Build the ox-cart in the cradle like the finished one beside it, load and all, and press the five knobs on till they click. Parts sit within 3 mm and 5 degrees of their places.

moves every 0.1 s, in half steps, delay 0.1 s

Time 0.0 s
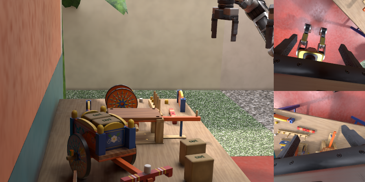C514 R591546696500600500550500413110e637517746 L625545614500600500450500587110e681508572

hold
B503500496
B509500485
B518500469
R497502501 B527499455
B534498443
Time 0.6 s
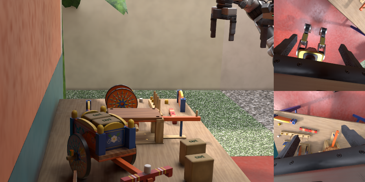C514 R589546702500600500543500409110e638517748 L616545617500600500458500591110e668508571

L497500501 B538497435
R499500502 B541497430
L499500502 B542498429
B540498431
B537498437
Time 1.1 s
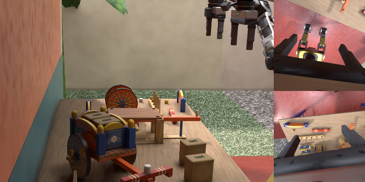C514 R584546721500600500518500402110e644517752 L588545632500600500482500598110e627508574

B532498446
B524498458
B516499472
R503498499 B508500487
L503500497 B508500500
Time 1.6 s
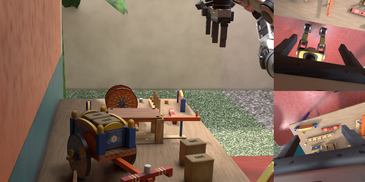C514 R584546731500600500504500400110e647517754 L575545643500600500496500600110e605508580

B518500509
R496502499 B534501515
B547501519
B555501522
R498500499 L498500499 B557501523
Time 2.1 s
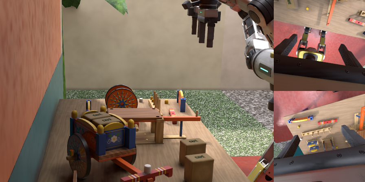C514 R560546725500600500510500400110e622517752 L557545636500600500490500600110e590508575

B553501521
B545501518
B532501513
B516500507
hold
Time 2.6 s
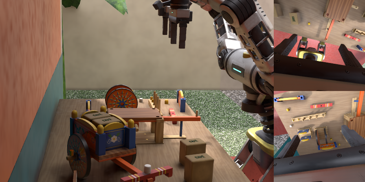C514 R533546717500600500516500401110e594517748 L535545628500600500484500599110e573508569

hold
hold
hold
hold
hold
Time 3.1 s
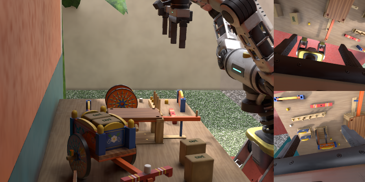C514 R535546717500600500515500401110e595517748 L537545629500600500485500599110e574508570

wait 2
R500500506498506499500
R500502513497512501500
R500504521495520503500
R499506529491528503500
R498508537489536503500
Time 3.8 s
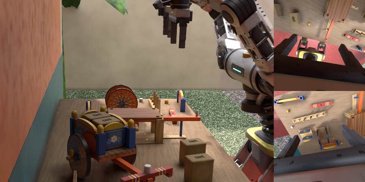C514 R534547721499600497504497400110e597520750 L537545629500600500485500599110e574508570

R500512544487544502500
R499516548485550501500
R499522550482556498500e513548532
R496530551480560496500e508556534
R492538550477564493500e507558532
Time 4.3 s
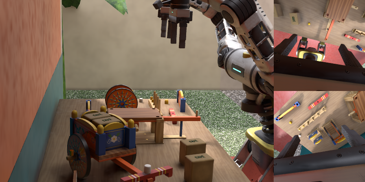C514 R534551733494598483459482411110e600531758 L537545629500600500485500599110e574508569

R490546545476566490500e503562528
R487552540475566486500e496566526
R481558532473566479500e486568523
R474564521474566475500e477570520
R468566508476564471500e470570515
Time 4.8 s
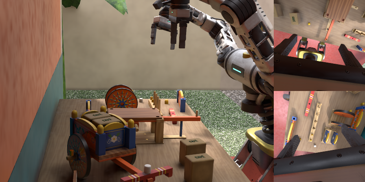C514 R530565744491593465413476458110e598550765 L537545629500600500485500599110e574508570

R461566496479560468500e459566510
R457564484482558465500e450558505
R450560471487556462500e442552496
R447552462491554461500e435546492
R446544453496550461500e432534484 Le502498501
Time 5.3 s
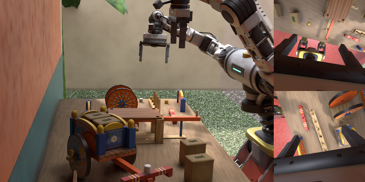C514 R518582740497588453401504514110e583565765 L537545629500600500485500599110e574508570

R446536447502548463500e430522482
R441526437508550463500e423510473 Le502500501
R443518437513546466500e425500472
R451508444517544472500e435488468 Le500500500
R456502448523544476500e440480466 Le499500502
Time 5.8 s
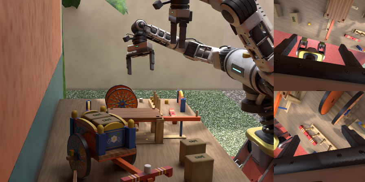C514 R504590725507590457423532555110e564567758 L537545629500600500484500599110e574508570

R457494450525542481500e444472465 Le499500502
R462488456526542485500e452466466
R466482464526542490500e459464466
R470480469525540493500e466464468
R473478474524536497500e472464470
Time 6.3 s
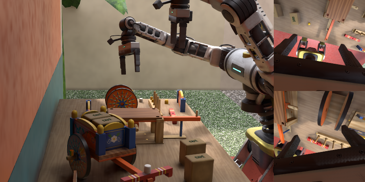C514 R493587713508597477456524586110e551558748 L537545629500600500484500599110e574508570

R475476479523532501500e480462472
R480476485522530503500e481466473
R484478491518526504500e488472479
R487480494513522504500e489474482
R489484494511516504500e494480486
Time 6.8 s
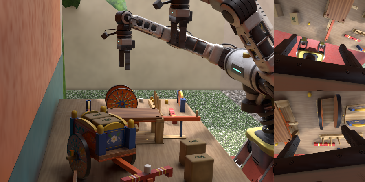C514 R487581709502600495482506598110e547549742 L537545629500600500485500599110e574508570

R493490496508510502500e495486490
R496494499504506501500
hold
hold
R500504500500500500460
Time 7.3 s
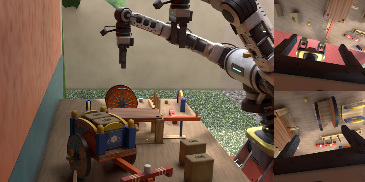C514 R486579708500600500490500599110e546547740 L537545629500600500485500599110e574507570

R501518498500500500460
R502538501500500500460
R502568501500500500460
R500586500500500500463
R500576500
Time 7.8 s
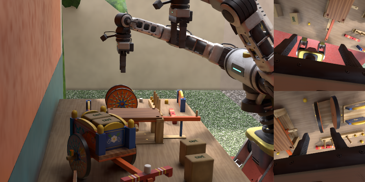C514 R486590708500600500490500599032e547553743 L537545629500600500485500599110e574507570

R502552501
R502524501
R500506500
hold
hold
R501506498
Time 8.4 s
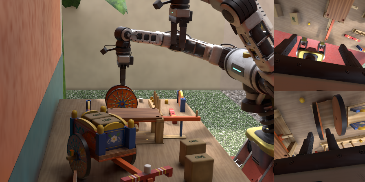C514 R486599708500600500490500599032e548555744 L537545629500600500485500599110e574507570

R501514498
R500526500
R499536502
R499542502
R500540500
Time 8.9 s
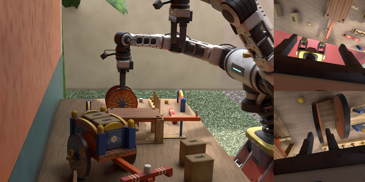C514 R486607708500600500490500599032e548558745 L537545629500600500485500599110e574507570

R501528498
R500516500
R500506500
R500502500
R500500500499500502468
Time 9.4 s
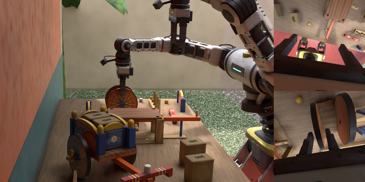C514 R486611708500600500490500599032e548560745 L537545629500600500485500599110e574507570

hold
hold
hold
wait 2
R498494499 L510516489500500500460
R500486500 L523538476500500500460
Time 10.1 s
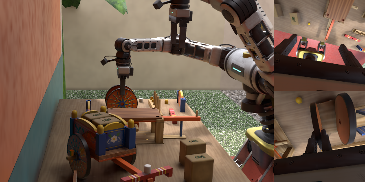C514 R486611708500600500490500599012e548560746 L537546628500600500485500599100e574508568

R501472498 L536562459500500500460
R501464498 L547580446500500500460
R501460498 L553592439500500500460
R501460492 L554594438500500500469e525528422
R504460476e492478487 L555594440e529528430
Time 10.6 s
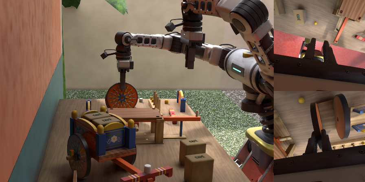C514 R486602707499600499490501599012e548557745 L550568614499600500484500599000e579513548

R508458456 L553588441e527530437
R512454430 L542568455
R514450410 L529546469
R518448399 L513522485
R520446393 L504506495
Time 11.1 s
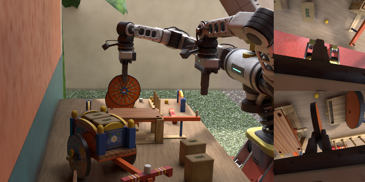C514 R490589687499600500490500599012e542550736 L559584604499600500485500599000e584519536

R519452390500500500500
R519458389
R519472384e473468422 L500500500
R519486382
R519496382
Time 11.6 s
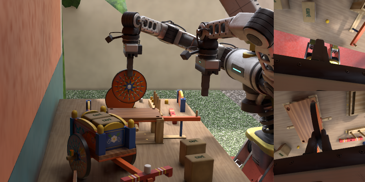C514 R495580656499600500490500599012e534542715 L559584604500600500485500599000e584519536

R520500380
R520502380
R521504383
R519514395
R514524410
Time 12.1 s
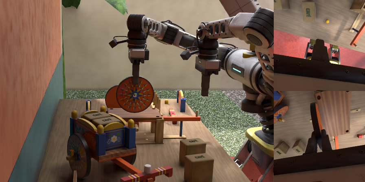C514 R501581625500600500490500599012e530541689 L559584604500600500485500599000e584519536

R510534432
R508542450
R506552468
R504562476
R502574480
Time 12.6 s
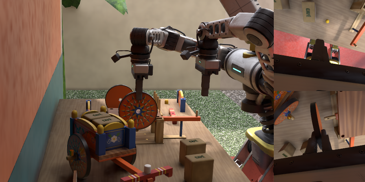C514 R503594612499600500490500599012e530547678 L559584604500600500485500599000e584519536

R503580484
R503570497
R501554511
R498530520
R498510520
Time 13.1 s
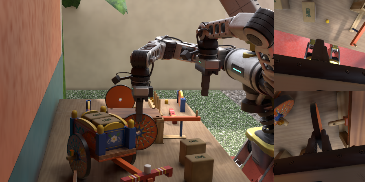C514 R503611612499600500490500599012e528555680 L559584604500600500485500599000e584519536

R500498513
hold
R500498500
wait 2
R501498504
R499498510
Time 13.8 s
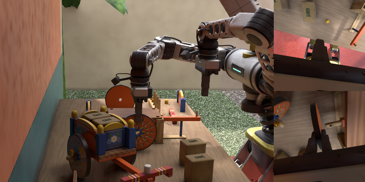C514 R503611613499600500490500599012e527555682 L559584604500600500485500599000e584519536

R498498514
R497498516
R498498518
R498500518
R497500516
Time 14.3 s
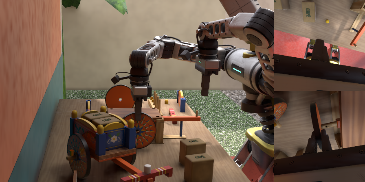C514 R503611618499600500490500599012e527554686 L559584604500600500485500599000e584519536

R499500510
hold
hold
R500498500
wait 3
R499498510
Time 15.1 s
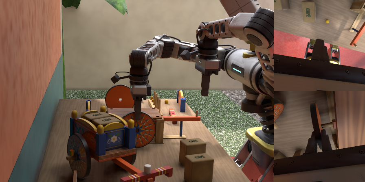C514 R502611619499600500490500599012e527554687 L559584604500600500485500599000e584519536

R498498520
R498500533
R497500537
R497498528
R499498516
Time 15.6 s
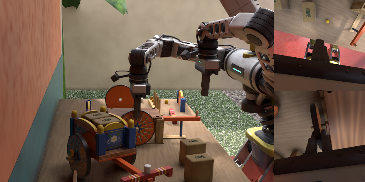C514 R502611626499600500490500599012e527554695 L559584604500600500485500599000e584519536

hold
R499500502500500500510
R500500500500500500509
hold
hold
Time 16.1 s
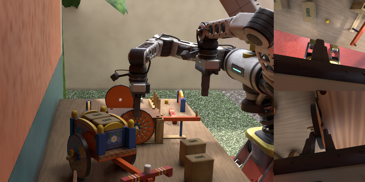C514 R502611628499600500490500599021e527554696 L559584604500600500485500599000e584519536

hold
R500494500
R500484500
R500472500
R500464500
R499460502
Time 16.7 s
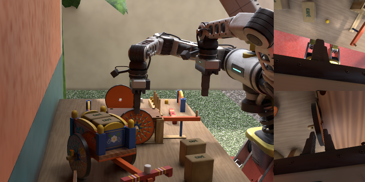C514 R502605628499600500490500599021e527552695 L559584604500600500485500599000e584519536

R499458508
R496468526
R491480548500500500511
R485492571
R484498589
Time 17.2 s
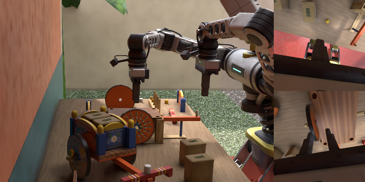C514 R500598638499600500490500599032e529549704 L559584604500600500485500599000e584519536

R481500605e521498585
R480500613
R479500617
R479502617
R479500617
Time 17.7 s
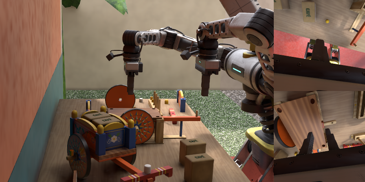C514 R494598668499600499490501599032e536550727 L559584604500600500485500599000e584519536

R479500617
R479500617
R479500617
R479500617
R479502615
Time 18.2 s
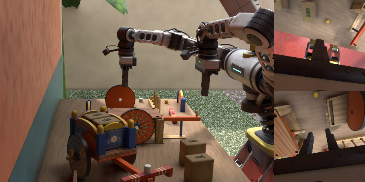C514 R488598700499600499490501599032e546554742 L559584604500600500485500599000e584519536

R480502613e530502531
R480502607
R485502579
R490506549
R495504523
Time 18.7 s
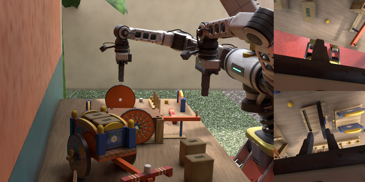C514 R484599724500600499490501599032e551555748 L559584604500600500485500599000e584519536

hold
hold
hold
hold
R501504498
R501512498
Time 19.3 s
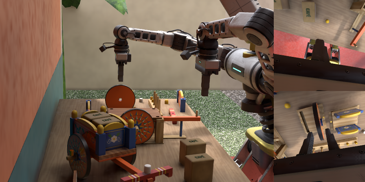C514 R483599725499600500490500599032e551556748 L559584604500600500485500599000e584519536

R500528500
R500538500
R502542501
R500538500
R500528500
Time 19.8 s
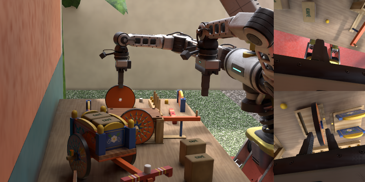C514 R484609725499600500490500599032e552559749 L559584604500600500485500599000e584519536

R500516500
R500506500
hold
R500500500501500498468
hold
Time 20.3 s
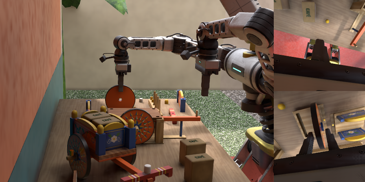C514 R484611725500600500490500599015e552559749 L559584604500600500485500599000e584519536

hold
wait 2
R500494500
R500488500
R500476500
R501466498
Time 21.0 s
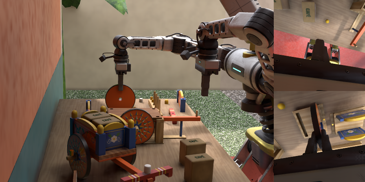C514 R484609725500600500490500599012e552559749 L559584604500600500485500599000e584519536

R501460498
R501464496
R506472483
R511480466
R517488442
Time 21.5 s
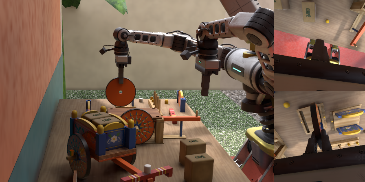C514 R485601723500600500490500599012e551556748 L559584604500600500485500599000e584519536

R523496423e494490492
R528504406
R531512397
R530530400
R527544410
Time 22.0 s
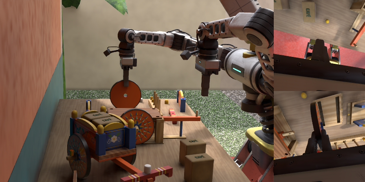C514 R492602699500600500490500599012e547555743 L559584604500600500485500599000e584519536

R520544426
R512534443
R507518460
R504506476
R502500488
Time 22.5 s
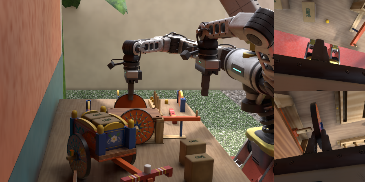C514 R496611683500600500490500599012e542557738 L559584604500600500485500599000e584519536

hold
hold
hold
R501498498
R501498492
R502498486e496490492
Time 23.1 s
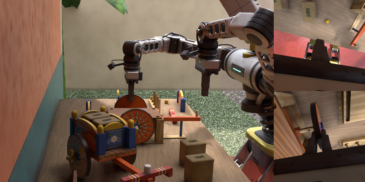C514 R496611681500600500490500599012e541557737 L559584604500600500485500599000e584519536

R501500484
R502498482
R502498482
R502500486
R501500490
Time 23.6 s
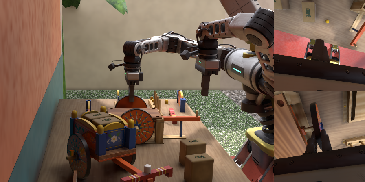C514 R496611677500600500490500599012e539556735 L559584604500600500485500599000e584519536

hold
hold
hold
R501498490
R503500478
R502500467
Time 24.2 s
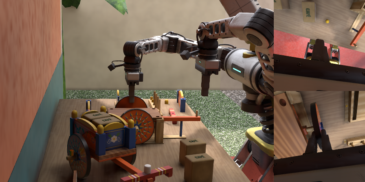C514 R497611675500600500490500599012e538556733 L559584604500600500485500599000e584519536

R503500463
R503498472
R501498484
hold
R501500498500500500510
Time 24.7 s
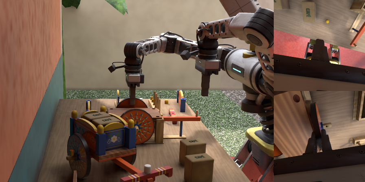C514 R497611668500600500490500599012e536555729 L559584604500600500485500599000e584519536

R500500500500500500509
hold
hold
R500500500
R500490500
R500478500
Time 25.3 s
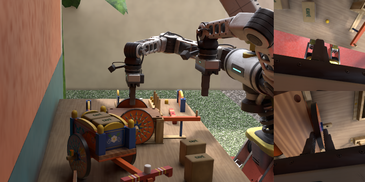C514 R497610668500600500490500599021e536555729 L559584604500600500485500599000e584519536

R500462500
R503452505
R506452521
R512462542500500500512
R520482569
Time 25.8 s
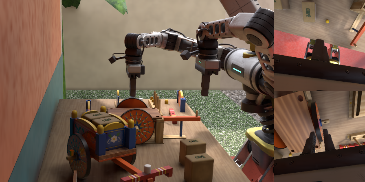C514 R498600671500600500490500599021e539551732 L559584604500600500485500599000e584519536

R525500590
R527512605
R529516612
R532518615e580520572
R534520616
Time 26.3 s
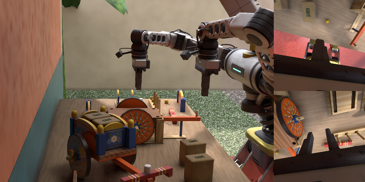C514 R505601697500600500490500599033e556556752 L559584604500600500485500599000e584519536

R532518615
R532520615
R532518615
R532518615
R531518613
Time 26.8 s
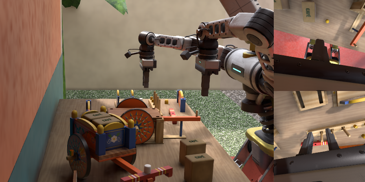C514 R514606729500600500490500599033e578564764 L559584604500600500485500599000e584519536

R529518606
R524514588
R519512571
R514514555
R511520544
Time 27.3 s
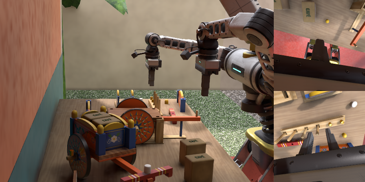C514 R521610754500600500490500599033e591568767 L559584604500600500485500599000e584519536

R509530530
R506540521
R502546513e509508499
R502546507e505510497
R501536503
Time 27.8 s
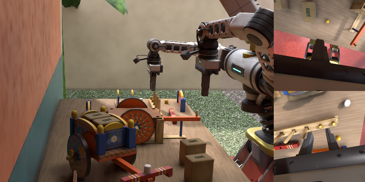C514 R522620761500600500490500599033e594569767 L559584604500600500485500599000e584519536

R500524500
R500512500
hold
hold
R500508500
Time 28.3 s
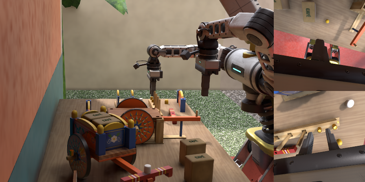C514 R522625761500600500490500599033e594569767 L559584604500600500485500599000e584519536

R500516500
R500528500
R500534500
R500530500
R500520500
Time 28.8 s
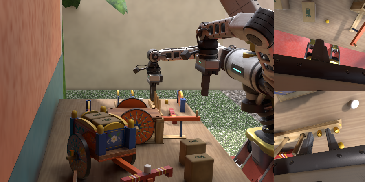C514 R522632761500600500490500599033e594569767 L559584604500600500485500599000e584519536

hold
R500502500
R500500500499500502467
hold
hold
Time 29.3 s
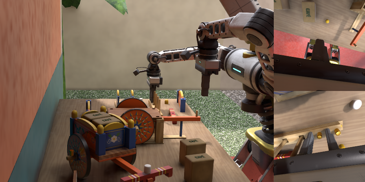C514 R522633761500600500490500599012e594569767 L559584604500600500485500599000e584519536

hold
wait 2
R500492500
R500480500
R500464500
R501452498
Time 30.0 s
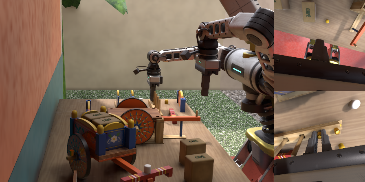C514 R522630761499600500490500599012e595569767 L559584604500600500485500599000e584519536

R499438489501498498500
R497428478501494498500
R493418458500486500500
R490414440500480500500
R487432418500472500500
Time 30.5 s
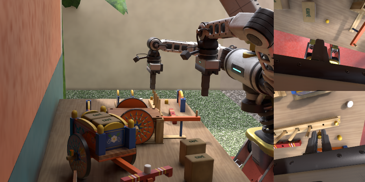C514 R521611754499600500483500598012e591568767 L559584604500600500485500599000e584519536

R485458398500466500500
R483476385501464498500
R483484379499462497500
R481486378498460499500e430472475
R483486379497460501500e426464468
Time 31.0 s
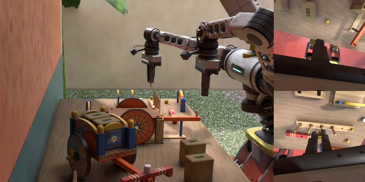C514 R517601725500600500451500587012e573562762 L559584604500600500485500599000e584519536

R483484379499462502500e421468460
R483486379500462500500e415472449
R481488378498460499500e418470442
R481486378498460499500e421466432
R481486378498460499500e422472422
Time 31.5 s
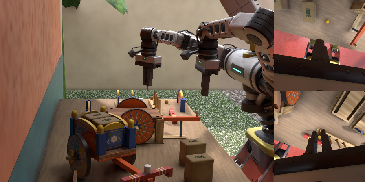C514 R512597691500600500423500563012e551553747 L559584604500600500485500599000e584519536

R481486378499460502500e427476413
R481488376499462502500
R483488377497462501500
R483490379498460499500
R480490380500460500500
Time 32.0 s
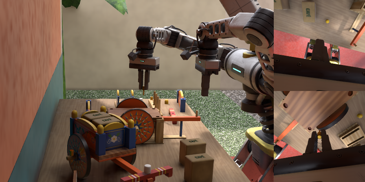C514 R508593658500600500405500531012e534548721 L559584604500600500485500599000e584519536

R481492384499462502500
R484492394499466502500
R486496413499472502500
R488498433497478501500
R491504449498482499500
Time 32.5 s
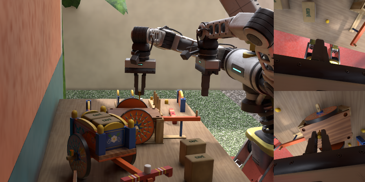C514 R503592629500600500400500499012e528547695 L559584604500600500485500599000e584519536

R493510458500486500500
R495524471499492502500
R496540486499496502500
R499548497500498500500
R500550500
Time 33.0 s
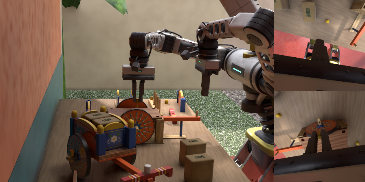C514 R502598621500600499401500490012e527551689 L559584604500600500485500599000e584519536

R500550500
R500544500e498514506
R500532500
R500518500
hold
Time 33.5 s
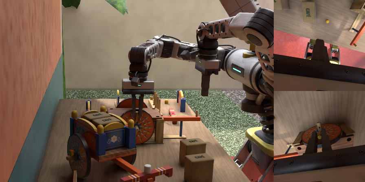C514 R502609621500600500401500490012e527555689 L559584604500600500485500599000e584519536

R499502502
hold
hold
R500506500
R500512500498500499500
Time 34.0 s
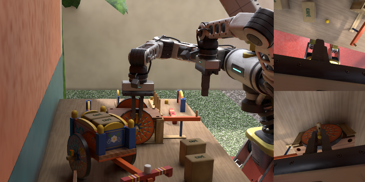C514 R502610621500600500401500490012e527556689 L559584604500600500485500599000e584519536

R500516500
R500518500
R500516500
R500512500
hold
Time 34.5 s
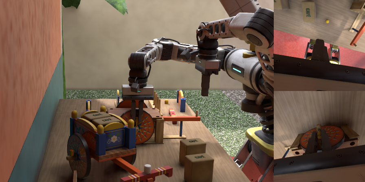C514 R502614621500600499401500490012e526557690 L559584604500600500485500599000e584519536

hold
hold
R500504500
R500500500500500500510
hold
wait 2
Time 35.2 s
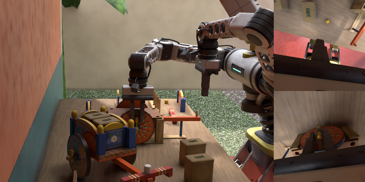C514 R502614621500600499401500490022e526558690 L559584604500600500485500599000e584519536

R498498499
R498492499
R500482500
R502468501
R502454501500500500511
R501446503500502500500
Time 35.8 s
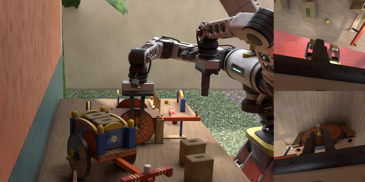C514 R502607621500600498401500490032e527554690 L559584604500600500485500599000e584519536

R501446509500504500500
R501458528502512501500
R505476550502522501500
R508490572503532499500
R512496592504540499500
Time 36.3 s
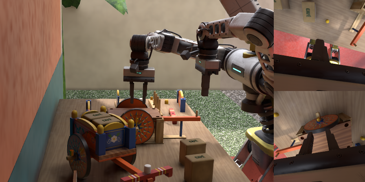C514 R503598632499600500400499506033e528549699 L559584604500600500485500599000e584519536

R514500607505548497500
R516500619505552497500
R516500625505554497500
R516502625505554497500e544500598
R517506623506554496500e551502594
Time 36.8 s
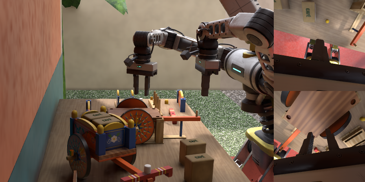C514 R507598664502600504415500552033e536549727 L559584604500600500485500599000e584519536

R517510621506554496500
R517514621506554496500
R517518621504554495500
R516520621504554495500
R516520621504554495500
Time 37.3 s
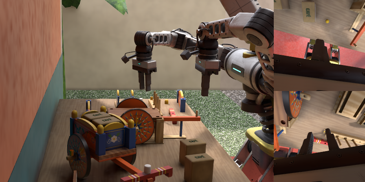C514 R512602697508600504452500587033e553555749 L559584604500600500485500599000e584519536

R516518621502554494500
R517518621502554494500
R518518619502554494500
R516518619502554494500
R514518618501554496500
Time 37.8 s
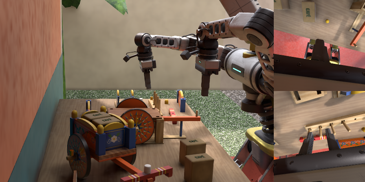C514 R516607730515599499501501600033e572562762 L559584604500600500485500599000e584519536

R516520619501554496500
R515526616499552496500
R514534612499550496500
R513550603499546496500
R512560594499542496500
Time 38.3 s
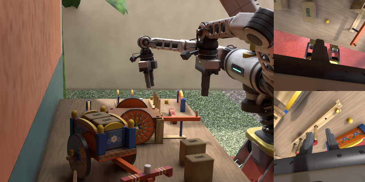C514 R520616761517598490548501588033e583566765 L559584604500600500485500599000e584519536

R508552572499532497500
R504534547500522500500
R501516521
R500504506502502501500
R500500500
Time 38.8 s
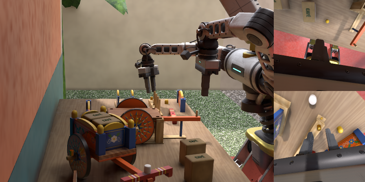C514 R522624773516598487563500577033e584567765 L559584604500600500485500599000e584519536

hold
hold
hold
R501508498
R501518498
R501528498
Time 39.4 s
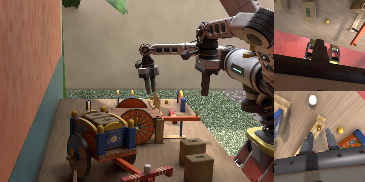C514 R522626772516598487563500578033e584567765 L559584604500600500485500599000e584519536

R500534500
R500530500
R500520500
R500510500
hold
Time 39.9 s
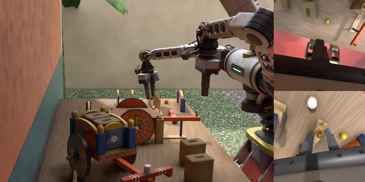C514 R522632772516598487563500578033e583567765 L559584604500600500485500599000e584519536

hold
R500500500500500500467
hold
hold
hold
hold
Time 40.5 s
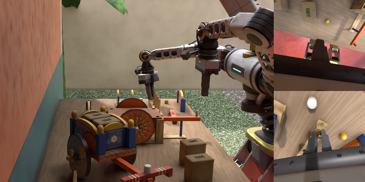C514 R522633772516598487563500578011e583567765 L559584604500600500485500599000e584519536

hold
R500494500 L484504505500512500500
R500488500 L460510512500526500500
R500482500 L432518520500546500500
R500476500 L411522528500562500500
R500472500 L399526532500570500500e429532544
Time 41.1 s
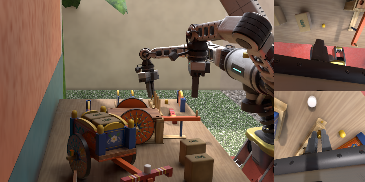C514 R522629772516598487563500578011e584567765 L546587608500600500517500599000e573524541

R500472500 L395526533500572500500e433534550
R499472497 L392526534500574500500e437540553
R498472493498502499500 L392528534501574503500e440544556
R494472479498504499500 L392528534501574503500e445546558
R491472463500506500500 L397528532499572502500e450546564
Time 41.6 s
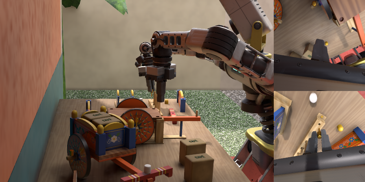C514 R521621770515598486564501577011e584567765 L517595617501600500576499565000e556535556

R486470441501510498500 L414540527499560502500e459546556
R479466422500516500500 L434552521501544503500e469544543
R475462403500518500500 L463552511501524503500
R473460395500520500500 L486542504499510502500
R471462388498522499500 L496522501
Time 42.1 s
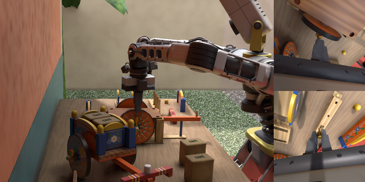C514 R516611748513598485574500567011e579565764 L502607621500600500594500535000e548545566

R471468388498522499500
R469470387500522500500
R469470387500522500500e449482477
R470470385498522499500e442474471
R471470388498522499500e440476466
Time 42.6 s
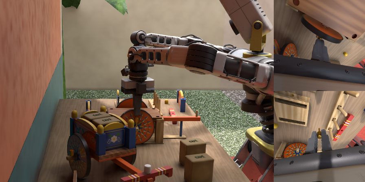C514 R508603717510598482587500550011e565561758 L502608621500600500594500535000e548546566

R471472388500522500500
R469472387500522500500
R469470387499522502500
R471474390499522502500
R475490402500518500500
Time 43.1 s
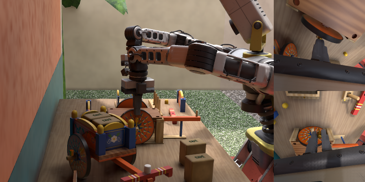C514 R500595686506598481595500531011e548555745 L502608621500600500594500535000e548546566

R479514422498516499500
R486550453
R494576481499504502500e493520496
R499566496
R500540500
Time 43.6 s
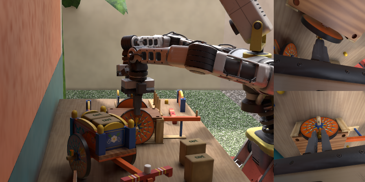C514 R496607674504598480597500524011e542558739 L502608621500600500594500535000e548546566

R500518500
R499506502
hold
hold
R502504501
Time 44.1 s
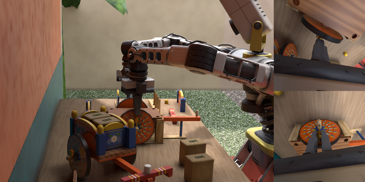C514 R496610674504598480597501524011e542559739 L502608621500600500594500535000e548546566

R502510501
R500516500503500499500
R500520500
R501518498500500500500
R500512500
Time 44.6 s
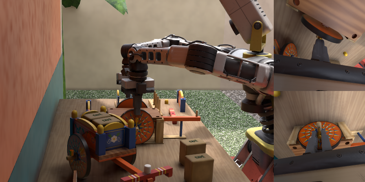C514 R497614674505598481597500524011e542560739 L502608621500600500594500535000e548546566

R500508500
L500502500
hold
hold
R500504500 L498508499
R500500500500500500511 L499514497
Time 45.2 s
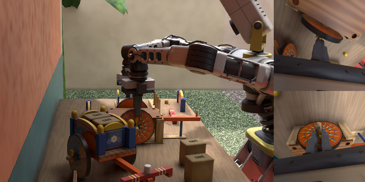C514 R497614674504598481597500524011e542560739 L502608621500600500594500535000e548546566

L501512498
L500504500
hold
R499498502502500501500
R499488502506500500500
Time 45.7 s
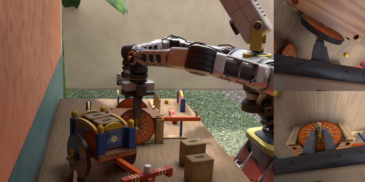C514 R497614674504598481597500524022e542560739 L502610621500600500594500535000e548547566

R500478500514500502500
R500478500523500505500
R500486500529500507500
R500492500519500506500
R500498500508500502500
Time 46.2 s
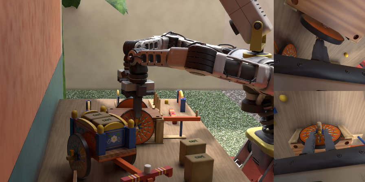C514 R497609674500600499597500524022e539555733 L502610621500600500594500535000e548547566

R499500502
R500500500500500500478
hold
hold
hold
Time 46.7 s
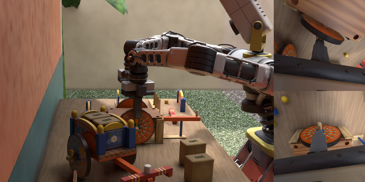C514 R497609674500600500597500524000e539555733 L502610621500600500594500535000e548547566

R500502500 L500502500
R500508500 L500508500
R500516500 L500516500
R500522500 L500522500
R500528500 L500530500
R499540502 L500538500501500498500
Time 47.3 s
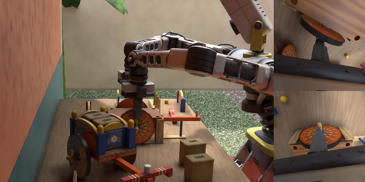C514 R497611674499600500597501524000e539556733 L502612621499600500593501536000e547548566

R499544502 L500544500
R499544502 L500542500e497512501
R499540502 L500536500
R499534502 L500536500
hold
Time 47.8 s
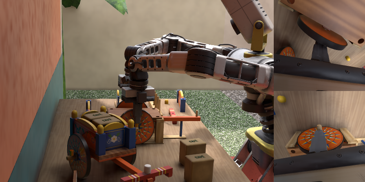C514 R497615674498600499597502524000e538558733 L502615621498600501593501536000e547549566

hold
R499528502 L500532500
R499518502 L500526500
R499494502 L500518500
R499464502 L500510500
R502430507500496500500 L500498500
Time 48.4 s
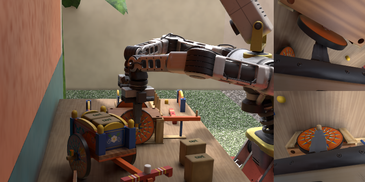C514 R497612675500600500597500524000e539557733 L502615621500600500593500536000e547550565

R507418517500488500530e515462511 L500486500
R521446547501468498500 L500470500
R535480574500450500500 L500458500500500500540
R545506594500438500500 L499454502500500500540
R548516604500432500500 L502454501500500500540
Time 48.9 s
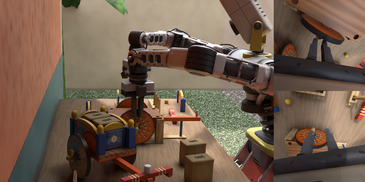C514 R504601690499600500583501556030e549554745 L502607621500600500593500535040e548546566

R550522606501428498500 L508464490500500500540
R550524606501428498500 L512478481500500500540e513478479
R552522605500428500500 L521494467500502500522
R552522605500428500500 L529504455
R551522603502428501500 L541512438
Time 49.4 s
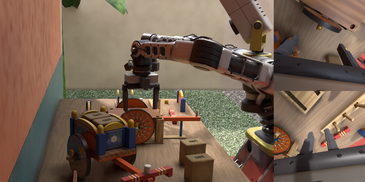C514 R518607719500600499531501595030e574563762 L507602614500600500594500535102e552542558

R544522596502434501500 L552516422
R535518574501450498500 L560516412498502499500e550502411
R523514547501466498500 L562518407e561502410
R512508523502482501500 L562518405501504498500e569508411
L565518403e576516415
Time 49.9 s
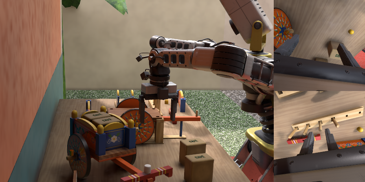C514 R526611736500600500490500600030e590567767 L523607591500600500594500533102e567543534

L565518403e585520420
R498500499 L565518403498502499500
L564518405498504499500
L564518405
L564518405
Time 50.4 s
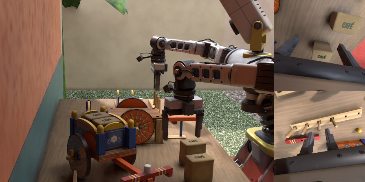C514 R526611736500600500490500599030e590567767 L541611565500600500595500531102e593552514

L560518412500502500500
L545514433
L529508455
L514504477499500497500
hold
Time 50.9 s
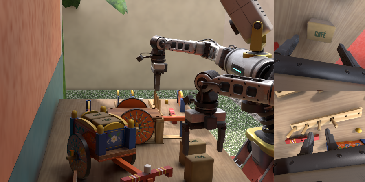C514 R526611736500600500490500600030e590567767 L552614549500600500595500530102e612560509

hold
hold
R500506500
R500516500
R500530500
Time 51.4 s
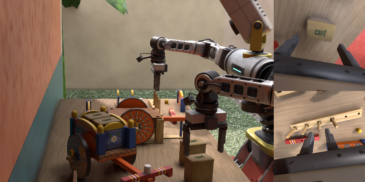C514 R526613736500600500490500599030e590567767 L552614549500600500595500530102e612560509

R501542498
R503546499
R502544501
R500532500
R497518501500500500470
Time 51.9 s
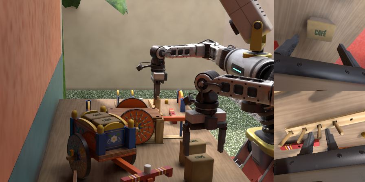C514 R526624736500600500490500599030e591568767 L552614549500600500595500530102e612560509

hold
R500502500
hold
hold
R500494500
R500486500
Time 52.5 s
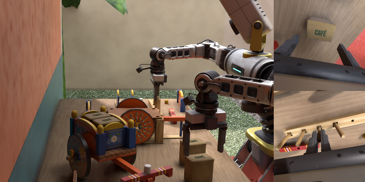C514 R526624736500600500490500599009e591568767 L552614549500600500595500530102e612560509

R500476500
R500468500
R501462498
R497458495
R492450485500496500500
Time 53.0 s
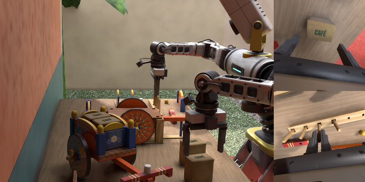C514 R526615735499600500490500599009e590567767 L552614549500600500595500530102e612560509

R486440470498492499500
R478430451501490498500
R470426436501486498500
R463438419500482500500e421464472
R459452407500480500500
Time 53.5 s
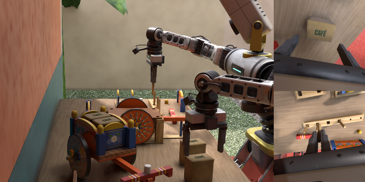C514 R519597721500600500478500598009e574562762 L552615549500600500595500530102e612560509

R453462399500478500500
R452472394498476499500
R452472394497478501500
R452472394499478502500
R453472392500476500500
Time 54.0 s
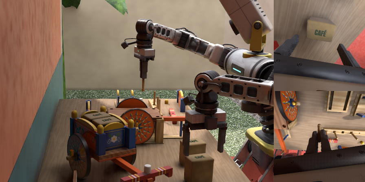C514 R506588692500600500458500591009e550552746 L552614549500600500595500530102e612560509

R453474392500476500500
R450480394499476502500e441472409
R450490394499476502500e447476403
R451504392499476502500
R451520392499476502500
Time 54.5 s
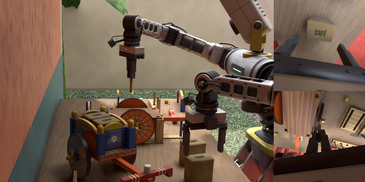C514 R493584663500600500439500579009e534546720 L552614549500600500595500530102e612560509

R452528396499478502500
R453534399499478502500
R455536406499478502500
R459538417499482502500
R474532445499488502500
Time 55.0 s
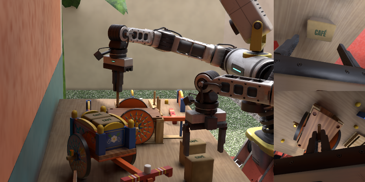C514 R481593636500600500424500565009e528550690 L552615549500600500595500530102e612560509

R487522475
R493510496
hold
hold
R500500500
R500502500
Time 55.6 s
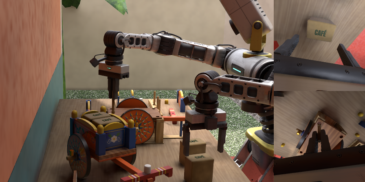C514 R480596633500600500423500564009e528551686 L552614549500600500595500530102e612560509

R500504500
R498508499
R497514501
R500518500498500499500
R500518500
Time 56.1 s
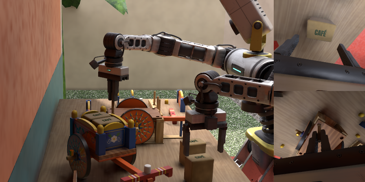C514 R479599633500600500423500564009e527553686 L552615549500600500595500530102e612560509

R500518500
R500516500
R500510500
R499504502
hold
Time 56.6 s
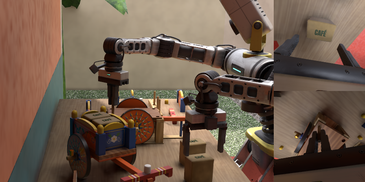C514 R480602632500600499423500564009e527554687 L552614549500600500595500530102e612560509

R500502500
hold
R500502500500500500511
hold
hold
hold
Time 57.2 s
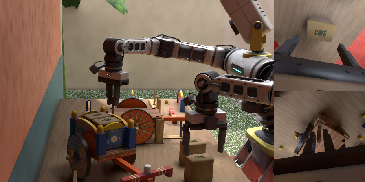C514 R479602633500600499423500564020e527554687 L552615549500600500595500530102e612560509

R500496500
R500486500
R500472500
R503452503
R509440511
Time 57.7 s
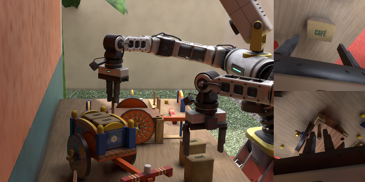C514 R480596633500600499423500564020e527551687 L552615549500600500595500530102e612560509

R524456537
R540482565502500501510
R552506586
R560520595
R564528601
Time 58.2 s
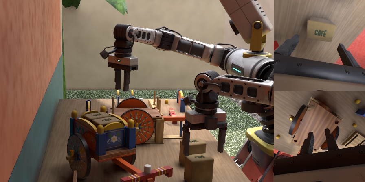C514 R491592651499600500423499564030e530549710 L552615549500600500595500530102e612560509

R563530603e541514619
R563530603
R564530601
R564532601
R564532601
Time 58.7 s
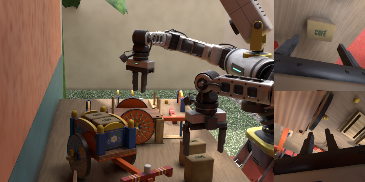C514 R508600678499600500423499564030e544555740 L552615549500600500595500530102e612560509

R562532600
R562532600501498498500
R561532598
R558530592
R544524571
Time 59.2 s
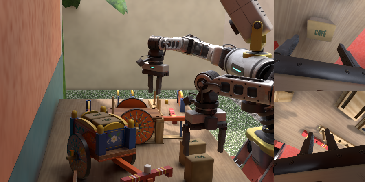C514 R524609705499600500422500563030e570563761 L552614549500600500595500530102e612560509

R528518545
R512510521
hold
hold
hold
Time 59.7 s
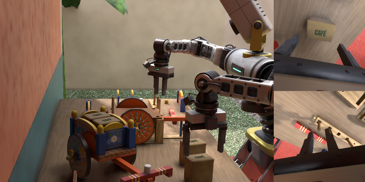C514 R528611711500600500422500563030e577565764 L552614549500600500595500530102e612560509

R500506500
R500516500
R500530500
R500540500
R501546498
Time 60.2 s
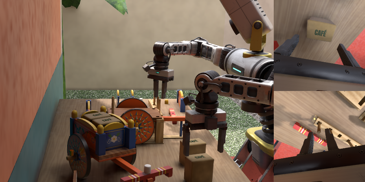C514 R528617711500600500422500563030e577565764 L552614549500600500595500530102e612560509

R500544500
R500532500
R500518500500500500470
hold
hold
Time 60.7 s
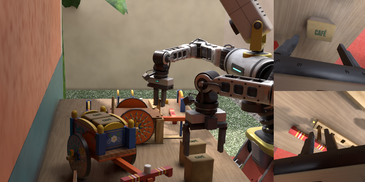C514 R528624711500600500422500563009e577566764 L552614549500600500595500530102e612560509

hold
hold
R500494500
R500486500
R500476500
R500468500
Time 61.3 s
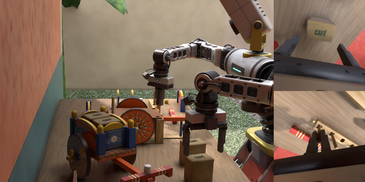C514 R528621711500600500422500563009e577566764 L552614549500600500595500530102e612560509

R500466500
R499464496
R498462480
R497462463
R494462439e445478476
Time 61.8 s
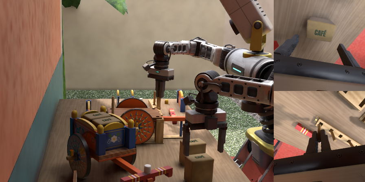C514 R528611707500600500422500563009e573564762 L552614549500600500595500530102e612560509

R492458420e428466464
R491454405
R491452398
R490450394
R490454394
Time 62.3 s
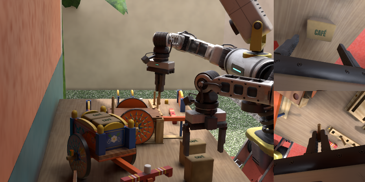C514 R526599681500600501422500563009e551555748 L552614549500600500595500530102e612560509

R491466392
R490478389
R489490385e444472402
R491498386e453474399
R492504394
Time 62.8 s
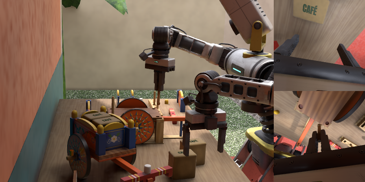C514 R523593651500600501422500563009e534546721 L552614549500600500595500530102e612560509

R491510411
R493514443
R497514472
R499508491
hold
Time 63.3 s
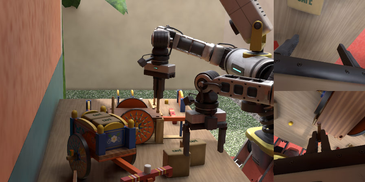C514 R522596637500600500422500563009e530546708 L552614549500600500595500530102e612560509

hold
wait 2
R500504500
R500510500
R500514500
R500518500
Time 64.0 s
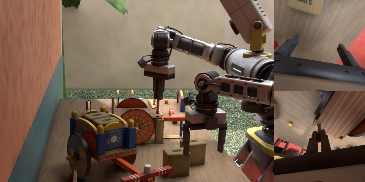C514 R522597637500600500422500563009e530547708 L552614549500600500595500530102e612560509

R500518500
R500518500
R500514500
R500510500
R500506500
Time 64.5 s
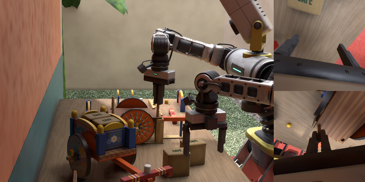C514 R522602637500600500422500563009e529549709 L552614549500600500595500530102e612560509

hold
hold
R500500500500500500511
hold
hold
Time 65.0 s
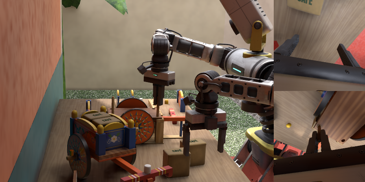C514 R522602637500600500422500563020e529550709 L552614549500600500595500530102e612560509

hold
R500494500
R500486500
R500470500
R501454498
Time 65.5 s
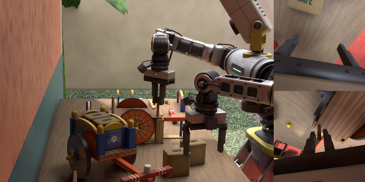C514 R522600637500600500422500563020e530548709 L552614549500600500595500530102e612560509

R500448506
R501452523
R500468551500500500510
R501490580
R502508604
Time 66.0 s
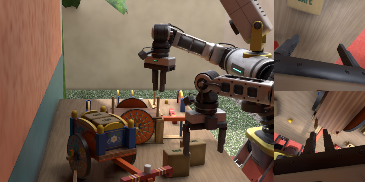C514 R522589645500600500422500563030e533545718 L552615549500600500595500530102e612560509

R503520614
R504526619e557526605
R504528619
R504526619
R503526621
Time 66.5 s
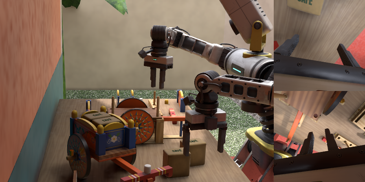C514 R523595676500600500422500563030e549553746 L552615549500600500595500530102e612560509

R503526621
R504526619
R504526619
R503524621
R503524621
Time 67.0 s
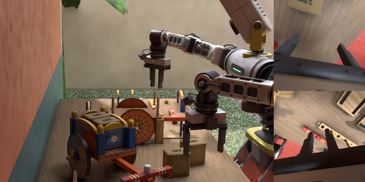C514 R523602709500600500422500563030e574563762 L552614549500600500595500530102e612560509

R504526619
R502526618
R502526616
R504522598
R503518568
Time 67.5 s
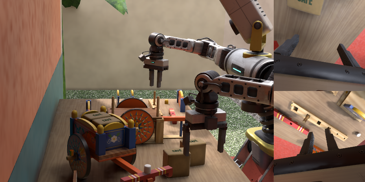C514 R524609741500600500422500563030e591567767 L552614549500600500595500530102e612560509

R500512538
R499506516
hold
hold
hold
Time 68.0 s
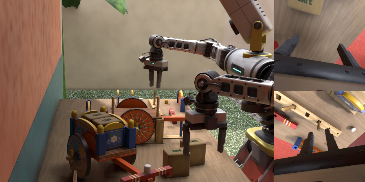C514 R524611749500600500422500563030e593567767 L552614549500600500595500530102e612560509

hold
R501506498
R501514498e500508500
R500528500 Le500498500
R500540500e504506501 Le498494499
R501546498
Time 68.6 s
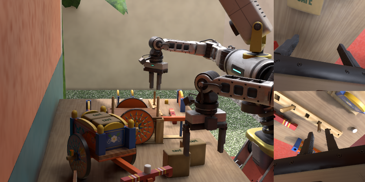C514 R524616748500600500422500563030e594568767 L552614549500600500595499530102e612560509

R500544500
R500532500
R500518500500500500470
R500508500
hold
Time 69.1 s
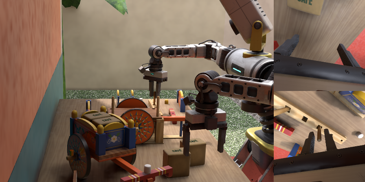C514 R524624748500600500422500563009e594568767 L552614549500600500595500530102e612560509

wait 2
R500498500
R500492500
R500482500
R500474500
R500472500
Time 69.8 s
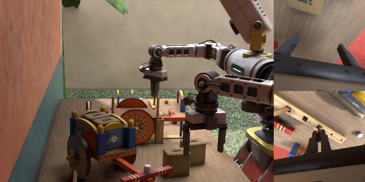C514 R524622748500600500422500563009e594568767 L552614549500600500595500530102e612560509

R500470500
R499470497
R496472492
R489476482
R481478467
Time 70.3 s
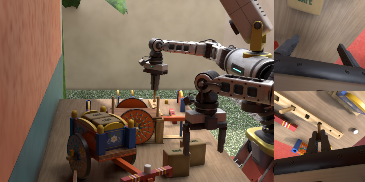C514 R524614747500600500422500563009e592568767 L552614549500600500595500530102e612560509

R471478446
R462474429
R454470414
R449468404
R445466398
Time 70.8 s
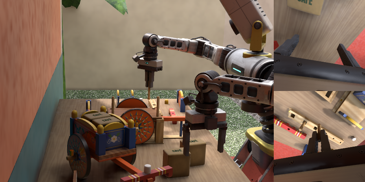C514 R514607729500600500422500563009e573563762 L552614549500600500595500530102e612560509

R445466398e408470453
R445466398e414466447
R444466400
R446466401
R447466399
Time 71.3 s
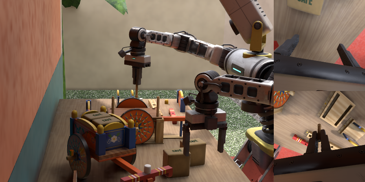C514 R499597701500600500422500563009e549555746 L552614549500600500595500530102e612560509

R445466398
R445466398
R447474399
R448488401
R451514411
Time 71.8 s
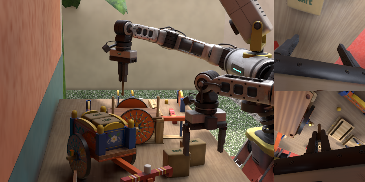C514 R485589673501600500422500563009e533550720 L552614549500600500595500530102e612560509

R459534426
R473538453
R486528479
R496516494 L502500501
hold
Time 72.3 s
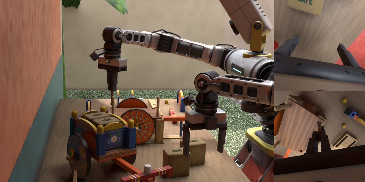C514 R477596659500600500422500563009e529552708 L552614549500600500595500530102e612560509

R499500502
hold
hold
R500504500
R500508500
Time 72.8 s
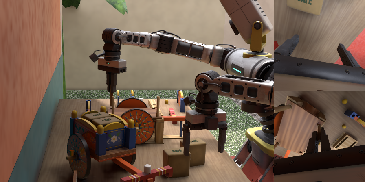C514 R477596659500600500422500563009e529553708 L552615549500600500595500530102e612560509

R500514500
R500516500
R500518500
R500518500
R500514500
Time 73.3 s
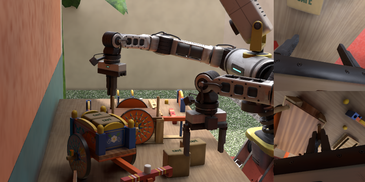C514 R477601659500600500422500563009e528555709 L552615549500600500595500530102e612560509

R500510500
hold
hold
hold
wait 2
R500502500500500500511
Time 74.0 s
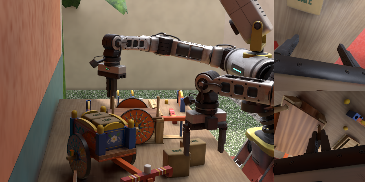C514 R477602659500600500422500563009e528555709 L552615549500600500595500530102e612560509

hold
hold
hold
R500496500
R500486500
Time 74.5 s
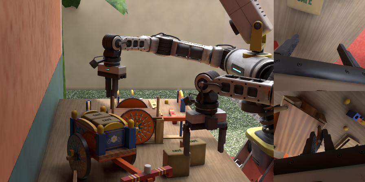C514 R477602659500600500422500563020e528555709 L552615549500600500595500530102e612560509

R500470500
R503452503
R511440512
R530458537e519474546
R551488565500500500510
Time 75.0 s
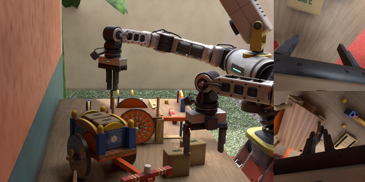C514 R479591661500600500422500563020e530550712 L552615549500600500595500530102e612560509

R565514584
R571528592
R572534595
R574536596
R574536596
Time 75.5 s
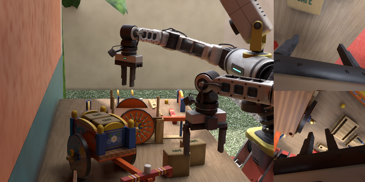C514 R496596685499600500422500563030e545555741 L552615549500600500595500530102e612560509

R574536596
R574534596
R574534596
R575534594
R570534588
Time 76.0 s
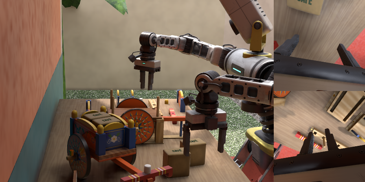C514 R517606711499600500422500563030e571563761 L552615549500600500595500530102e612560509

R552526565
R533520542
R515510519
hold
R499500502
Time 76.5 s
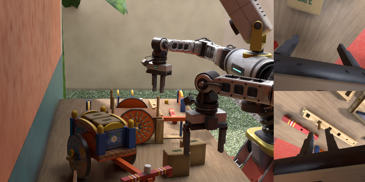C514 R527611723500600500422500563030e585566766 L552615549500600500595500530102e612560509

hold
R500502500
R500506500
R500514500
R500528500
R501540498
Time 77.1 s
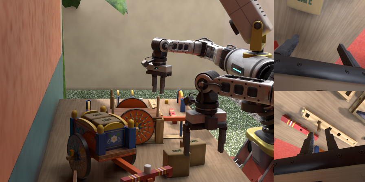C514 R527613724500600500422500563030e585566766 L552615549500600500595500530102e612560509

R500546500
R500544500
R500532500
R500518500500500500470
R500508500
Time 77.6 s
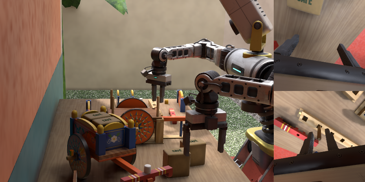C514 R527624724500600500422500563030e585567766 L552615549500600500595500530102e612560509

hold
hold
hold
R500496500
R500490500
R500482500
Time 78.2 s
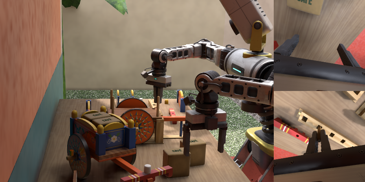C514 R527624724500600500422500563009e585567766 L552615549500600500595500530102e612560509

R500476500
R500474500
R500472500
R499470497
R498472493
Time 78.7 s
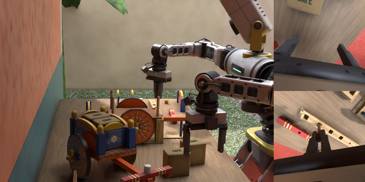C514 R527617724500600500422500563009e585566766 L552615549500600500595500530102e612560509

R497474482500498500500
R497476470500496500500
R494476448500494500500
R490472427500492500500e439482480
R488468408500488500500e422472468
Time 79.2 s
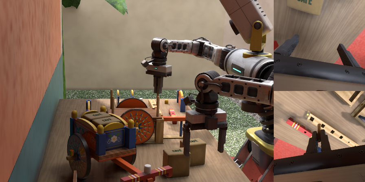C514 R526610714500600500420500560009e575564763 L552614549500600500595500530102e612560509

R485464396500486500500
R485460392500486500500
R485458390498486499500
R487460391498486499500
R487464391498488499500e424464423
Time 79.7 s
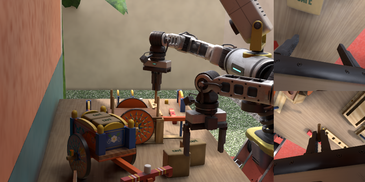C514 R522599686500600500413500549009e551555747 L552615549500600500595500530102e612560509

R486476399500488500500e435468422
R488488414500488500500e449478431
R493500443
R497510472497496501500
hold
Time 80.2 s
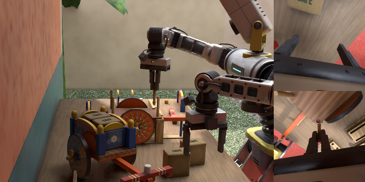C514 R519595664501600500409500541009e539550732 L552615549500600500595500530102e612560509

hold
R500500500
hold
hold
R500504500
R500510500
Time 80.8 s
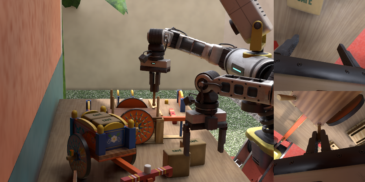C514 R519596663500600500409500541009e539551732 L552615549500600500595500530102e612560509

R498514499
R498516499
R500518500
R502520501
R500516500
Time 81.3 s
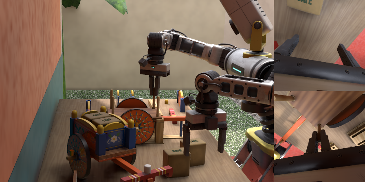C514 R519601663500600500409500541009e539553732 L552615549500600500595500530102e612560509

R500510500
hold
R500502500
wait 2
R500502500502500501511
hold
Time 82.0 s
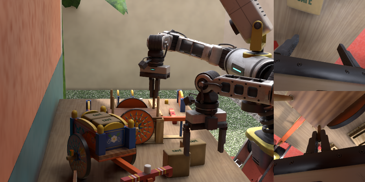C514 R519602663500600500409500541016e538553732 L552615549500600500595500530102e612560509

R500502500500500500500
hold
R500496500
R500488500
R500478500
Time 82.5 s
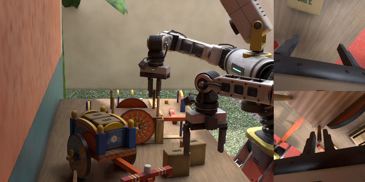C514 R519601663500600500409500541020e538553732 L552615549500600500595500530102e612560509

R500466500
R497460501
R495456503500498500500
R484460510502496501500
R469468517501494503500
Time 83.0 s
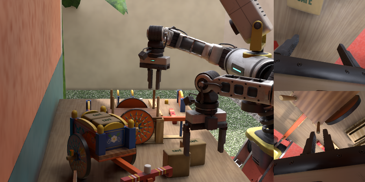C514 R518591664500600501408499539020e539549731 L552615549500600500595500530102e612560509

R451482528501490504522
R438500537502486507500
R427520544504484508500
R414532550504482508500e505514512
R406538556501480509500
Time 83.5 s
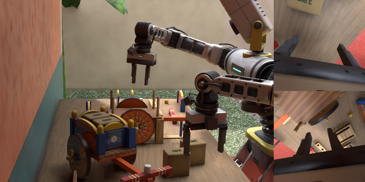C514 R500592674494600502404494527042e540551734 L552615549500600500595500530102e612560509

R401540558501478511500
R399542558503478511500
R399542558503478511500
R399542558501478511500
R399542558500478513500
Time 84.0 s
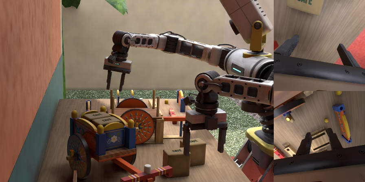C514 R473603690485599501401485507042e538558733 L552615549500600500595500530102e612560509

R400542556500478513500
R403542553501478511500
R419538543501482511500
R445530528499488508500
R470518515
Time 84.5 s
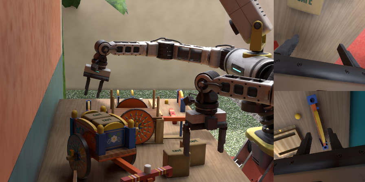C514 R450614703477597498403477490042e532563724 L552615549500600500595500530102e612560509

R486508504499498502500
hold
hold
hold
R500510500
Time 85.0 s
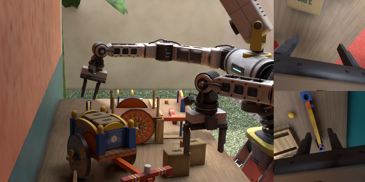C514 R449615704476597497404476489042e532564722 L552615549500600500595500530102e612560509

R500524500
R502542501
R502552501
R500544500
R500528500500500500460
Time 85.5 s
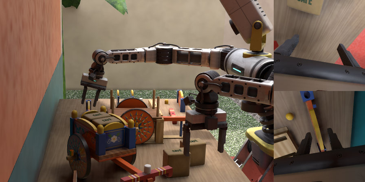C514 R449625704476597497403476489042e532569722 L552615549500600500595500530102e612560509

R500512500500500500460
R500502500500500500469
hold
R500502500
R503492499
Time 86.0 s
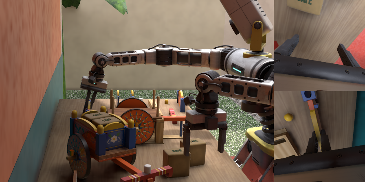C514 R449626704476597497404476489010e532569722 L552615549500600500595500530102e612560509

R506476494500504500500
R516448476501516498500
R533426458501528496500
R544416441500538494500
R551414434498546493500
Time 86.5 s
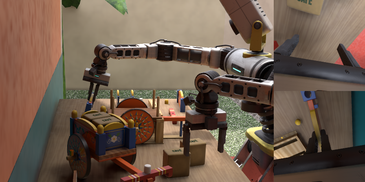C514 R455612695479598502403479508010e533562724 L552615549500600500595500530102e612560509

R553414429498548493500e496448480
R555414427499548491500
R555414427497548491500
R555414427496548492500
R555416427496548494500
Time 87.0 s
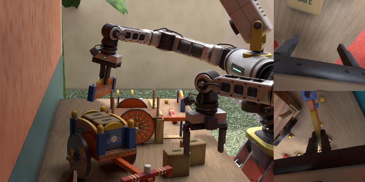C514 R470588676488599507415486550010e532549716 L552615549500600500595500530102e612560509

R556422424496550494500
R561442417494554494500e502454454
R565466410494558494500e505460458
R569484405492562493500e501476458
R572496401491564495500
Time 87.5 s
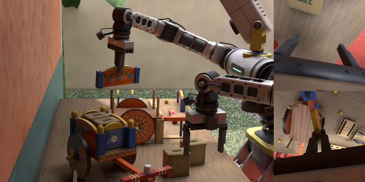C514 R487575653497600506451494587010e532539705 L552615549500600500595500530102e612560509

R568504406490562497500
R558508418492554498500
R539512445494536498500
R519514473496518499500
R507510492498508499500
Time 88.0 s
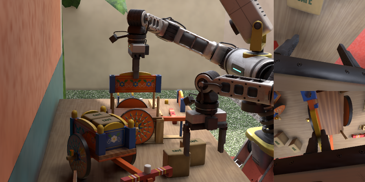C514 R501578635500600501489499599010e532538698 L552615549500600500595500530102e612560509

R501502498
hold
hold
R500504500
R498510499
R498516499
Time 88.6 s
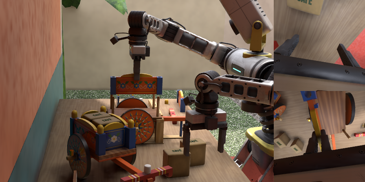C514 R501579634500600500490500599010e531539698 L552615549500600500595500530102e612560509

R500520500
R502518501
R500512500498500499500
R499506502
R499502502
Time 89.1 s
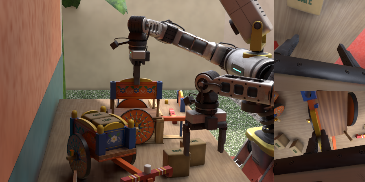C514 R501583634500600500490500599010e531541699 L552615549500600500595500530102e612560509

hold
hold
R500512500
R500528500
R500544500
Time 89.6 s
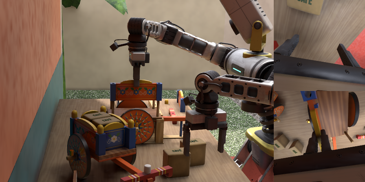C514 R501586634500600500490500599010e530542699 L552615549500600500595500530102e612560509

R500552500
R500556500
R500552500
R500536500
R500520500500500500510
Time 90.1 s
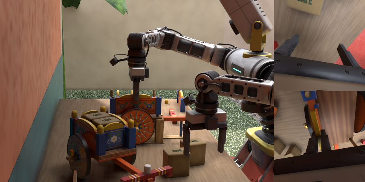C514 R501599634500600500490500599010e528548701 L552615549500600500595500530102e612560509

R500508500
hold
R500492500
R502478501
R501460503
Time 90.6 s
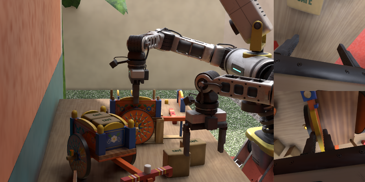C514 R501598635500600500490500599020e529548701 L552615549500600500595500530102e612560509

R502448507500498500500
R511454525500492500500
R521468547500486500510
R532482571500476500500
R539494593500470500500e528498595
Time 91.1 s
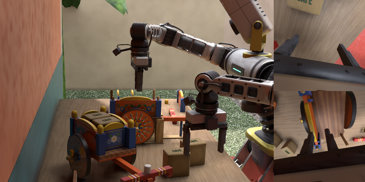C514 R505588644500600500479500598030e532544711 L552615549500600500595500530102e612560509

R548500606500466500500
R552502612501464498500
R552504613503464499500
R550508613502464501500
R550518613501464498500
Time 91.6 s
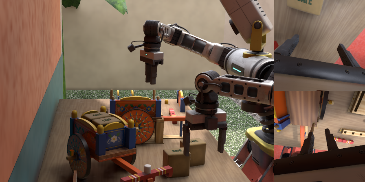C514 R518589674499600500448500586030e545548740 L552615549500600500595499530102e612560509

R550528611501464498500
R550532611501462498500
R550532611501464498500
R548530610502464501500
R548532610502464501500
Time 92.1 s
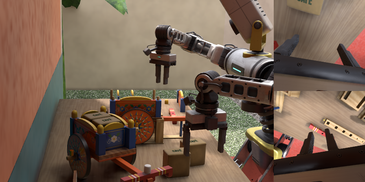C514 R531597705500600500422500563030e572561762 L552615549500600500595500530102e612560509

R550532611501464498500
R550530611501464498500e625542522
R549530608500464500500e620544507
R549532608500464500500e616538498
R549532608500464500500e613510488
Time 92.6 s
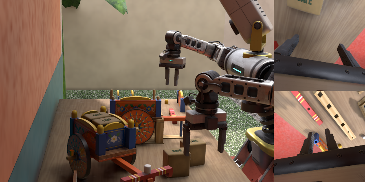C514 R545606735500600499406500534030e606572767 L552615549500600500595500530102e612560509

R550532611503464499500e607480482
R548530610502464501500e592478477
R545530603502466501500e568494478
R534524578502472501500e545504483
R522518549502482501500
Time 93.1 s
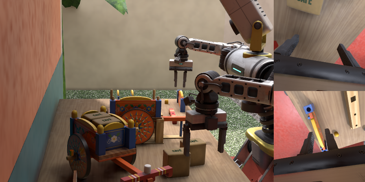C514 R557614762500600500400500504030e628570762 L552615549500600500595500530102e612560509

R512508523500490500500
R504504508
hold
R498500499
hold
hold
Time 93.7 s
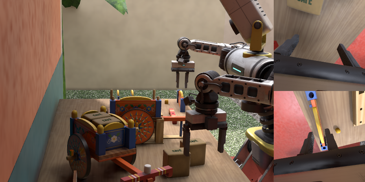C514 R558615765500600500400500500030e630570761 L552615549500600500595500530102e612560509

R500506500
R500514500
R500526500
R500536500
R500540500
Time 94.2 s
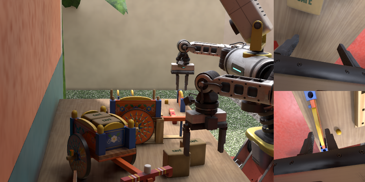C514 R558620765500600500400500500030e630570761 L552615549500600500595500530102e612560509

R500538500e503506499
R500528500e498510499
R500516500500502500470e500504500
hold
hold
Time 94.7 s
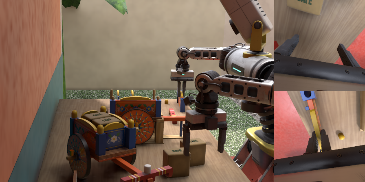C514 R558627765500600500400500501009e630571761 L552615549500600500595500530102e612560509

hold
hold
R499488497
R494474492500502500500
R484454472500510500500
R470438450500520500500
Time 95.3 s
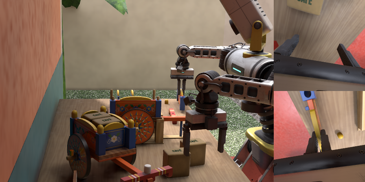C514 R557621762500600500400500504010e629570761 L552615549500600500595500530102e612560509

R456436427500530500500e447498521
R449444412500536500500e423498523
R443450404500538500500e410494524
R442456401500540500500e395488519
R442458401500542500500e385486511
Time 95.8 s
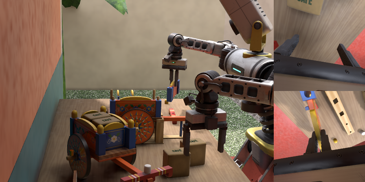C514 R543606739500600500407500536010e607568767 L552614549500600500595500530102e612560509

R442458401500542500500
R442456401498542499500
R442458401497540501500
R442458401499540502500
R442456399500542500500
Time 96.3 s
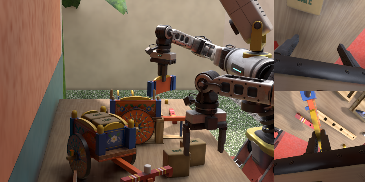C514 R527594712500600500427500568010e573563762 L552615549500600500595500530102e612560509

R442456399500542500500
R442456401499540502500e402460433
R442458401499540502500e418442427
R442458401500540500500e431432421
R442458399500540500500e442430414
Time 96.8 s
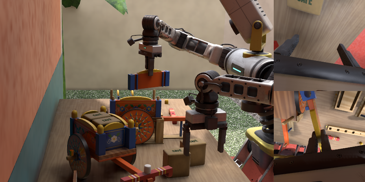C514 R512583684501600500458500591010e547550742 L552614549500600500595500530102e612560509

R444460402499540502500e450438408
R445470409499538502500e458458411
R453486419499534502500
R467500445499522502500
R483510474499510502500
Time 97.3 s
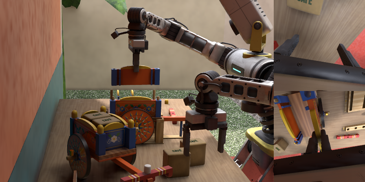C514 R499576662500600501488499599010e536540720 L552615549500600500595500530102e612560509

R494510494498504499500
hold
R500500500500500500500
hold
hold
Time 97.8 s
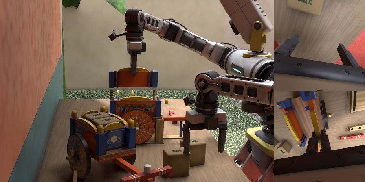C514 R498578661500600500490500599010e536540719 L552615549500600500595500530102e612560509

hold
R500506500
R502512501
R501518503
R499520502499502502500
R500518500
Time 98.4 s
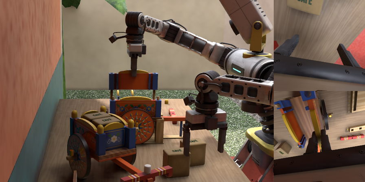C514 R498581661500600500491500600010e536542721 L552615549500600500595500530102e612560509

R501512498498500499500
R500506500
hold
hold
hold
R500512500
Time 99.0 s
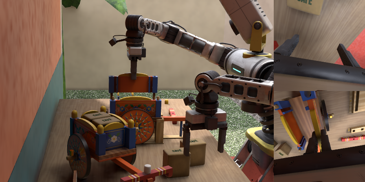C514 R498583661500600499491501600010e536543721 L552615549500600500595500530102e612560509

R500528500
R500544500
R500552500
R500556500
R500550500
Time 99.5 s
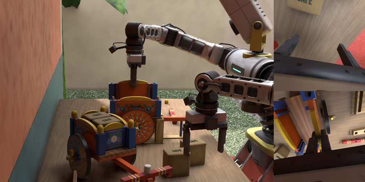C514 R498593661500600499491501600010e535548723 L552615549500600500595500530102e612560509

R502536501
R500522500500500500510
R500510500
hold
hold
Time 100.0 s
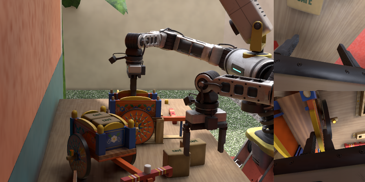C514 R498601661500600499491501600020e534551724 L552615549500600500595500530102e612560509

R500498500
R500490500
R500478500
R500462500
R499450504500496500500
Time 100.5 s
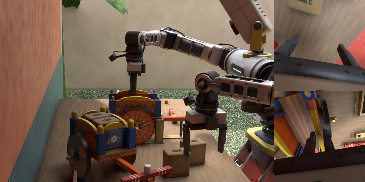C514 R498596661500600499491501600020e534549723 L552615549500600500595500530102e612560509

R495454522500488500500
R493466542500480500507
R487488567500468500500e522498541
R484508589500458500500
R481522603500452500500
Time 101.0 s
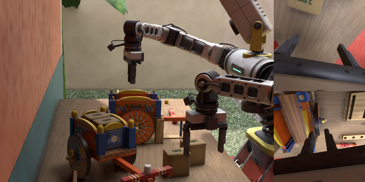C514 R495590675500600499467501594027e539548731 L552615549500600500595500530102e612560509

R479530611500448500500
R478532613502444501500
R478532613502444501500
R478532613500444500500
R478532615500444500500
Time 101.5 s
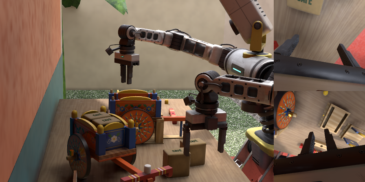C514 R489598706500600499425501567027e548556745 L552615549500600500595500530102e612560509

R478532615502444501500
R478530615502442501500e523508520
R480530613500442500500
R478530613499444502500
R479532611502446501500
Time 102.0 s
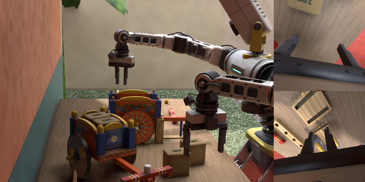C514 R483607737500600499402501520027e554559750 L552615549500600500595500530102e612561509

R479530605502448501500
R485524579502458501500
R490518549502472501500
R495510523
R498504506500496500500
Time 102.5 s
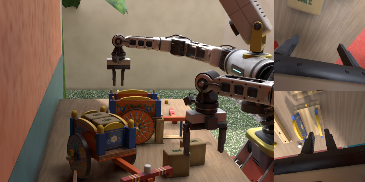C514 R480613756500600500401500489027e551562749 L552615549500600500595500530102e612561509

R498500499
hold
hold
R499504496501500503500
R500512494501502504500
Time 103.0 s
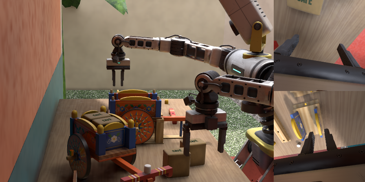C514 R480613755500600500401500488027e551562749 L552615549500600500595500530102e612561509

R500524494498502506500
R500534494498502506500
R500540494
R499538496501500503500
R500528500
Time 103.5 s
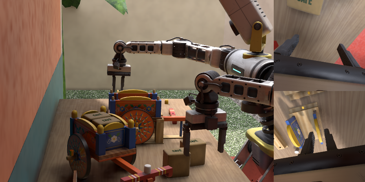C514 R479622754496600500401496489027e554565751 L552615549500600500595500530102e612561509

R499516502500500500473
R500506500
hold
hold
hold
R496494499
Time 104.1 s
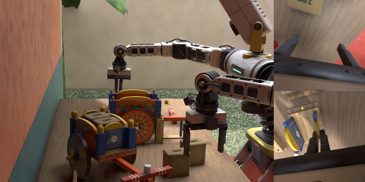C514 R480624754497600500401497489007e554566751 L552615549500600500595500530102e612561509

R496486499
R496474499
R496466499
R497462497
R501462492
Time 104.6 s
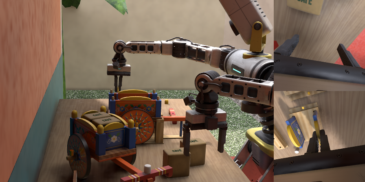C514 R479617753496600500401496489007e554564751 L552615549500600500595500530102e612561509

R502464475
R502464454
R500460429e494478494
R502454410
R501452399499500497500
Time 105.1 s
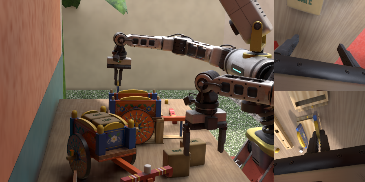C514 R480606739496600500401496489007e553559750 L552614549500600500595500530102e612560509

R502450396
R503448394
R503448394501500498500
R501450393
R500450395
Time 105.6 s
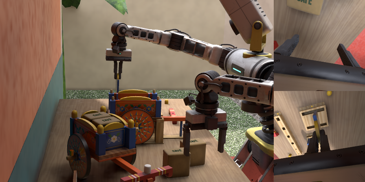C514 R480593710498600501401498489007e545553741 L552615549500600500595500530102e612560509

R500448395498500499500
R502450396e467464441
R501450393499500497500
R501450393
R501456393
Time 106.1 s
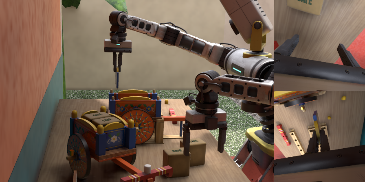C514 R481579681499600500401499490007e536545723 L552615549500600500595500530102e612560509

R502464391500500500500
R503476387
R503490387
R502510404501500498500
R501526427
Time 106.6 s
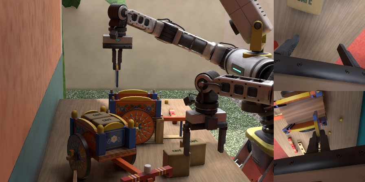C514 R482574651500600501401500490007e531541700 L552615549500600500595500530102e612560509

R498530460
R501524485
R501514498
hold
hold
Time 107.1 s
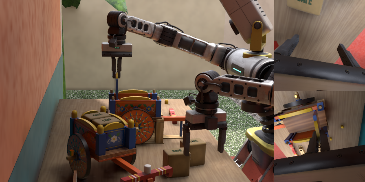C514 R482579646500600500401500490007e530543696 L552615549500600500595500530102e612560509

hold
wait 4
R499504502
R499512502
R500518500500502500500
R500520500
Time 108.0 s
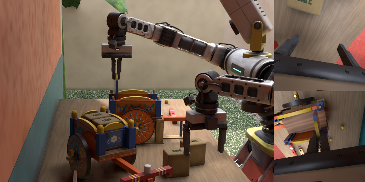C514 R482581646500600500400500490007e529544697 L552615549500600500595500530102e612560509

R500518500
R498514499
hold
R500502500
hold
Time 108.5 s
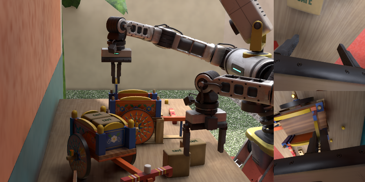C514 R481584646500600500400500490007e529546698 L552615549500600500595500530102e612560509

hold
R500510500
R502522501
R502536501
R500546500
R500546500
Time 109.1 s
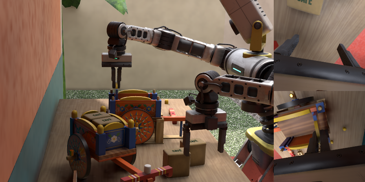C514 R482592646500600501400500490007e528549700 L552615549500600500595500530102e612560509

R500542500499498502500
R500528500
R500518500500500500510
hold
hold
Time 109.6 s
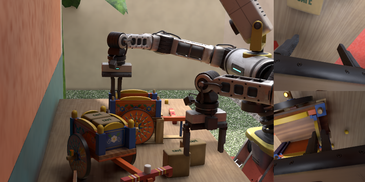C514 R482599646499600500401499490017e528552701 L552615549500600500595500530102e612560509

hold
R500498500
R500486500
R501472503
R503454511
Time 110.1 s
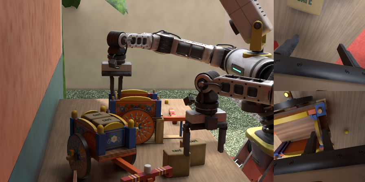C514 R482596646499600500401499490017e528551701 L552615549500600500595500530102e612560509

R504444527
R507460561
R512488592500500500510e520492582
R516510612
R519520617
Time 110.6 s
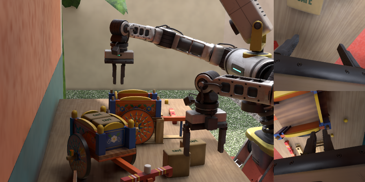C514 R484589665499600500401499490027e532548717 L552615549500600500595500530102e612560509

R518528619
R517532617
R517532617
R517530617
R517530617
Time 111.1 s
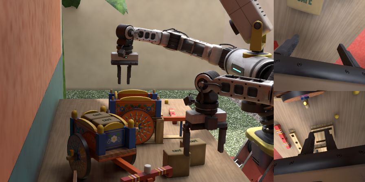C514 R489597697499600500401499490027e545555741 L552615549500600500595500530102e612560509

R516530619
R519530617
R519530617e557514546
R517532617e553512538
R514530618
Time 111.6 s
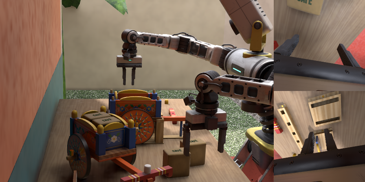C514 R494605730499600500401499490027e561560756 L552615549500600500595500530102e612560509

R517530617
R517530609
R511524581500500500500
R508518553
R504508527
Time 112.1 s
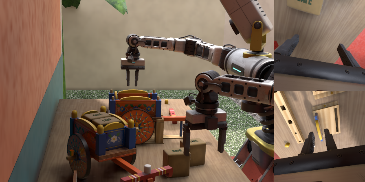C514 R497612755500600500401500490027e569563760 L552615549500600500595500530102e612560509

hold
hold
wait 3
R499500497
hold
hold
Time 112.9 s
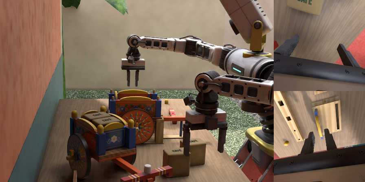C514 R497612756499600500401499490027e569563760 L552615549500600500595500530102e612560509

hold
R500510500
R500524500
R500540500
R500550500
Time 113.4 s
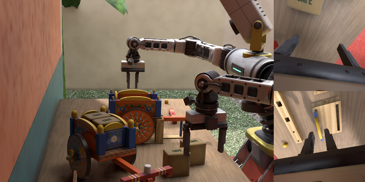C514 R497617755499600500401499490027e569564760 L552615549500600500595500530102e612560509

R502542501
R502526501500500500473
R500512500
hold
hold
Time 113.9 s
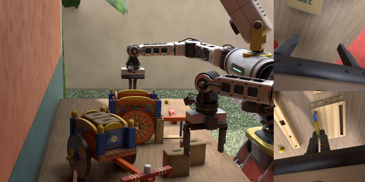C514 R497624756500600500401500490007e569566761 L552615549500600500595500530102e612560509

hold
R500496500
R498490499
R498476499
R501466498
R501464496
R502464492
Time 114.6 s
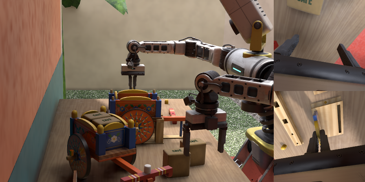C514 R497617755500600500401500490007e569565761 L552615549500600500595500530102e612560509

R504464476
R508464454
R512462430
R516456413
R518452401e486480491
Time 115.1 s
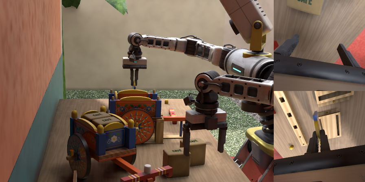C514 R500607741499600500401499490007e569563760 L552615549500600500595500530102e612560509

R519450397
R519448397
R519450395
R519450395
R519450395
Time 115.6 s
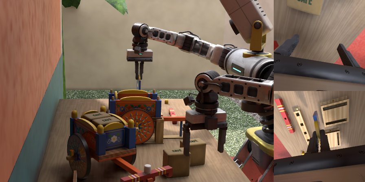C514 R505593712499600501401499490007e560557755 L552615549500600500595500530102e612560509

R519448397e454464460
R519450397e454458454
R519450397
R519450395
R520456393e462446435
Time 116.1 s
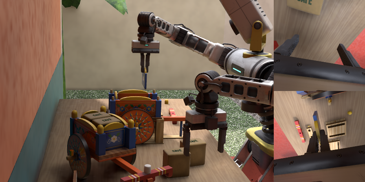C514 R511579684499600500401500490007e547547741 L552615549500600500595500530102e612560509

R520464393e468444431
R519474390e466456424
R519490389e465470421
R516510404498500499500e472484432
R513524428
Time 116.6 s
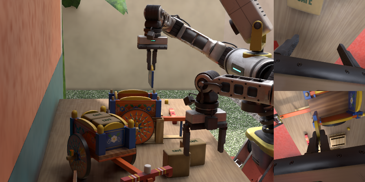C514 R516574655500600500401500490007e539536721 L552615549500600500595500530102e612560509

R506528462
R502524486
R501516496
R500506500
hold
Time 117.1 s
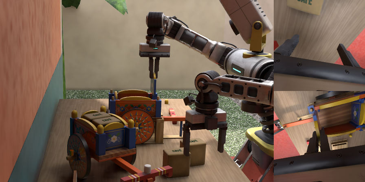C514 R517579649500600500401500490007e537537718 L552615549500600500595500530102e612560509

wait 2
R500504500 L484498512500502500500
R500510500 L465498524
R497518501 L443498540500504500500e427464516
R497520501499502502500 L429500551500504500500
R500518500 L439500545
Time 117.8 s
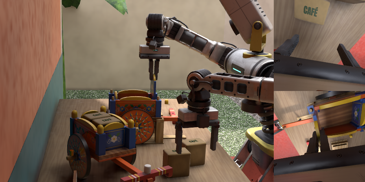C514 R517582649500600500400500490007e536538718 L543614555501600500596499527102e597554512

R500514500 L458502533500502500500
L479502514
hold
L500500500
hold
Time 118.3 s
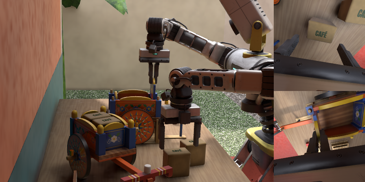C514 R517584649499600500400499491007e536539719 L535615561501600500596499526102e590552515

R500502500
R500510500 L503506499
R502522501 L503514499
R502536501 L501524498
R500546500 L500528500
R500546500500498500500 L500522500
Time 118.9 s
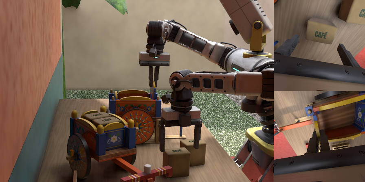C514 R517590649499600500400499491007e535543719 L535618561501600500596499526102e589554515

R500542500 L500514500499500502467
R500530500 L500508500
R500516500502500501510
R500506500
hold
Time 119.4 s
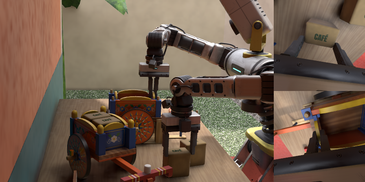C514 R517599649499600500401499490017e534546719 L535621561500600500596500526077e589554515

hold
R500498500
R500488500
R499476502500502500500
R498462512500508500500
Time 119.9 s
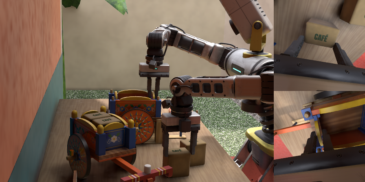C514 R517597649499600500401499490017e534545719 L535621561500600500596500526078e589555515

R495454528500520500500
R491460554498538499500e528480543
R487474580499556497540
R486484594501566498540
R484488600501570498540
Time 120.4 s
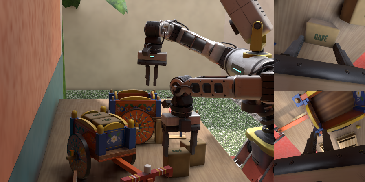C514 R515587663500600500403500524039e542542732 L535621561500600500596500526078e589554515

R484490600500572500540
R484490600500572500538
R485490598502568501500
R485490592502564501500
R490494570500550500500e533506529
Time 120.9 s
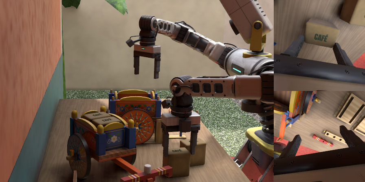C514 R511585691500600500439500579102e554546748 L535621561500600500596500526078e589554515

R493496546500532500500
R495498522500516500500
R498500506
hold
hold
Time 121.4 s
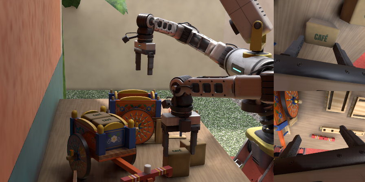C514 R509584699500600499457501590102e557547750 L535621561500600500596500526078e589554515

L500488500
L499470502
L498438508500498500500
L496412513500494500500e499464508
L493402529500486500500e486454518
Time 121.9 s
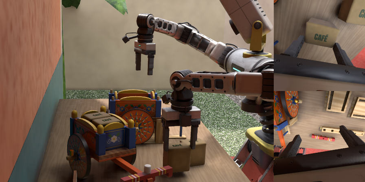C514 R509584699500600499457500590102e557547750 L535612562500600500596500528078e590550516

L488406549500478500500e472450529
L480422574500466500500e452448543
L474438593500458500500e440446556
L473446603500454500500e438446568
L474448607502452501500e442448576
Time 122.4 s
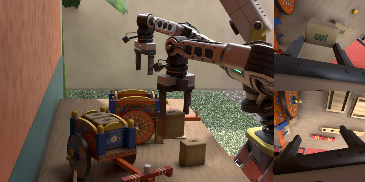C514 R509584699500600499457500590102e557547750 L530590580500600499584500554078e576536529

L474448607502450501500e448452582
L472448605502450501500e455454588
L472448605500452500500e461458595
L472448605499452502500e466462598
L474454607499450502500e471468604
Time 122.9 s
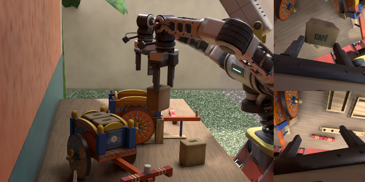C514 R509584699500600500457500590102e557547750 L522576609501600499551500586078e564523554

R500500500 L473462609502450501500e475476610
L470474612502450501500e479488615
L470484612499448502500e484498621
L473500603499452502500e487510611
L479512586501460503500e489520591
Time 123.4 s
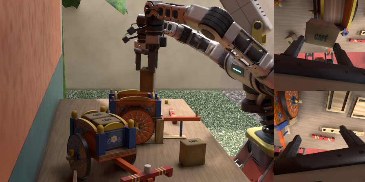C514 R509584699500600500457500590102e557547750 L515568639501600499506501600078e558521586

L485518552502476501500e493518554
L493518521502490501500
L497512503500496500500
L498504499
hold
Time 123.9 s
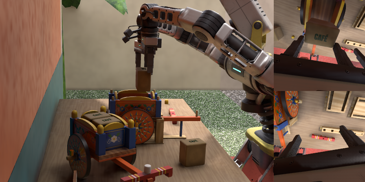C514 R509584699500600499457500590102e557547750 L512572649501600500489500599078e557524594

hold
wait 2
L500506500
L500516500
L501534498
L501550498
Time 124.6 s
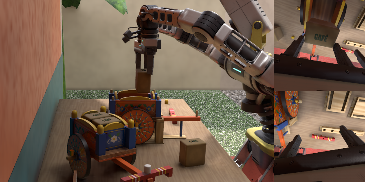C514 R509584699500600499457500590102e557547750 L512575649501600500490500599078e556525592

L500558500
L500562500e490514492
L500560500
L500552500
L500536500
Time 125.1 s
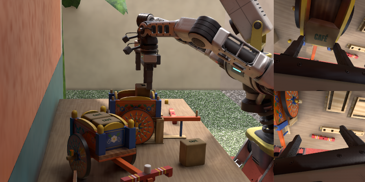C514 R509584699500600499457500590102e557547750 L512591649501600500490500599078e553530590

L500518500
L500506500
hold
L500500500
hold
L500500500500500500510
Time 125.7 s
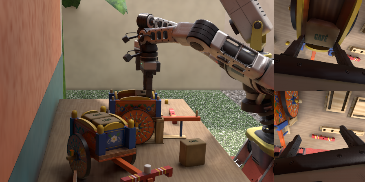C514 R509584699500600499457500590102e557547750 L512595649501600500490500599078e552531590

L500500500500500500506
hold
hold
L500498500
L501486498
R501500498 L502474492
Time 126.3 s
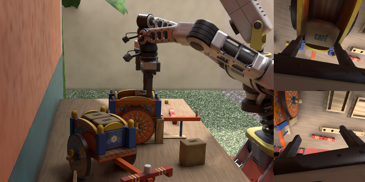C514 R509584699500600499457500590102e557547750 L512594649501600500490500599084e552531590

R506500483500494500500 L504466468
R515502461500484500500 L507464439500500500460e518468445
R524502432502474501500 L511474409500500500460e523468417
R532504407502464501500 L515488389500500500463e524478399
R536504394500460500500 L514496380e530486394
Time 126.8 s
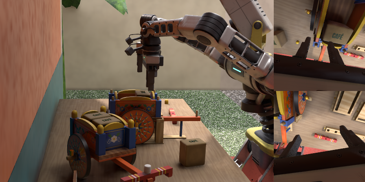C514 R514584685499600500441499581102e552544745 L515586630500600500490500599039e557524572

R539506393499458497500 L514496380e535492398
R539506393499458497500 L515496381e540498402
R540504391500458500500 L515496381e545504407
R540504391499458502500 L514498380e547510412
R539506393498458499500 L515496381e552514418
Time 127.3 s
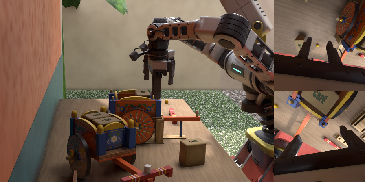C514 R525586656499600501414499551102e540537726 L519585597500600500489500599039e569524546

R539508393498458499500 L515496381e554518423
R537510392498458499500 L513496382e556520430
R536520396500460500500 L514498380e556524436
R535534400500462500500 L515498381e556528443
R535548406498464499500 L514496385e554528450
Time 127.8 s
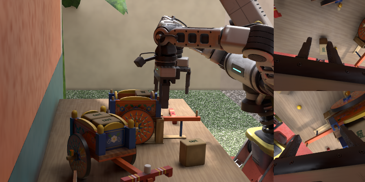C514 R535591627500600501401500515102e532536699 L523585565500600500490500599039e584530527

R533558410498464499500 L512496390e547526458
R531562411500464500500 L511498415e535520471
R531562409499466502500 L508498444
R531562411497466501500 L503498472
R528558419498468499500
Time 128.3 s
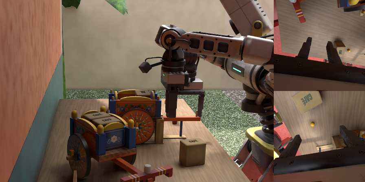C514 R545607602500600500402500481102e532545672 L526584545500600500490500599039e593535520

R522544438498476499500
R514528458499484502500
R504514480499492502500
R502504494
hold
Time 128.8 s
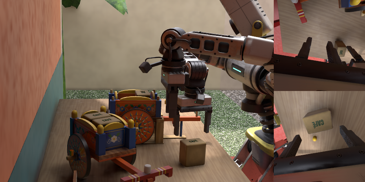C514 R548614592500600500405500468102e534550662 L525584545500600500489500599039e593535520

hold
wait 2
R497506501500498500500
R497514501
R497524501500496500500
R497528501500496500500
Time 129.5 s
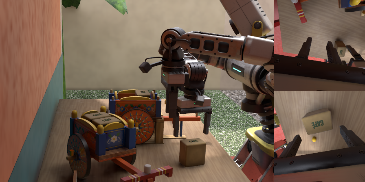C514 R548617592500600500406500466102e534551662 L525584545500600500489500599039e593535520

R499524502
R500516500500498500467
hold
hold
hold
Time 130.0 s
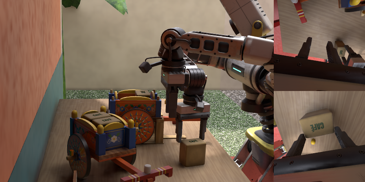C514 R548621592500600500406500465077e534553662 L525584545500600500489500599039e593535520

hold
R497490501
R494474506500496500500
R479450519498486499500
R462430534498476499500
R447420548500468500500
R440418554502462501500
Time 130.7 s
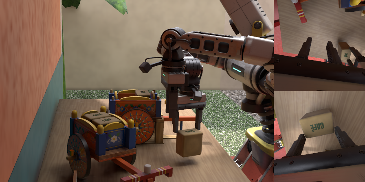C514 R541609598500600499412499453077e531547671 L525584545500600500489500599039e593535520

R437418557502460501500
R435416559500460500500
R435416559500460500500
R435418557500460500500
R435418557500458500500
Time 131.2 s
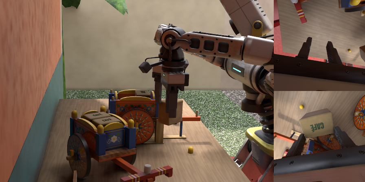C514 R524586614500600500435500424077e531541686 L525584545500600500489500599039e593535520

R432422560500458500500e510472535
R428436565502456501500e515466532
R423454570502452501500e515468530 L500500500
R418472572500446500500e509482530
R415488575500444500500e500502527
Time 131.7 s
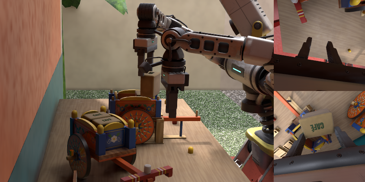C514 R504569631500600500473500404077e533534695 L525584545500600500489500599039e593536520

R420504571499450502500
R432514560499458502500
R459516537502472501500
R482516515502486501500
R495510503
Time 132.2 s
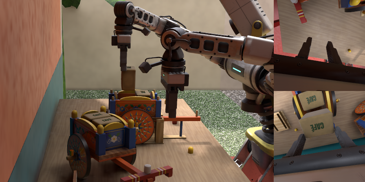C514 R487571646500600500509500400077e532538699 L525584545500600500489500599039e593535520

hold
hold
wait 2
R502508501
R502518501
R502534501
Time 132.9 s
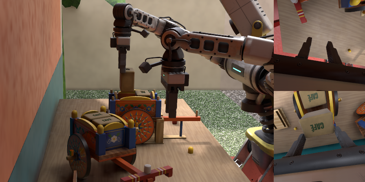C514 R487573646500600500510500401077e531539700 L525584545500600500489500599039e593535520

R502546501
R502558501
R500562500
R500562500
R500554500
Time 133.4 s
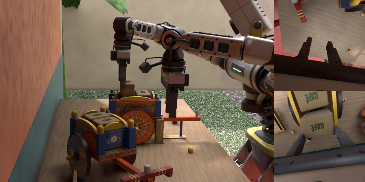C514 R487588646500600500510500401077e529546704 L525584545500600500489500599039e593535520

R500536500
R501520498
hold
R500502500
hold
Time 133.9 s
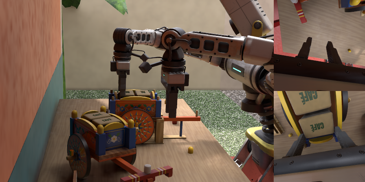C514 R487594646500600500510500401077e529548705 L525584545500600500489500599039e593535520

hold
R500502500500500500510
R500502500500500500506
hold
R500500500
R502494501
R502482501500502500500
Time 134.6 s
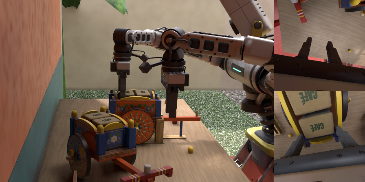C514 R487595646500600500510500401083e529548705 L525584545500600500489500599039e593535520

R510470514500510500500
R527464532499524502500
R547470555500538506460e525478571
R562484575502552507460e539480595
R573498587502562507470e547488601
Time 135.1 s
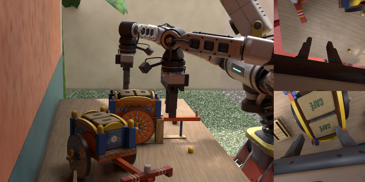C514 R495588655496600500488500401055e534544719 L525584545500600500489500599039e593535520

R575504592502564507500
R574514589503562505500
R570532584505560504500
R566550580505556504500
R564564575505552504500
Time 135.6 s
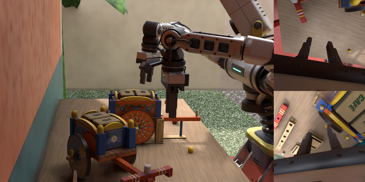C514 R514592679492599506436499423040e549547743 L525584545500600500489500599039e593535520

R561572572506552502500
R559574572506552502500
R557574571506550502500
R554576572506550502500
R554574572506550502500
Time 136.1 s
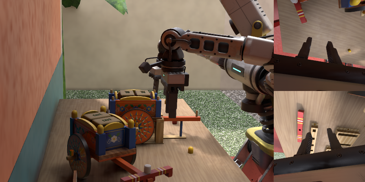C514 R530612699494599514408500462040e565559758 L525584545500600500489500599039e593535520

R558570567506548500500
R554558555506538500500
R541540536504526499500
R525522519503516499500
R510508508
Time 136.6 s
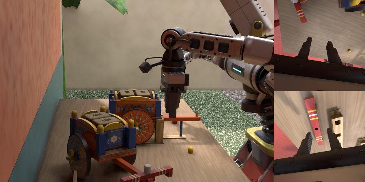C514 R543627713499598520400500496040e580566764 L525584545500600500489500599039e593535520

hold
R500500500
hold
R500504500
R497510501
R497520501
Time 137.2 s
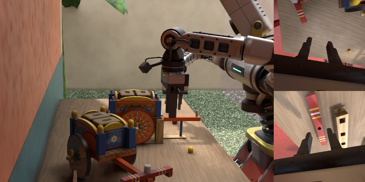C514 R544629714500598521400500498040e580567764 L525584545500600500489500599039e593535520

R498530499
R500530500
R500522500
R500512500499500502460
hold
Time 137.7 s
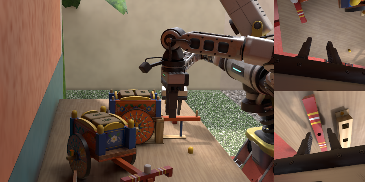C514 R544635714500598520400500498039e579567764 L525584545500600500489500599039e593535520

hold
hold
R501494498
R499484496
R495468482
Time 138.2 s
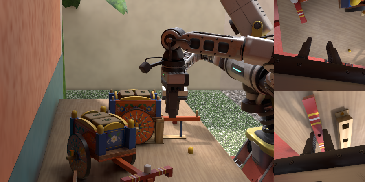C514 R544634713499598520400500498019e579567764 L525584545500600500489500599039e593535520

R492450460500498500500e449476481 Le500502500
R490440434e422462468
R492436415502498501500
R500438403501496498500
R509440400
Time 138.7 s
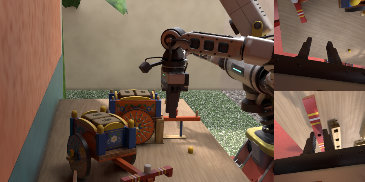C514 R542618695499598521400500495019e558557753 L525584545500600500489500599039e593536520

R518444399498496499500e416442414
R528448400e428440405
R538454403498498499500e439444402
R545460407498496499500
R551470415
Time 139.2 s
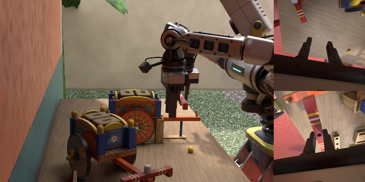C514 R551604668498598521400500492019e539542727 L525584545500600500489500599039e593535520

R551480426498498499500
R546498443498498499500
R534520461498498499500
R520530477
R508526490
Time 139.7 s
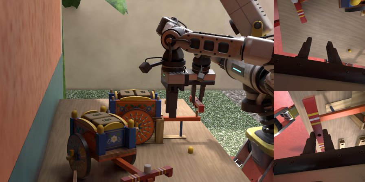C514 R562606655498598521400500490019e533538708 L525584545500600500489500599039e593536520

R501516496
hold
hold
R499500502
hold
R500502500
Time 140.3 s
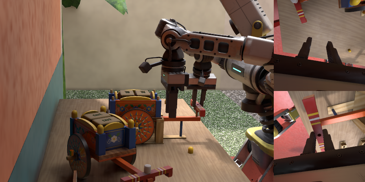C514 R562608655498598520400500490019e532539707 L525584545500600500489500599039e593536520

R498508499
R498514499e499502497
R498516499e499502497
R500518500
R500522500
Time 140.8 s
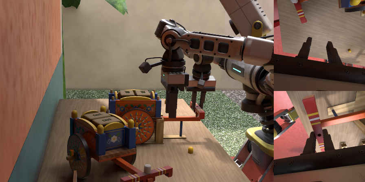C514 R561611654498598520400500490019e532540706 L525584545500600500489500599039e593536520

R500522500497500501500
R500522500
R500520500500500500500
R500516500
R500510500
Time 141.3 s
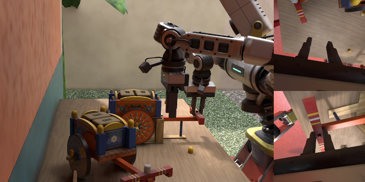C514 R562617655497598520401499490019e530543705 L525584545500600500489500599039e593536520

R500504500
hold
hold
R500502500500500500511
hold
hold
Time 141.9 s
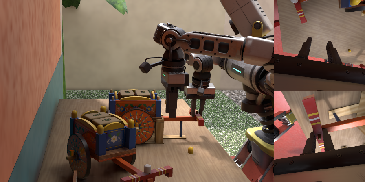C514 R561617654497598520400499490030e530543705 L525584545500600500489500599039e593536520

hold
R500496500 L504504508500502500500
R500488500 L510514522500506500500
R500476500 L517530545500510500500
R497460501 L526546569500516500500e496502501
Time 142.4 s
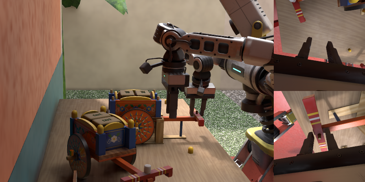C514 R562616654497598520401499490030e531542705 L527586548500600500492500600039e593536520

R488454505498502499509 L534556584500520500500e490498505
R474458510498506499500 L537560592500520500500e480498508
R459472522498510499500 L537562592502520501500e470498515
R448488536498512499500 L536562591502520501500
R440504554498514499500 L536560591500520500500
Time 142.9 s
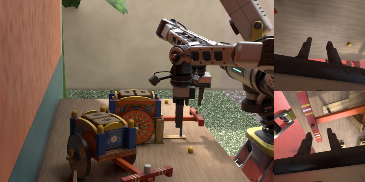C514 R555606658499598518400500495039e535540718 L536602572500600500511500599039e586536523

R437514576496516501500 L537560594501520498500
R442518595496516501500e559536616 L537560594503522499500
R453518607496516501500 L536560591502522501500e433496558
R464518612497516501500 L536560590502520501500
R474518618497516501500 L536558590500518500500
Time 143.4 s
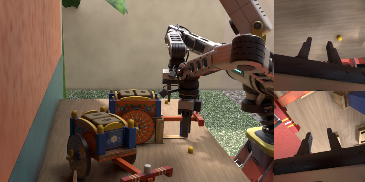C514 R540610682502599514401500511039e552551748 L546619597500600500530500595039e567535538

R488518620497516501500 L530550577500516500500
R501518620497516501500 L522536555502512501500
R514520618497516501500 L511520531502508501500
R528520616497516503500 L505508510
R537522613497518503500
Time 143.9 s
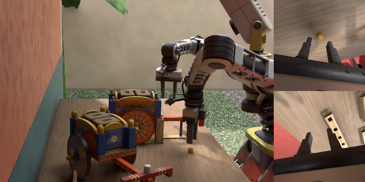C514 R539615714503599510403500526039e586567766 L552629613500600500541500591039e557538550

R540524610497522503500e631562505
R531526613496524501500
R516526614495524503500
R500526618497522503500e556500491
R487524618497522503500e527490496
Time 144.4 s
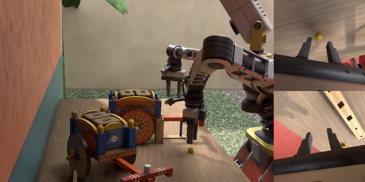C514 R547622745502600504411500545039e614577765 L552629612500600500541500591039e557538550

R480524620497522503500e504494499
R476524618497522503500e491502501
R480520601499518504500
R483514572499512504500
R488508542499508502500 L500500500
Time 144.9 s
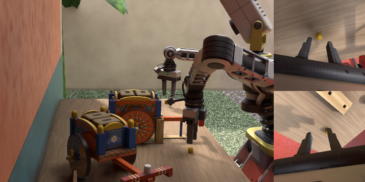C514 R543628775501600500421501561039e613576765 L552629612500600500541500591039e557538550

R493502517
hold
hold
hold
R500508500
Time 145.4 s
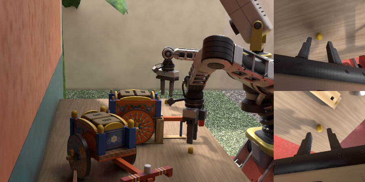C514 R541629778500600500422500563039e612576766 L552629612500600500541500591039e557538550

R500520500
R500536500
R500544500e498508499
R500536500e498508499
R500522500500500500461
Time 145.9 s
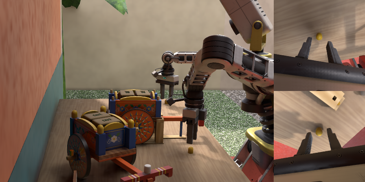C514 R541637778501600500422501563039e612577766 L552629612500600500541500591039e557538550

R500510500
R500504500
hold
R500500500
R501490498
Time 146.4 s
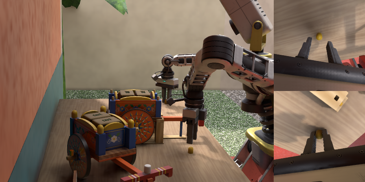C514 R541639778500600500422501563018e612577766 L552629612500600500541500591039e557538550

R499478489
R493464464
R487454437
R482450412e489496503
R481452397500500500500e478498503
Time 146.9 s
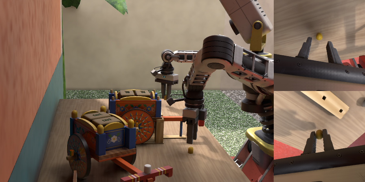C514 R539629765500600500422500563018e611576766 L552629612500600500541500591039e557538550

R478454392e463494505
R478454392e452488505
R478454392
R478452392
R478454392
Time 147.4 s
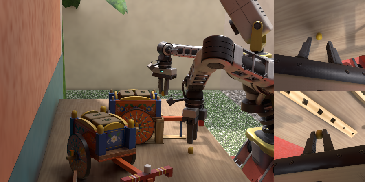C514 R533616736500600501422500563018e597571767 L552629612500600500541500591039e557538550

R478454392
R478454392
R479454390
R478454392e406446465
R478454392e407442455
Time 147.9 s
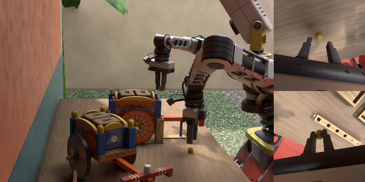C514 R528603706500600501422500563018e572560761 L552629612500600500541500591039e557538550

R478452392
R478454392
R478454392
R478456392
R480466401e442456420
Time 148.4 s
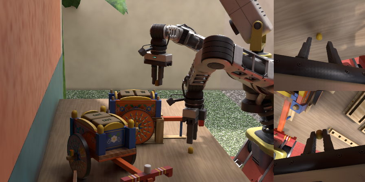C514 R522591676500600500422500563018e549545742 L552629612500600500541500591039e557538550

R483480415
R489494442
R495506471
R497506491
hold
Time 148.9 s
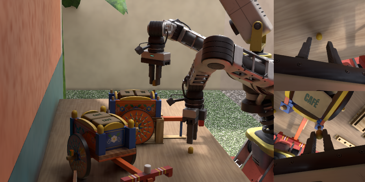C514 R519589663500600500422500563018e542541731 L552629612500600500541500591039e557538550

hold
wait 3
R501502503
hold
hold
hold
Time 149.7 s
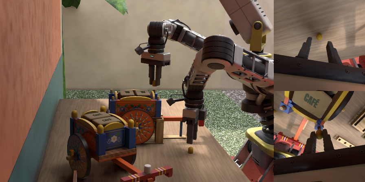C514 R519589663500600500422500563018e542541731 L552629612500600500541500591039e557538550

R500504500
R500510500
R500516500499500502500
R500518500
R500520500
R500520500
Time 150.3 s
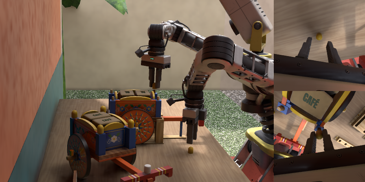C514 R519593663499600500422500563018e541543732 L552629612500600500541500591039e557538550

R500516500
R500510500500500500510
R500506500500500500509
hold
hold
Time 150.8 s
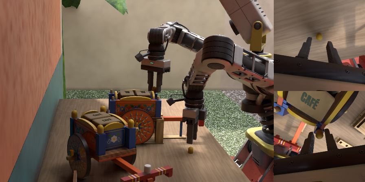C514 R519596663499600500422500563027e541544732 L552629612500600500541500591039e557538550

R500496500
R500486500
R500476500
R500470500
R500472500501500498500
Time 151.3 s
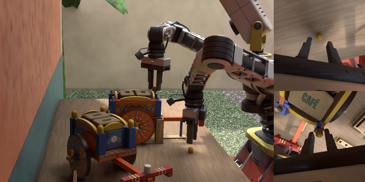C514 R519592663499600500422500563027e542542732 L552629612500600500541500591039e557538550

R500484500
R500494500
hold
R500500500500500500473
hold
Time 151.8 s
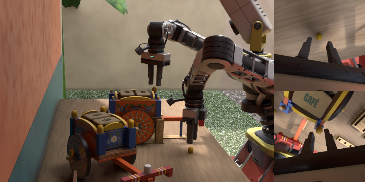C514 R519589663500600500422500563025e542542731 L552629612500600500541500591039e557538550

hold
hold
R500502500
R500506500
R500512500
R500518500
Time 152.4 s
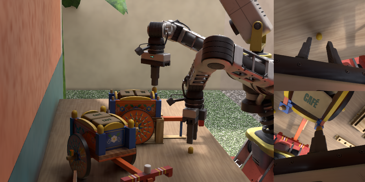C514 R519590663500600500422500563000e541542731 L552629612500600500541500591039e557538550

R500522500
R499528502
R499532502
hold
R501532504
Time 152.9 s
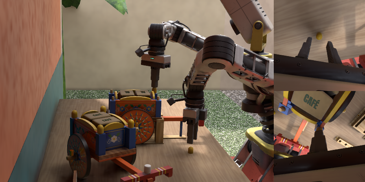C514 R519591663498600499423499563000e541543732 L552629612500600500541500591039e557538550

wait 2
R501528504
R501524504
R501516504e500498500
R499506504
R499492502
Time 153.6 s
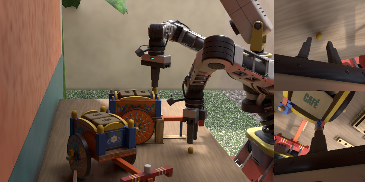C514 R519591663500600500422500563000e542542732 L552629612500600500541500591039e557538550

R496478501
R482468503497502501500
R463472503494504504539
R437486505493506508500
R413500508491508510500
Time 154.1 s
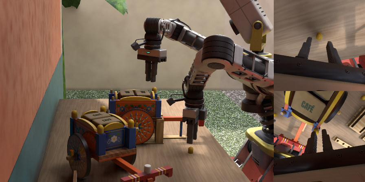C514 R511585664497600497424500565039e542541731 L552629612500600500541500591039e557538550

R396506508488510511500
R385508511485512514500e489512490
R381508512485512514500
R381510512487512515500
R386522509489512515500
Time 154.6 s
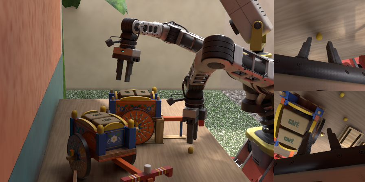C514 R481587667485598485431501573039e537545727 L552629612500600500541500591039e557538550

R394536510489512515500
R409560508489510513500
R426584508492508512500
R437598505494506511500
R444602505495506509500
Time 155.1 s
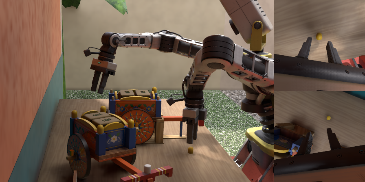C514 R458605669473594479438500578039e532556721 L552629612500600500541500591039e557538550

R446602504493506508500
R451598503493504508500
R461576502496504507500
R474550502
R487524500
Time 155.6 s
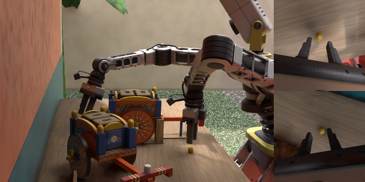C514 R446627670468592476441500581039e529569714 L552629612500600500541500591039e557538550

hold
hold
hold
R500510500
R500520500
R502536501
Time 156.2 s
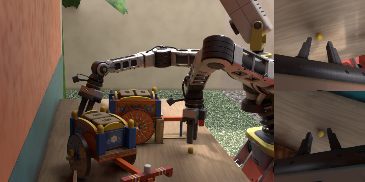C514 R446629670467591476441500581039e529570713 L552629612500600500541500591039e557538550

R502544501
R500538500
R500524500500500500461
R500512500
hold
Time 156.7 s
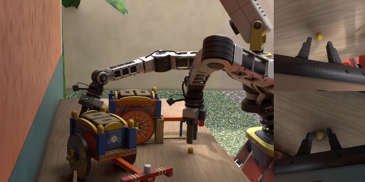C514 R446638670468592476441500581020e529574712 L552629612500600500541500591039e557538550

hold
R500498500
R501486498
R501468498
R506438494
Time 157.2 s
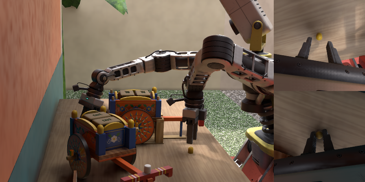C514 R446635669467591476441500581018e529573712 L552629612500600500541500591039e557538550

R513412487e503448518
R516392482e506436514
R520386477
R533396462
R545408445
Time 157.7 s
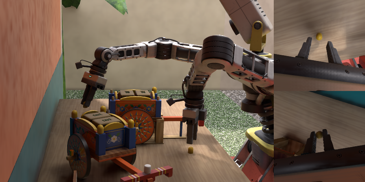C514 R452607663467591476441500581018e530557716 L552629612500600500541500591039e557538550

R558426432
R566438420
R571446416
R571450416
R568462421
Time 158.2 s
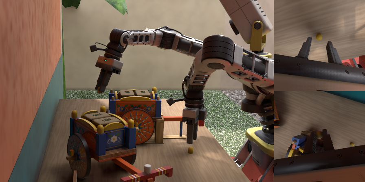C514 R469590643467591476441500581018e531547713 L552629612500600500541500591039e557538550

R560476431
R540494454
R520506477
R507508492
hold
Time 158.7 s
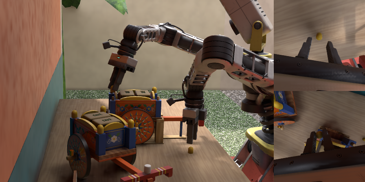C514 R479588632467591476441500581018e531544708 L552629612500600500541500591039e557538550

hold
R500506500
R500510500
R499516502
R499518502
R500520500
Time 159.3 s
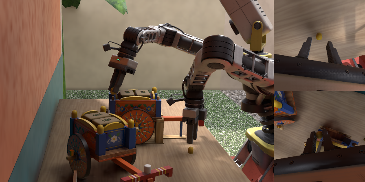C514 R479591632467592476441500581018e531545709 L552629612500600500541500591039e557538550

R500520500502500501500
R500516500
R501512498500500500510
R500506500500500500509
hold
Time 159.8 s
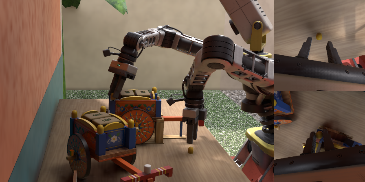C514 R479595632467592477441499581027e530547709 L552629612500600500541500591039e557538550

hold
R500498500
R500490500501500496500
R500480500508500490500
R500478500519500475500
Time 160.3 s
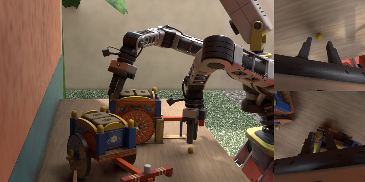C514 R479593632470593479441499581027e530545706 L552629612500600500541500591039e557538550

R502484501527500461500
R504488501527500461500
R504490501523500468473
R502494501514500482500
hold
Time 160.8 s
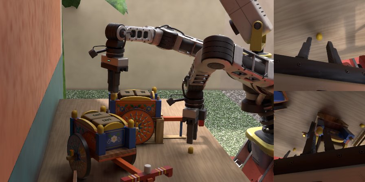C514 R480589632500600500441500580000e529545684 L552629612500600500541500591039e557538550

hold
R499500502
R499504502500500500500
R500512500
R500520500
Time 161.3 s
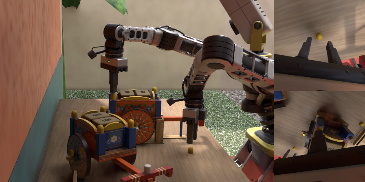C514 R480591632500600500441500580000e529545684 L552629612500600500541500591039e557538550

R500522500
R500528500
R497530501
R497532501
hold
hold
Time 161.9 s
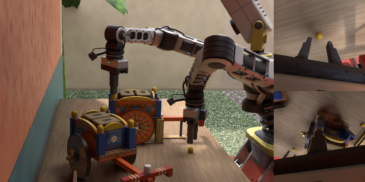C514 R480591632499600499441500581000e529546685 L552629612500600500541500591039e557538550

R497528501
R497526501
R497518501
R500510500
R500502500
R499492502
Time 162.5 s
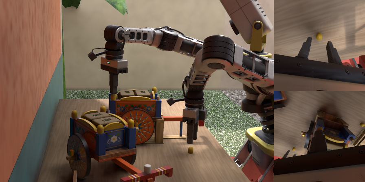C514 R480591632500600500441500580000e529546684 L552629612500600500541500591039e557538550

R498478506500502500500
R497470510500504500539
R494476525500508500500
R490486545500512500500
R484496570500516500500
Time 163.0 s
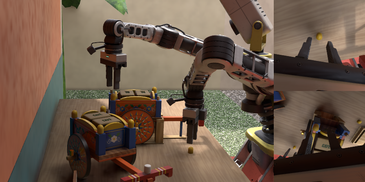C514 R478586638500600500445500584039e530543687 L552629612500600500541500591039e557538550

R479504590500522500500
R477510604500526500500
R476514608500526500500e506500571
R479522598500524500500
R482532582500522500500
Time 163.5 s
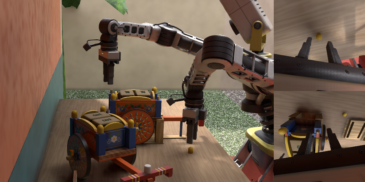C514 R472588665499600500465500594039e531544706 L552629612500600500541500591039e557538550

R486558569501518498500
R487580561500514500500
R487596559500514500500
R487602561500516500500
R487606561500516500500
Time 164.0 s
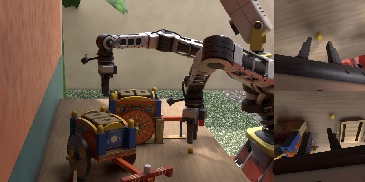C514 R468610682500600500481500598039e531554718 L552629612500600500541500591039e557538550

R486602556500514500500
R490580545500510500500
R493552529502508501500
R498524514
R499508504
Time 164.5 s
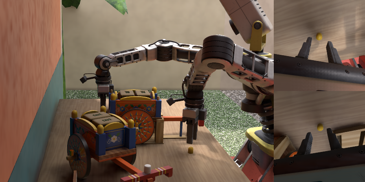C514 R466629692500600500490500599039e531563721 L552629612500600500541500591039e557538550

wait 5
R501498498
hold
hold
hold
R500510500
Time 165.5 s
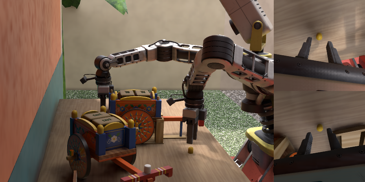C514 R466629692500600500490500599039e531563721 L552629612500600500541500591039e557538550

R499520502
R501536503
R502546501
R500538500
R500524500500500500461
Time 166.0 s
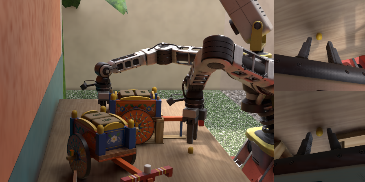C514 R466638693500600500490500599039e531567720 L552629612500600500541500591039e557538550

R500510500
R500504500
hold
R500500500
R501488498
R502472494500502500500
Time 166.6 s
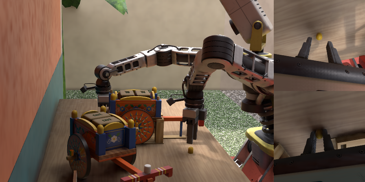C514 R466639693500600500490500599018e531568720 L552629612500600500541500591039e557538550

R506442481500508500500
R509418465500516500500
R513402454500522500500e502444492
R517396447500524500500
R518392443500524500500
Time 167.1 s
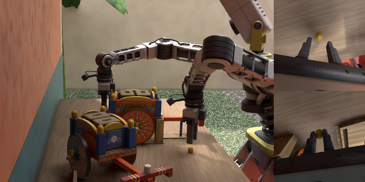C514 R469619684500600500503500600018e531556719 L552629612500600500541500591039e557538550

R519394441498524499500
R519396441498526499500
R520404439501528498500
R522430433501530498500
R520458431500530500500
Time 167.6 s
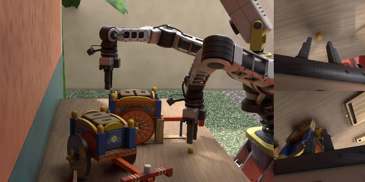C514 R474591668500600500528500596018e531544710 L552629612500600500541500591039e557538550

R514486450500522500500
R507504473500512500500
R503508490
hold
hold
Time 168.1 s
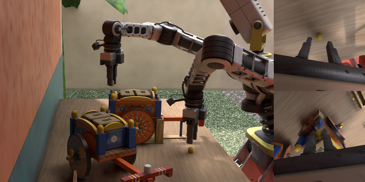C514 R477589659500600500541500591018e531542706 L552629612500600500541500591039e557538550

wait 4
R499502502
hold
hold
hold
R500504500 L498508499
R500510500 L498520499
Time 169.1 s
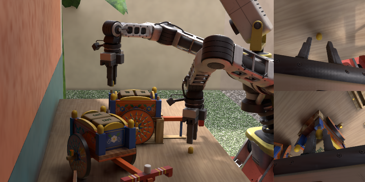C514 R477589659500600500540500591018e531543706 L552629612500600500541500591039e557538550

R500516500 L498536499
R499520502 L498544499
R499520502 L500538500e487516513
R500518500 L499524502500500500461
R503514499
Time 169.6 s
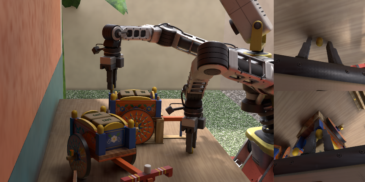C514 R477594659500600500541500591018e530545707 L552638612500600500541500591039e553543553

R501512498500500500510 L500502500
R500506500500500500509
R500502500
hold
R500498500
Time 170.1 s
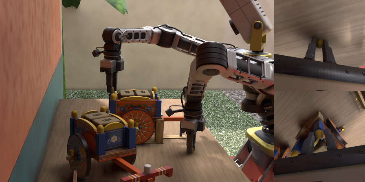C514 R477596659500600500541500591027e530545707 L552639612500600500541500591018e553543553

R500488500
R500476500
R498470499
R498472499
R500482500
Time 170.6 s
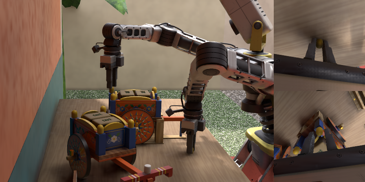C514 R477590659500600500541500591027e531543706 L552639612500600500541500591018e553543553

hold
hold
R499502502500500500473
hold
R500500500
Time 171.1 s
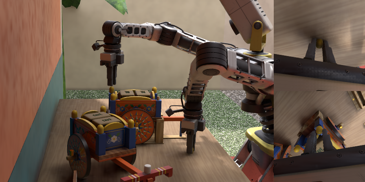C514 R477589659500600500541500591000e531543706 L551639612500600500541500591018e553543553

hold
R500500500
R500506500
R500514500
R500520500
R500522500
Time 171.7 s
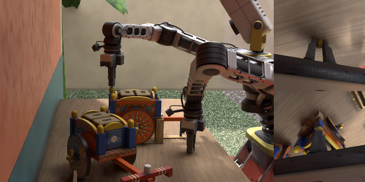C514 R477591659500600500540500591000e531544707 L552639612500600500541500591018e553543553

R499528502
R497532501
R499532502
hold
hold
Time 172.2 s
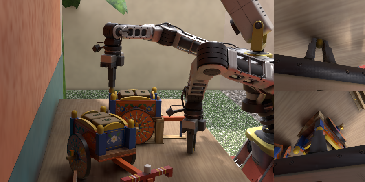C514 R477591659499600499541501591000e531544707 L552639612500600500541500591018e553543553

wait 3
L496500501
hold
hold
L496502501
hold
hold
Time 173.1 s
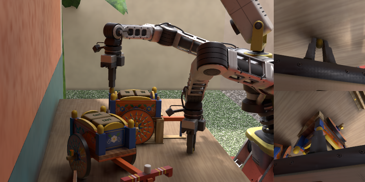C514 R477591659499600499541501591000e531544707 L551639612500600500541500591018e553544553

R497528501
R497526501
R499520502
R499512502
R499504502 L498500499
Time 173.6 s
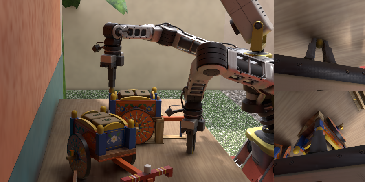C514 R477591659499600500541500591000e531544707 L551639612500600500541500591018e553544553

R500494500
R501482503
R502472507500500500539
R504474520499498502500
R510482535e512484533
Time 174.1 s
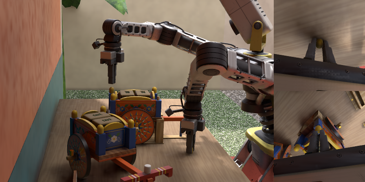C514 R477586661500600500540500592036e532542708 L551639612500600500541500591018e553543553

R514496555501496503500
R518508573501496503500
R524524590501496503500
R526534603503494505500
R528540608503492505500
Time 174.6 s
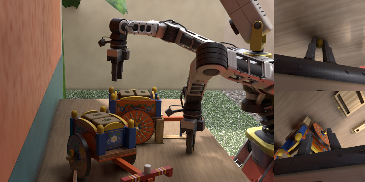C514 R483590682496600501536500593039e539543728 L551639612500600500541500591018e553543553

R528542608503494505500
R528542608503494503500
R528542608501494503500
R527542610501494504500
R527542610503494505500e569530560
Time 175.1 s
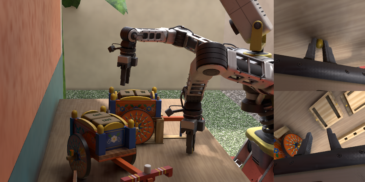C514 R490601712491600502530500595039e555552750 L551639612500600500541500591018e553544553

R528542608503494505500
R528542608503492505500
R528542608503492505500
R528542608501494504500
R528542608501494504500
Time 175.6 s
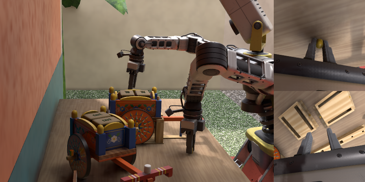C514 R498613742486599503524501597039e574562762 L551639612500600500541500591018e553544553

R527542610503494505500
R526540609503494505500
R528540608503494505500
R527542605503494505500
R527540599501494504500
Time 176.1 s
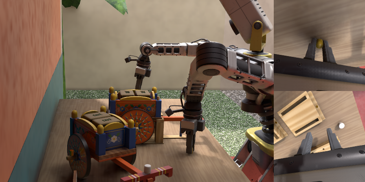C514 R505624771482598503518500598039e587568766 L551639612500600500541500591018e553544553

R520532576501496504500
R512522548
R505510523502498501500
R502502507
hold
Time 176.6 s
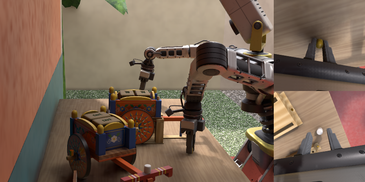C514 R508629783480598503516500599039e589569766 L551639612500600500541500591018e553544553

hold
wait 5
R501508498
R501518498
R501532498
R501540498
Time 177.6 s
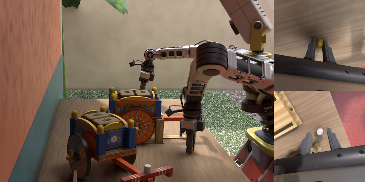C514 R508632783480598503516500599039e589569766 L551639612500600500541500591018e553544553

R502534501
R500522500
R500510500
hold
R500500500
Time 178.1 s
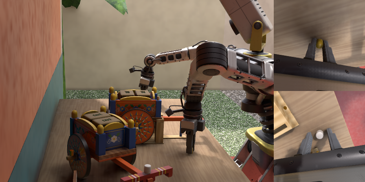C514 R508638783480598503516500599039e588569766 L551639612500600500541500591018e553544553

R500500500499500502461
hold
hold
hold
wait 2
R501488496 L499488502
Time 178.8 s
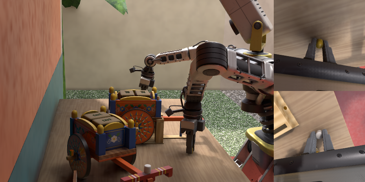C514 R508638783479598503516500599017e589569766 L551639612500600500541500591018e553544553

R504474489500494500500 L494470504
R514456464500480500500 L482444515
R524446438500464500500 L469422526
R533450412500450500500 L457406535
R540460395501440498500 L451400541e509460524
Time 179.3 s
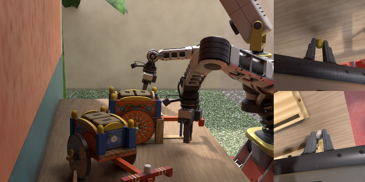C514 R512628773478598500496500600017e597570767 L546625616500600500541500591018e556536553

R546468385499434497500 L448400544e507462532
R547476381498432499500 L447400546e503468535
R547478381498432499500 L447400546e500474538
R547478381499432497500 L448404544e498476544
R547480381499432497500e494504500 L445424545e494484551
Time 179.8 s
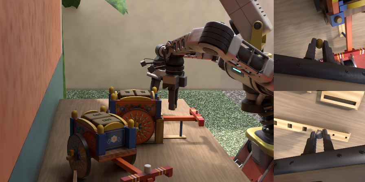C514 R525620742483598488439499579017e603572767 L532597629500600500541500591018e557528564

R547480381498430499500e483500501 L448448544
R543478379498430499500e468494502 L462480532
R539478378499428497500 L478502516
R527476376499426497500 L490508505
R517476377497424497500
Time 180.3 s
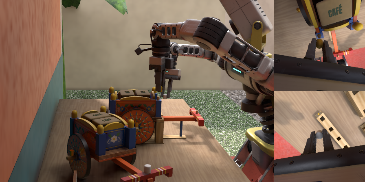C514 R536614710494598481403499525017e591568767 L522588637500600500541500591018e554528573

R510478377496428499500
R512478378498432499500e374450455
R522478379498436499500
R534480383500440500500
R552482391498444499500
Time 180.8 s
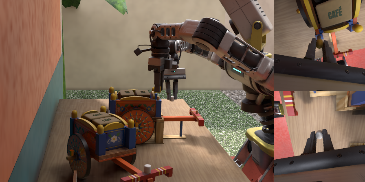C514 R541608677508598481408500462017e558556753 L522589637500600500541500591018e554528573

R568484400498446499500
R579488418498450499500
R579492437499456497500e446468426
R555500461499472497500
R528508480498486499500
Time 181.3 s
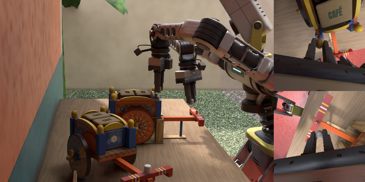C514 R560605655516598487435500424017e541547733 L522589637500600500541500591018e554528573

R511506493
R503502499
hold
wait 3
L503500499
hold
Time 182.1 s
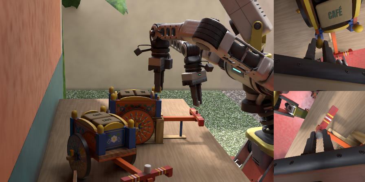C514 R562606654516598486437500422017e540548732 L522589637500600500541500591018e554528572

hold
hold
R500506500 L500504500
R501512498502500501500 L500510500501500503500
R501516498 L500516500
R501518498 L498520499
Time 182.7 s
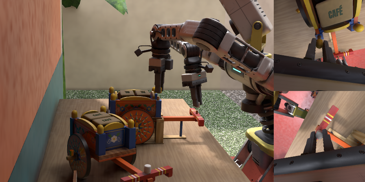C514 R562608654516598487437500422017e539548731 L522590637499600500541500591018e554529572

R500520500 L498522499
R500520500 L500520500
R500516500 L500516500
R500512500499500502510 L500510500500500500510
L500506500500500500509
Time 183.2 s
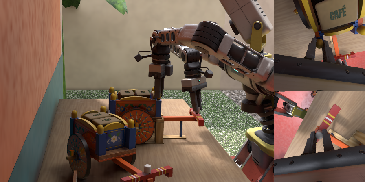C514 R562612654516598487437500422017e538551731 L522595637499600500541500591020e553531572

R500502500
hold
R500498500 L500498500
R500490500 L500486500
R497480501 L500476500
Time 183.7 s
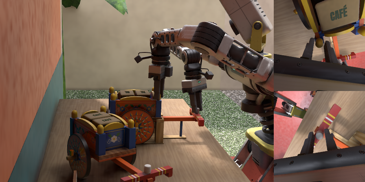C514 R562613654515598487437500422028e538551731 L522595637499600500541500591027e553531572

R497476501501500498500 L500470500
R497478501 L500472500499500497500e506486506
R499488502 L500484500
R500496500
L500500500
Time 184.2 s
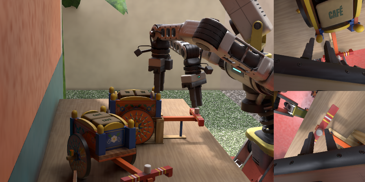C514 R562608654516598487437500422028e539549732 L522589637500600500541500591027e554528572

R500500500500500500472 L500500500500500500473
hold
hold
hold
hold
R500506500 L500506500
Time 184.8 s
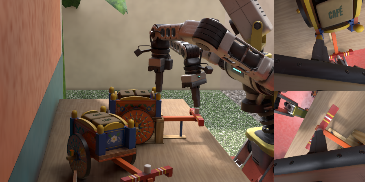C514 R562608654516598487437500422000e539549732 L522589637500600500541500591000e554528572

R500514500 L500512500
R500520500 L500520500
R500522500 L500522500
R503528499 L501528498
R500532500 L499532497
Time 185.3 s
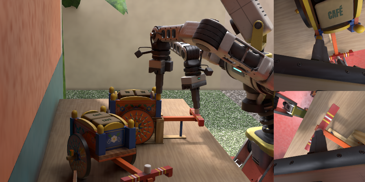C514 R562610654515598487437499422000e539550732 L522591637499600500541500591000e554529572

R500532500 L499532497
hold
hold
hold
L497530495
R500530500 L497526495
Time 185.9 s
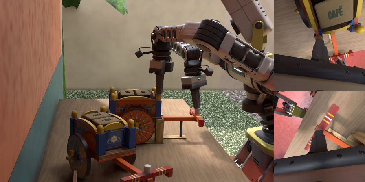C514 R562610654515598487437499422000e539550732 L522591637498600501541500591000e554529572

R500526500 L499522497
R500522500 L499518497
R500518500e498498499 L499512497
R500514500e499498497 L499506497
R500508500 L499500497
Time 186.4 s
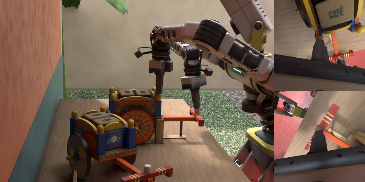C514 R562610654516598487437500422000e539549731 L522591637500600500541500591000e554530572

R500504500 L498492499
R501498498 L499484497
R500492500 L500478494500500500540
R497486501 L499478485500500500540
R497484503500500500540 L497482476500500500536e511488480
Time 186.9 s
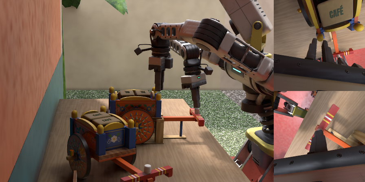C514 R561608654516598487437500422000e539549732 L522587635500600500541500591041e555528571

R491486510499500502540 L497490463e512490470
R485488514501500503540 L497494451e513496460
R480490517502500501514 L495496431e517502442
R474490521502500501500 L494496410e523504428
R466484535503500503500 L492498394e530508419
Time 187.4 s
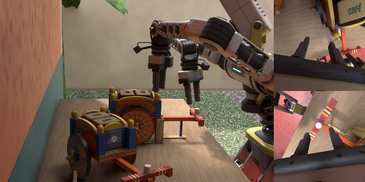C514 R557604658515598488437500422050e543548736 L521584619500600500541500591051e559527558

R454476550504500506500 L492498394e534512423
R441466571506500508500 L495498418e527510442
R436460588508500509500 L496498446e520506464
R443456599510500509500 L498500474
R448454603509500511500
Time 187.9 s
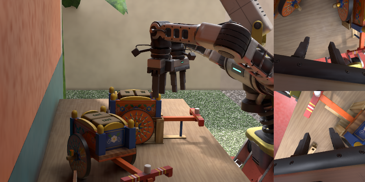C514 R542594678508599493437500422050e556551751 L520584600500600500541500591051e566529544

R448454603509500511500
R448456597510500509500
R455466574508500507500
R468478548506500506500
R482488524
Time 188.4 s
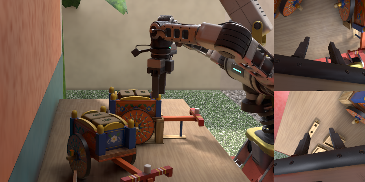C514 R530584700501600499437500422050e566554758 L520584600500600500541500591051e566529544

L500500500
hold
R500502500
hold
hold
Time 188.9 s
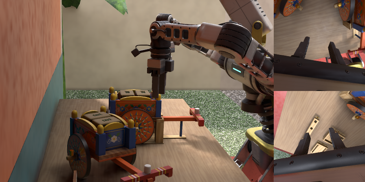C514 R529584701500600500437500422050e566554758 L520584600500600500541500591051e566529544

hold
hold
hold
hold
hold
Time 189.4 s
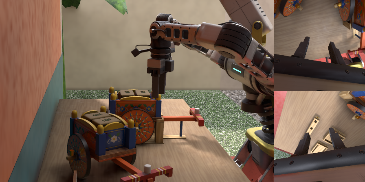C514 R529584701500600500437500422050e566554758 L520584600500600500541500591051e566529544

done
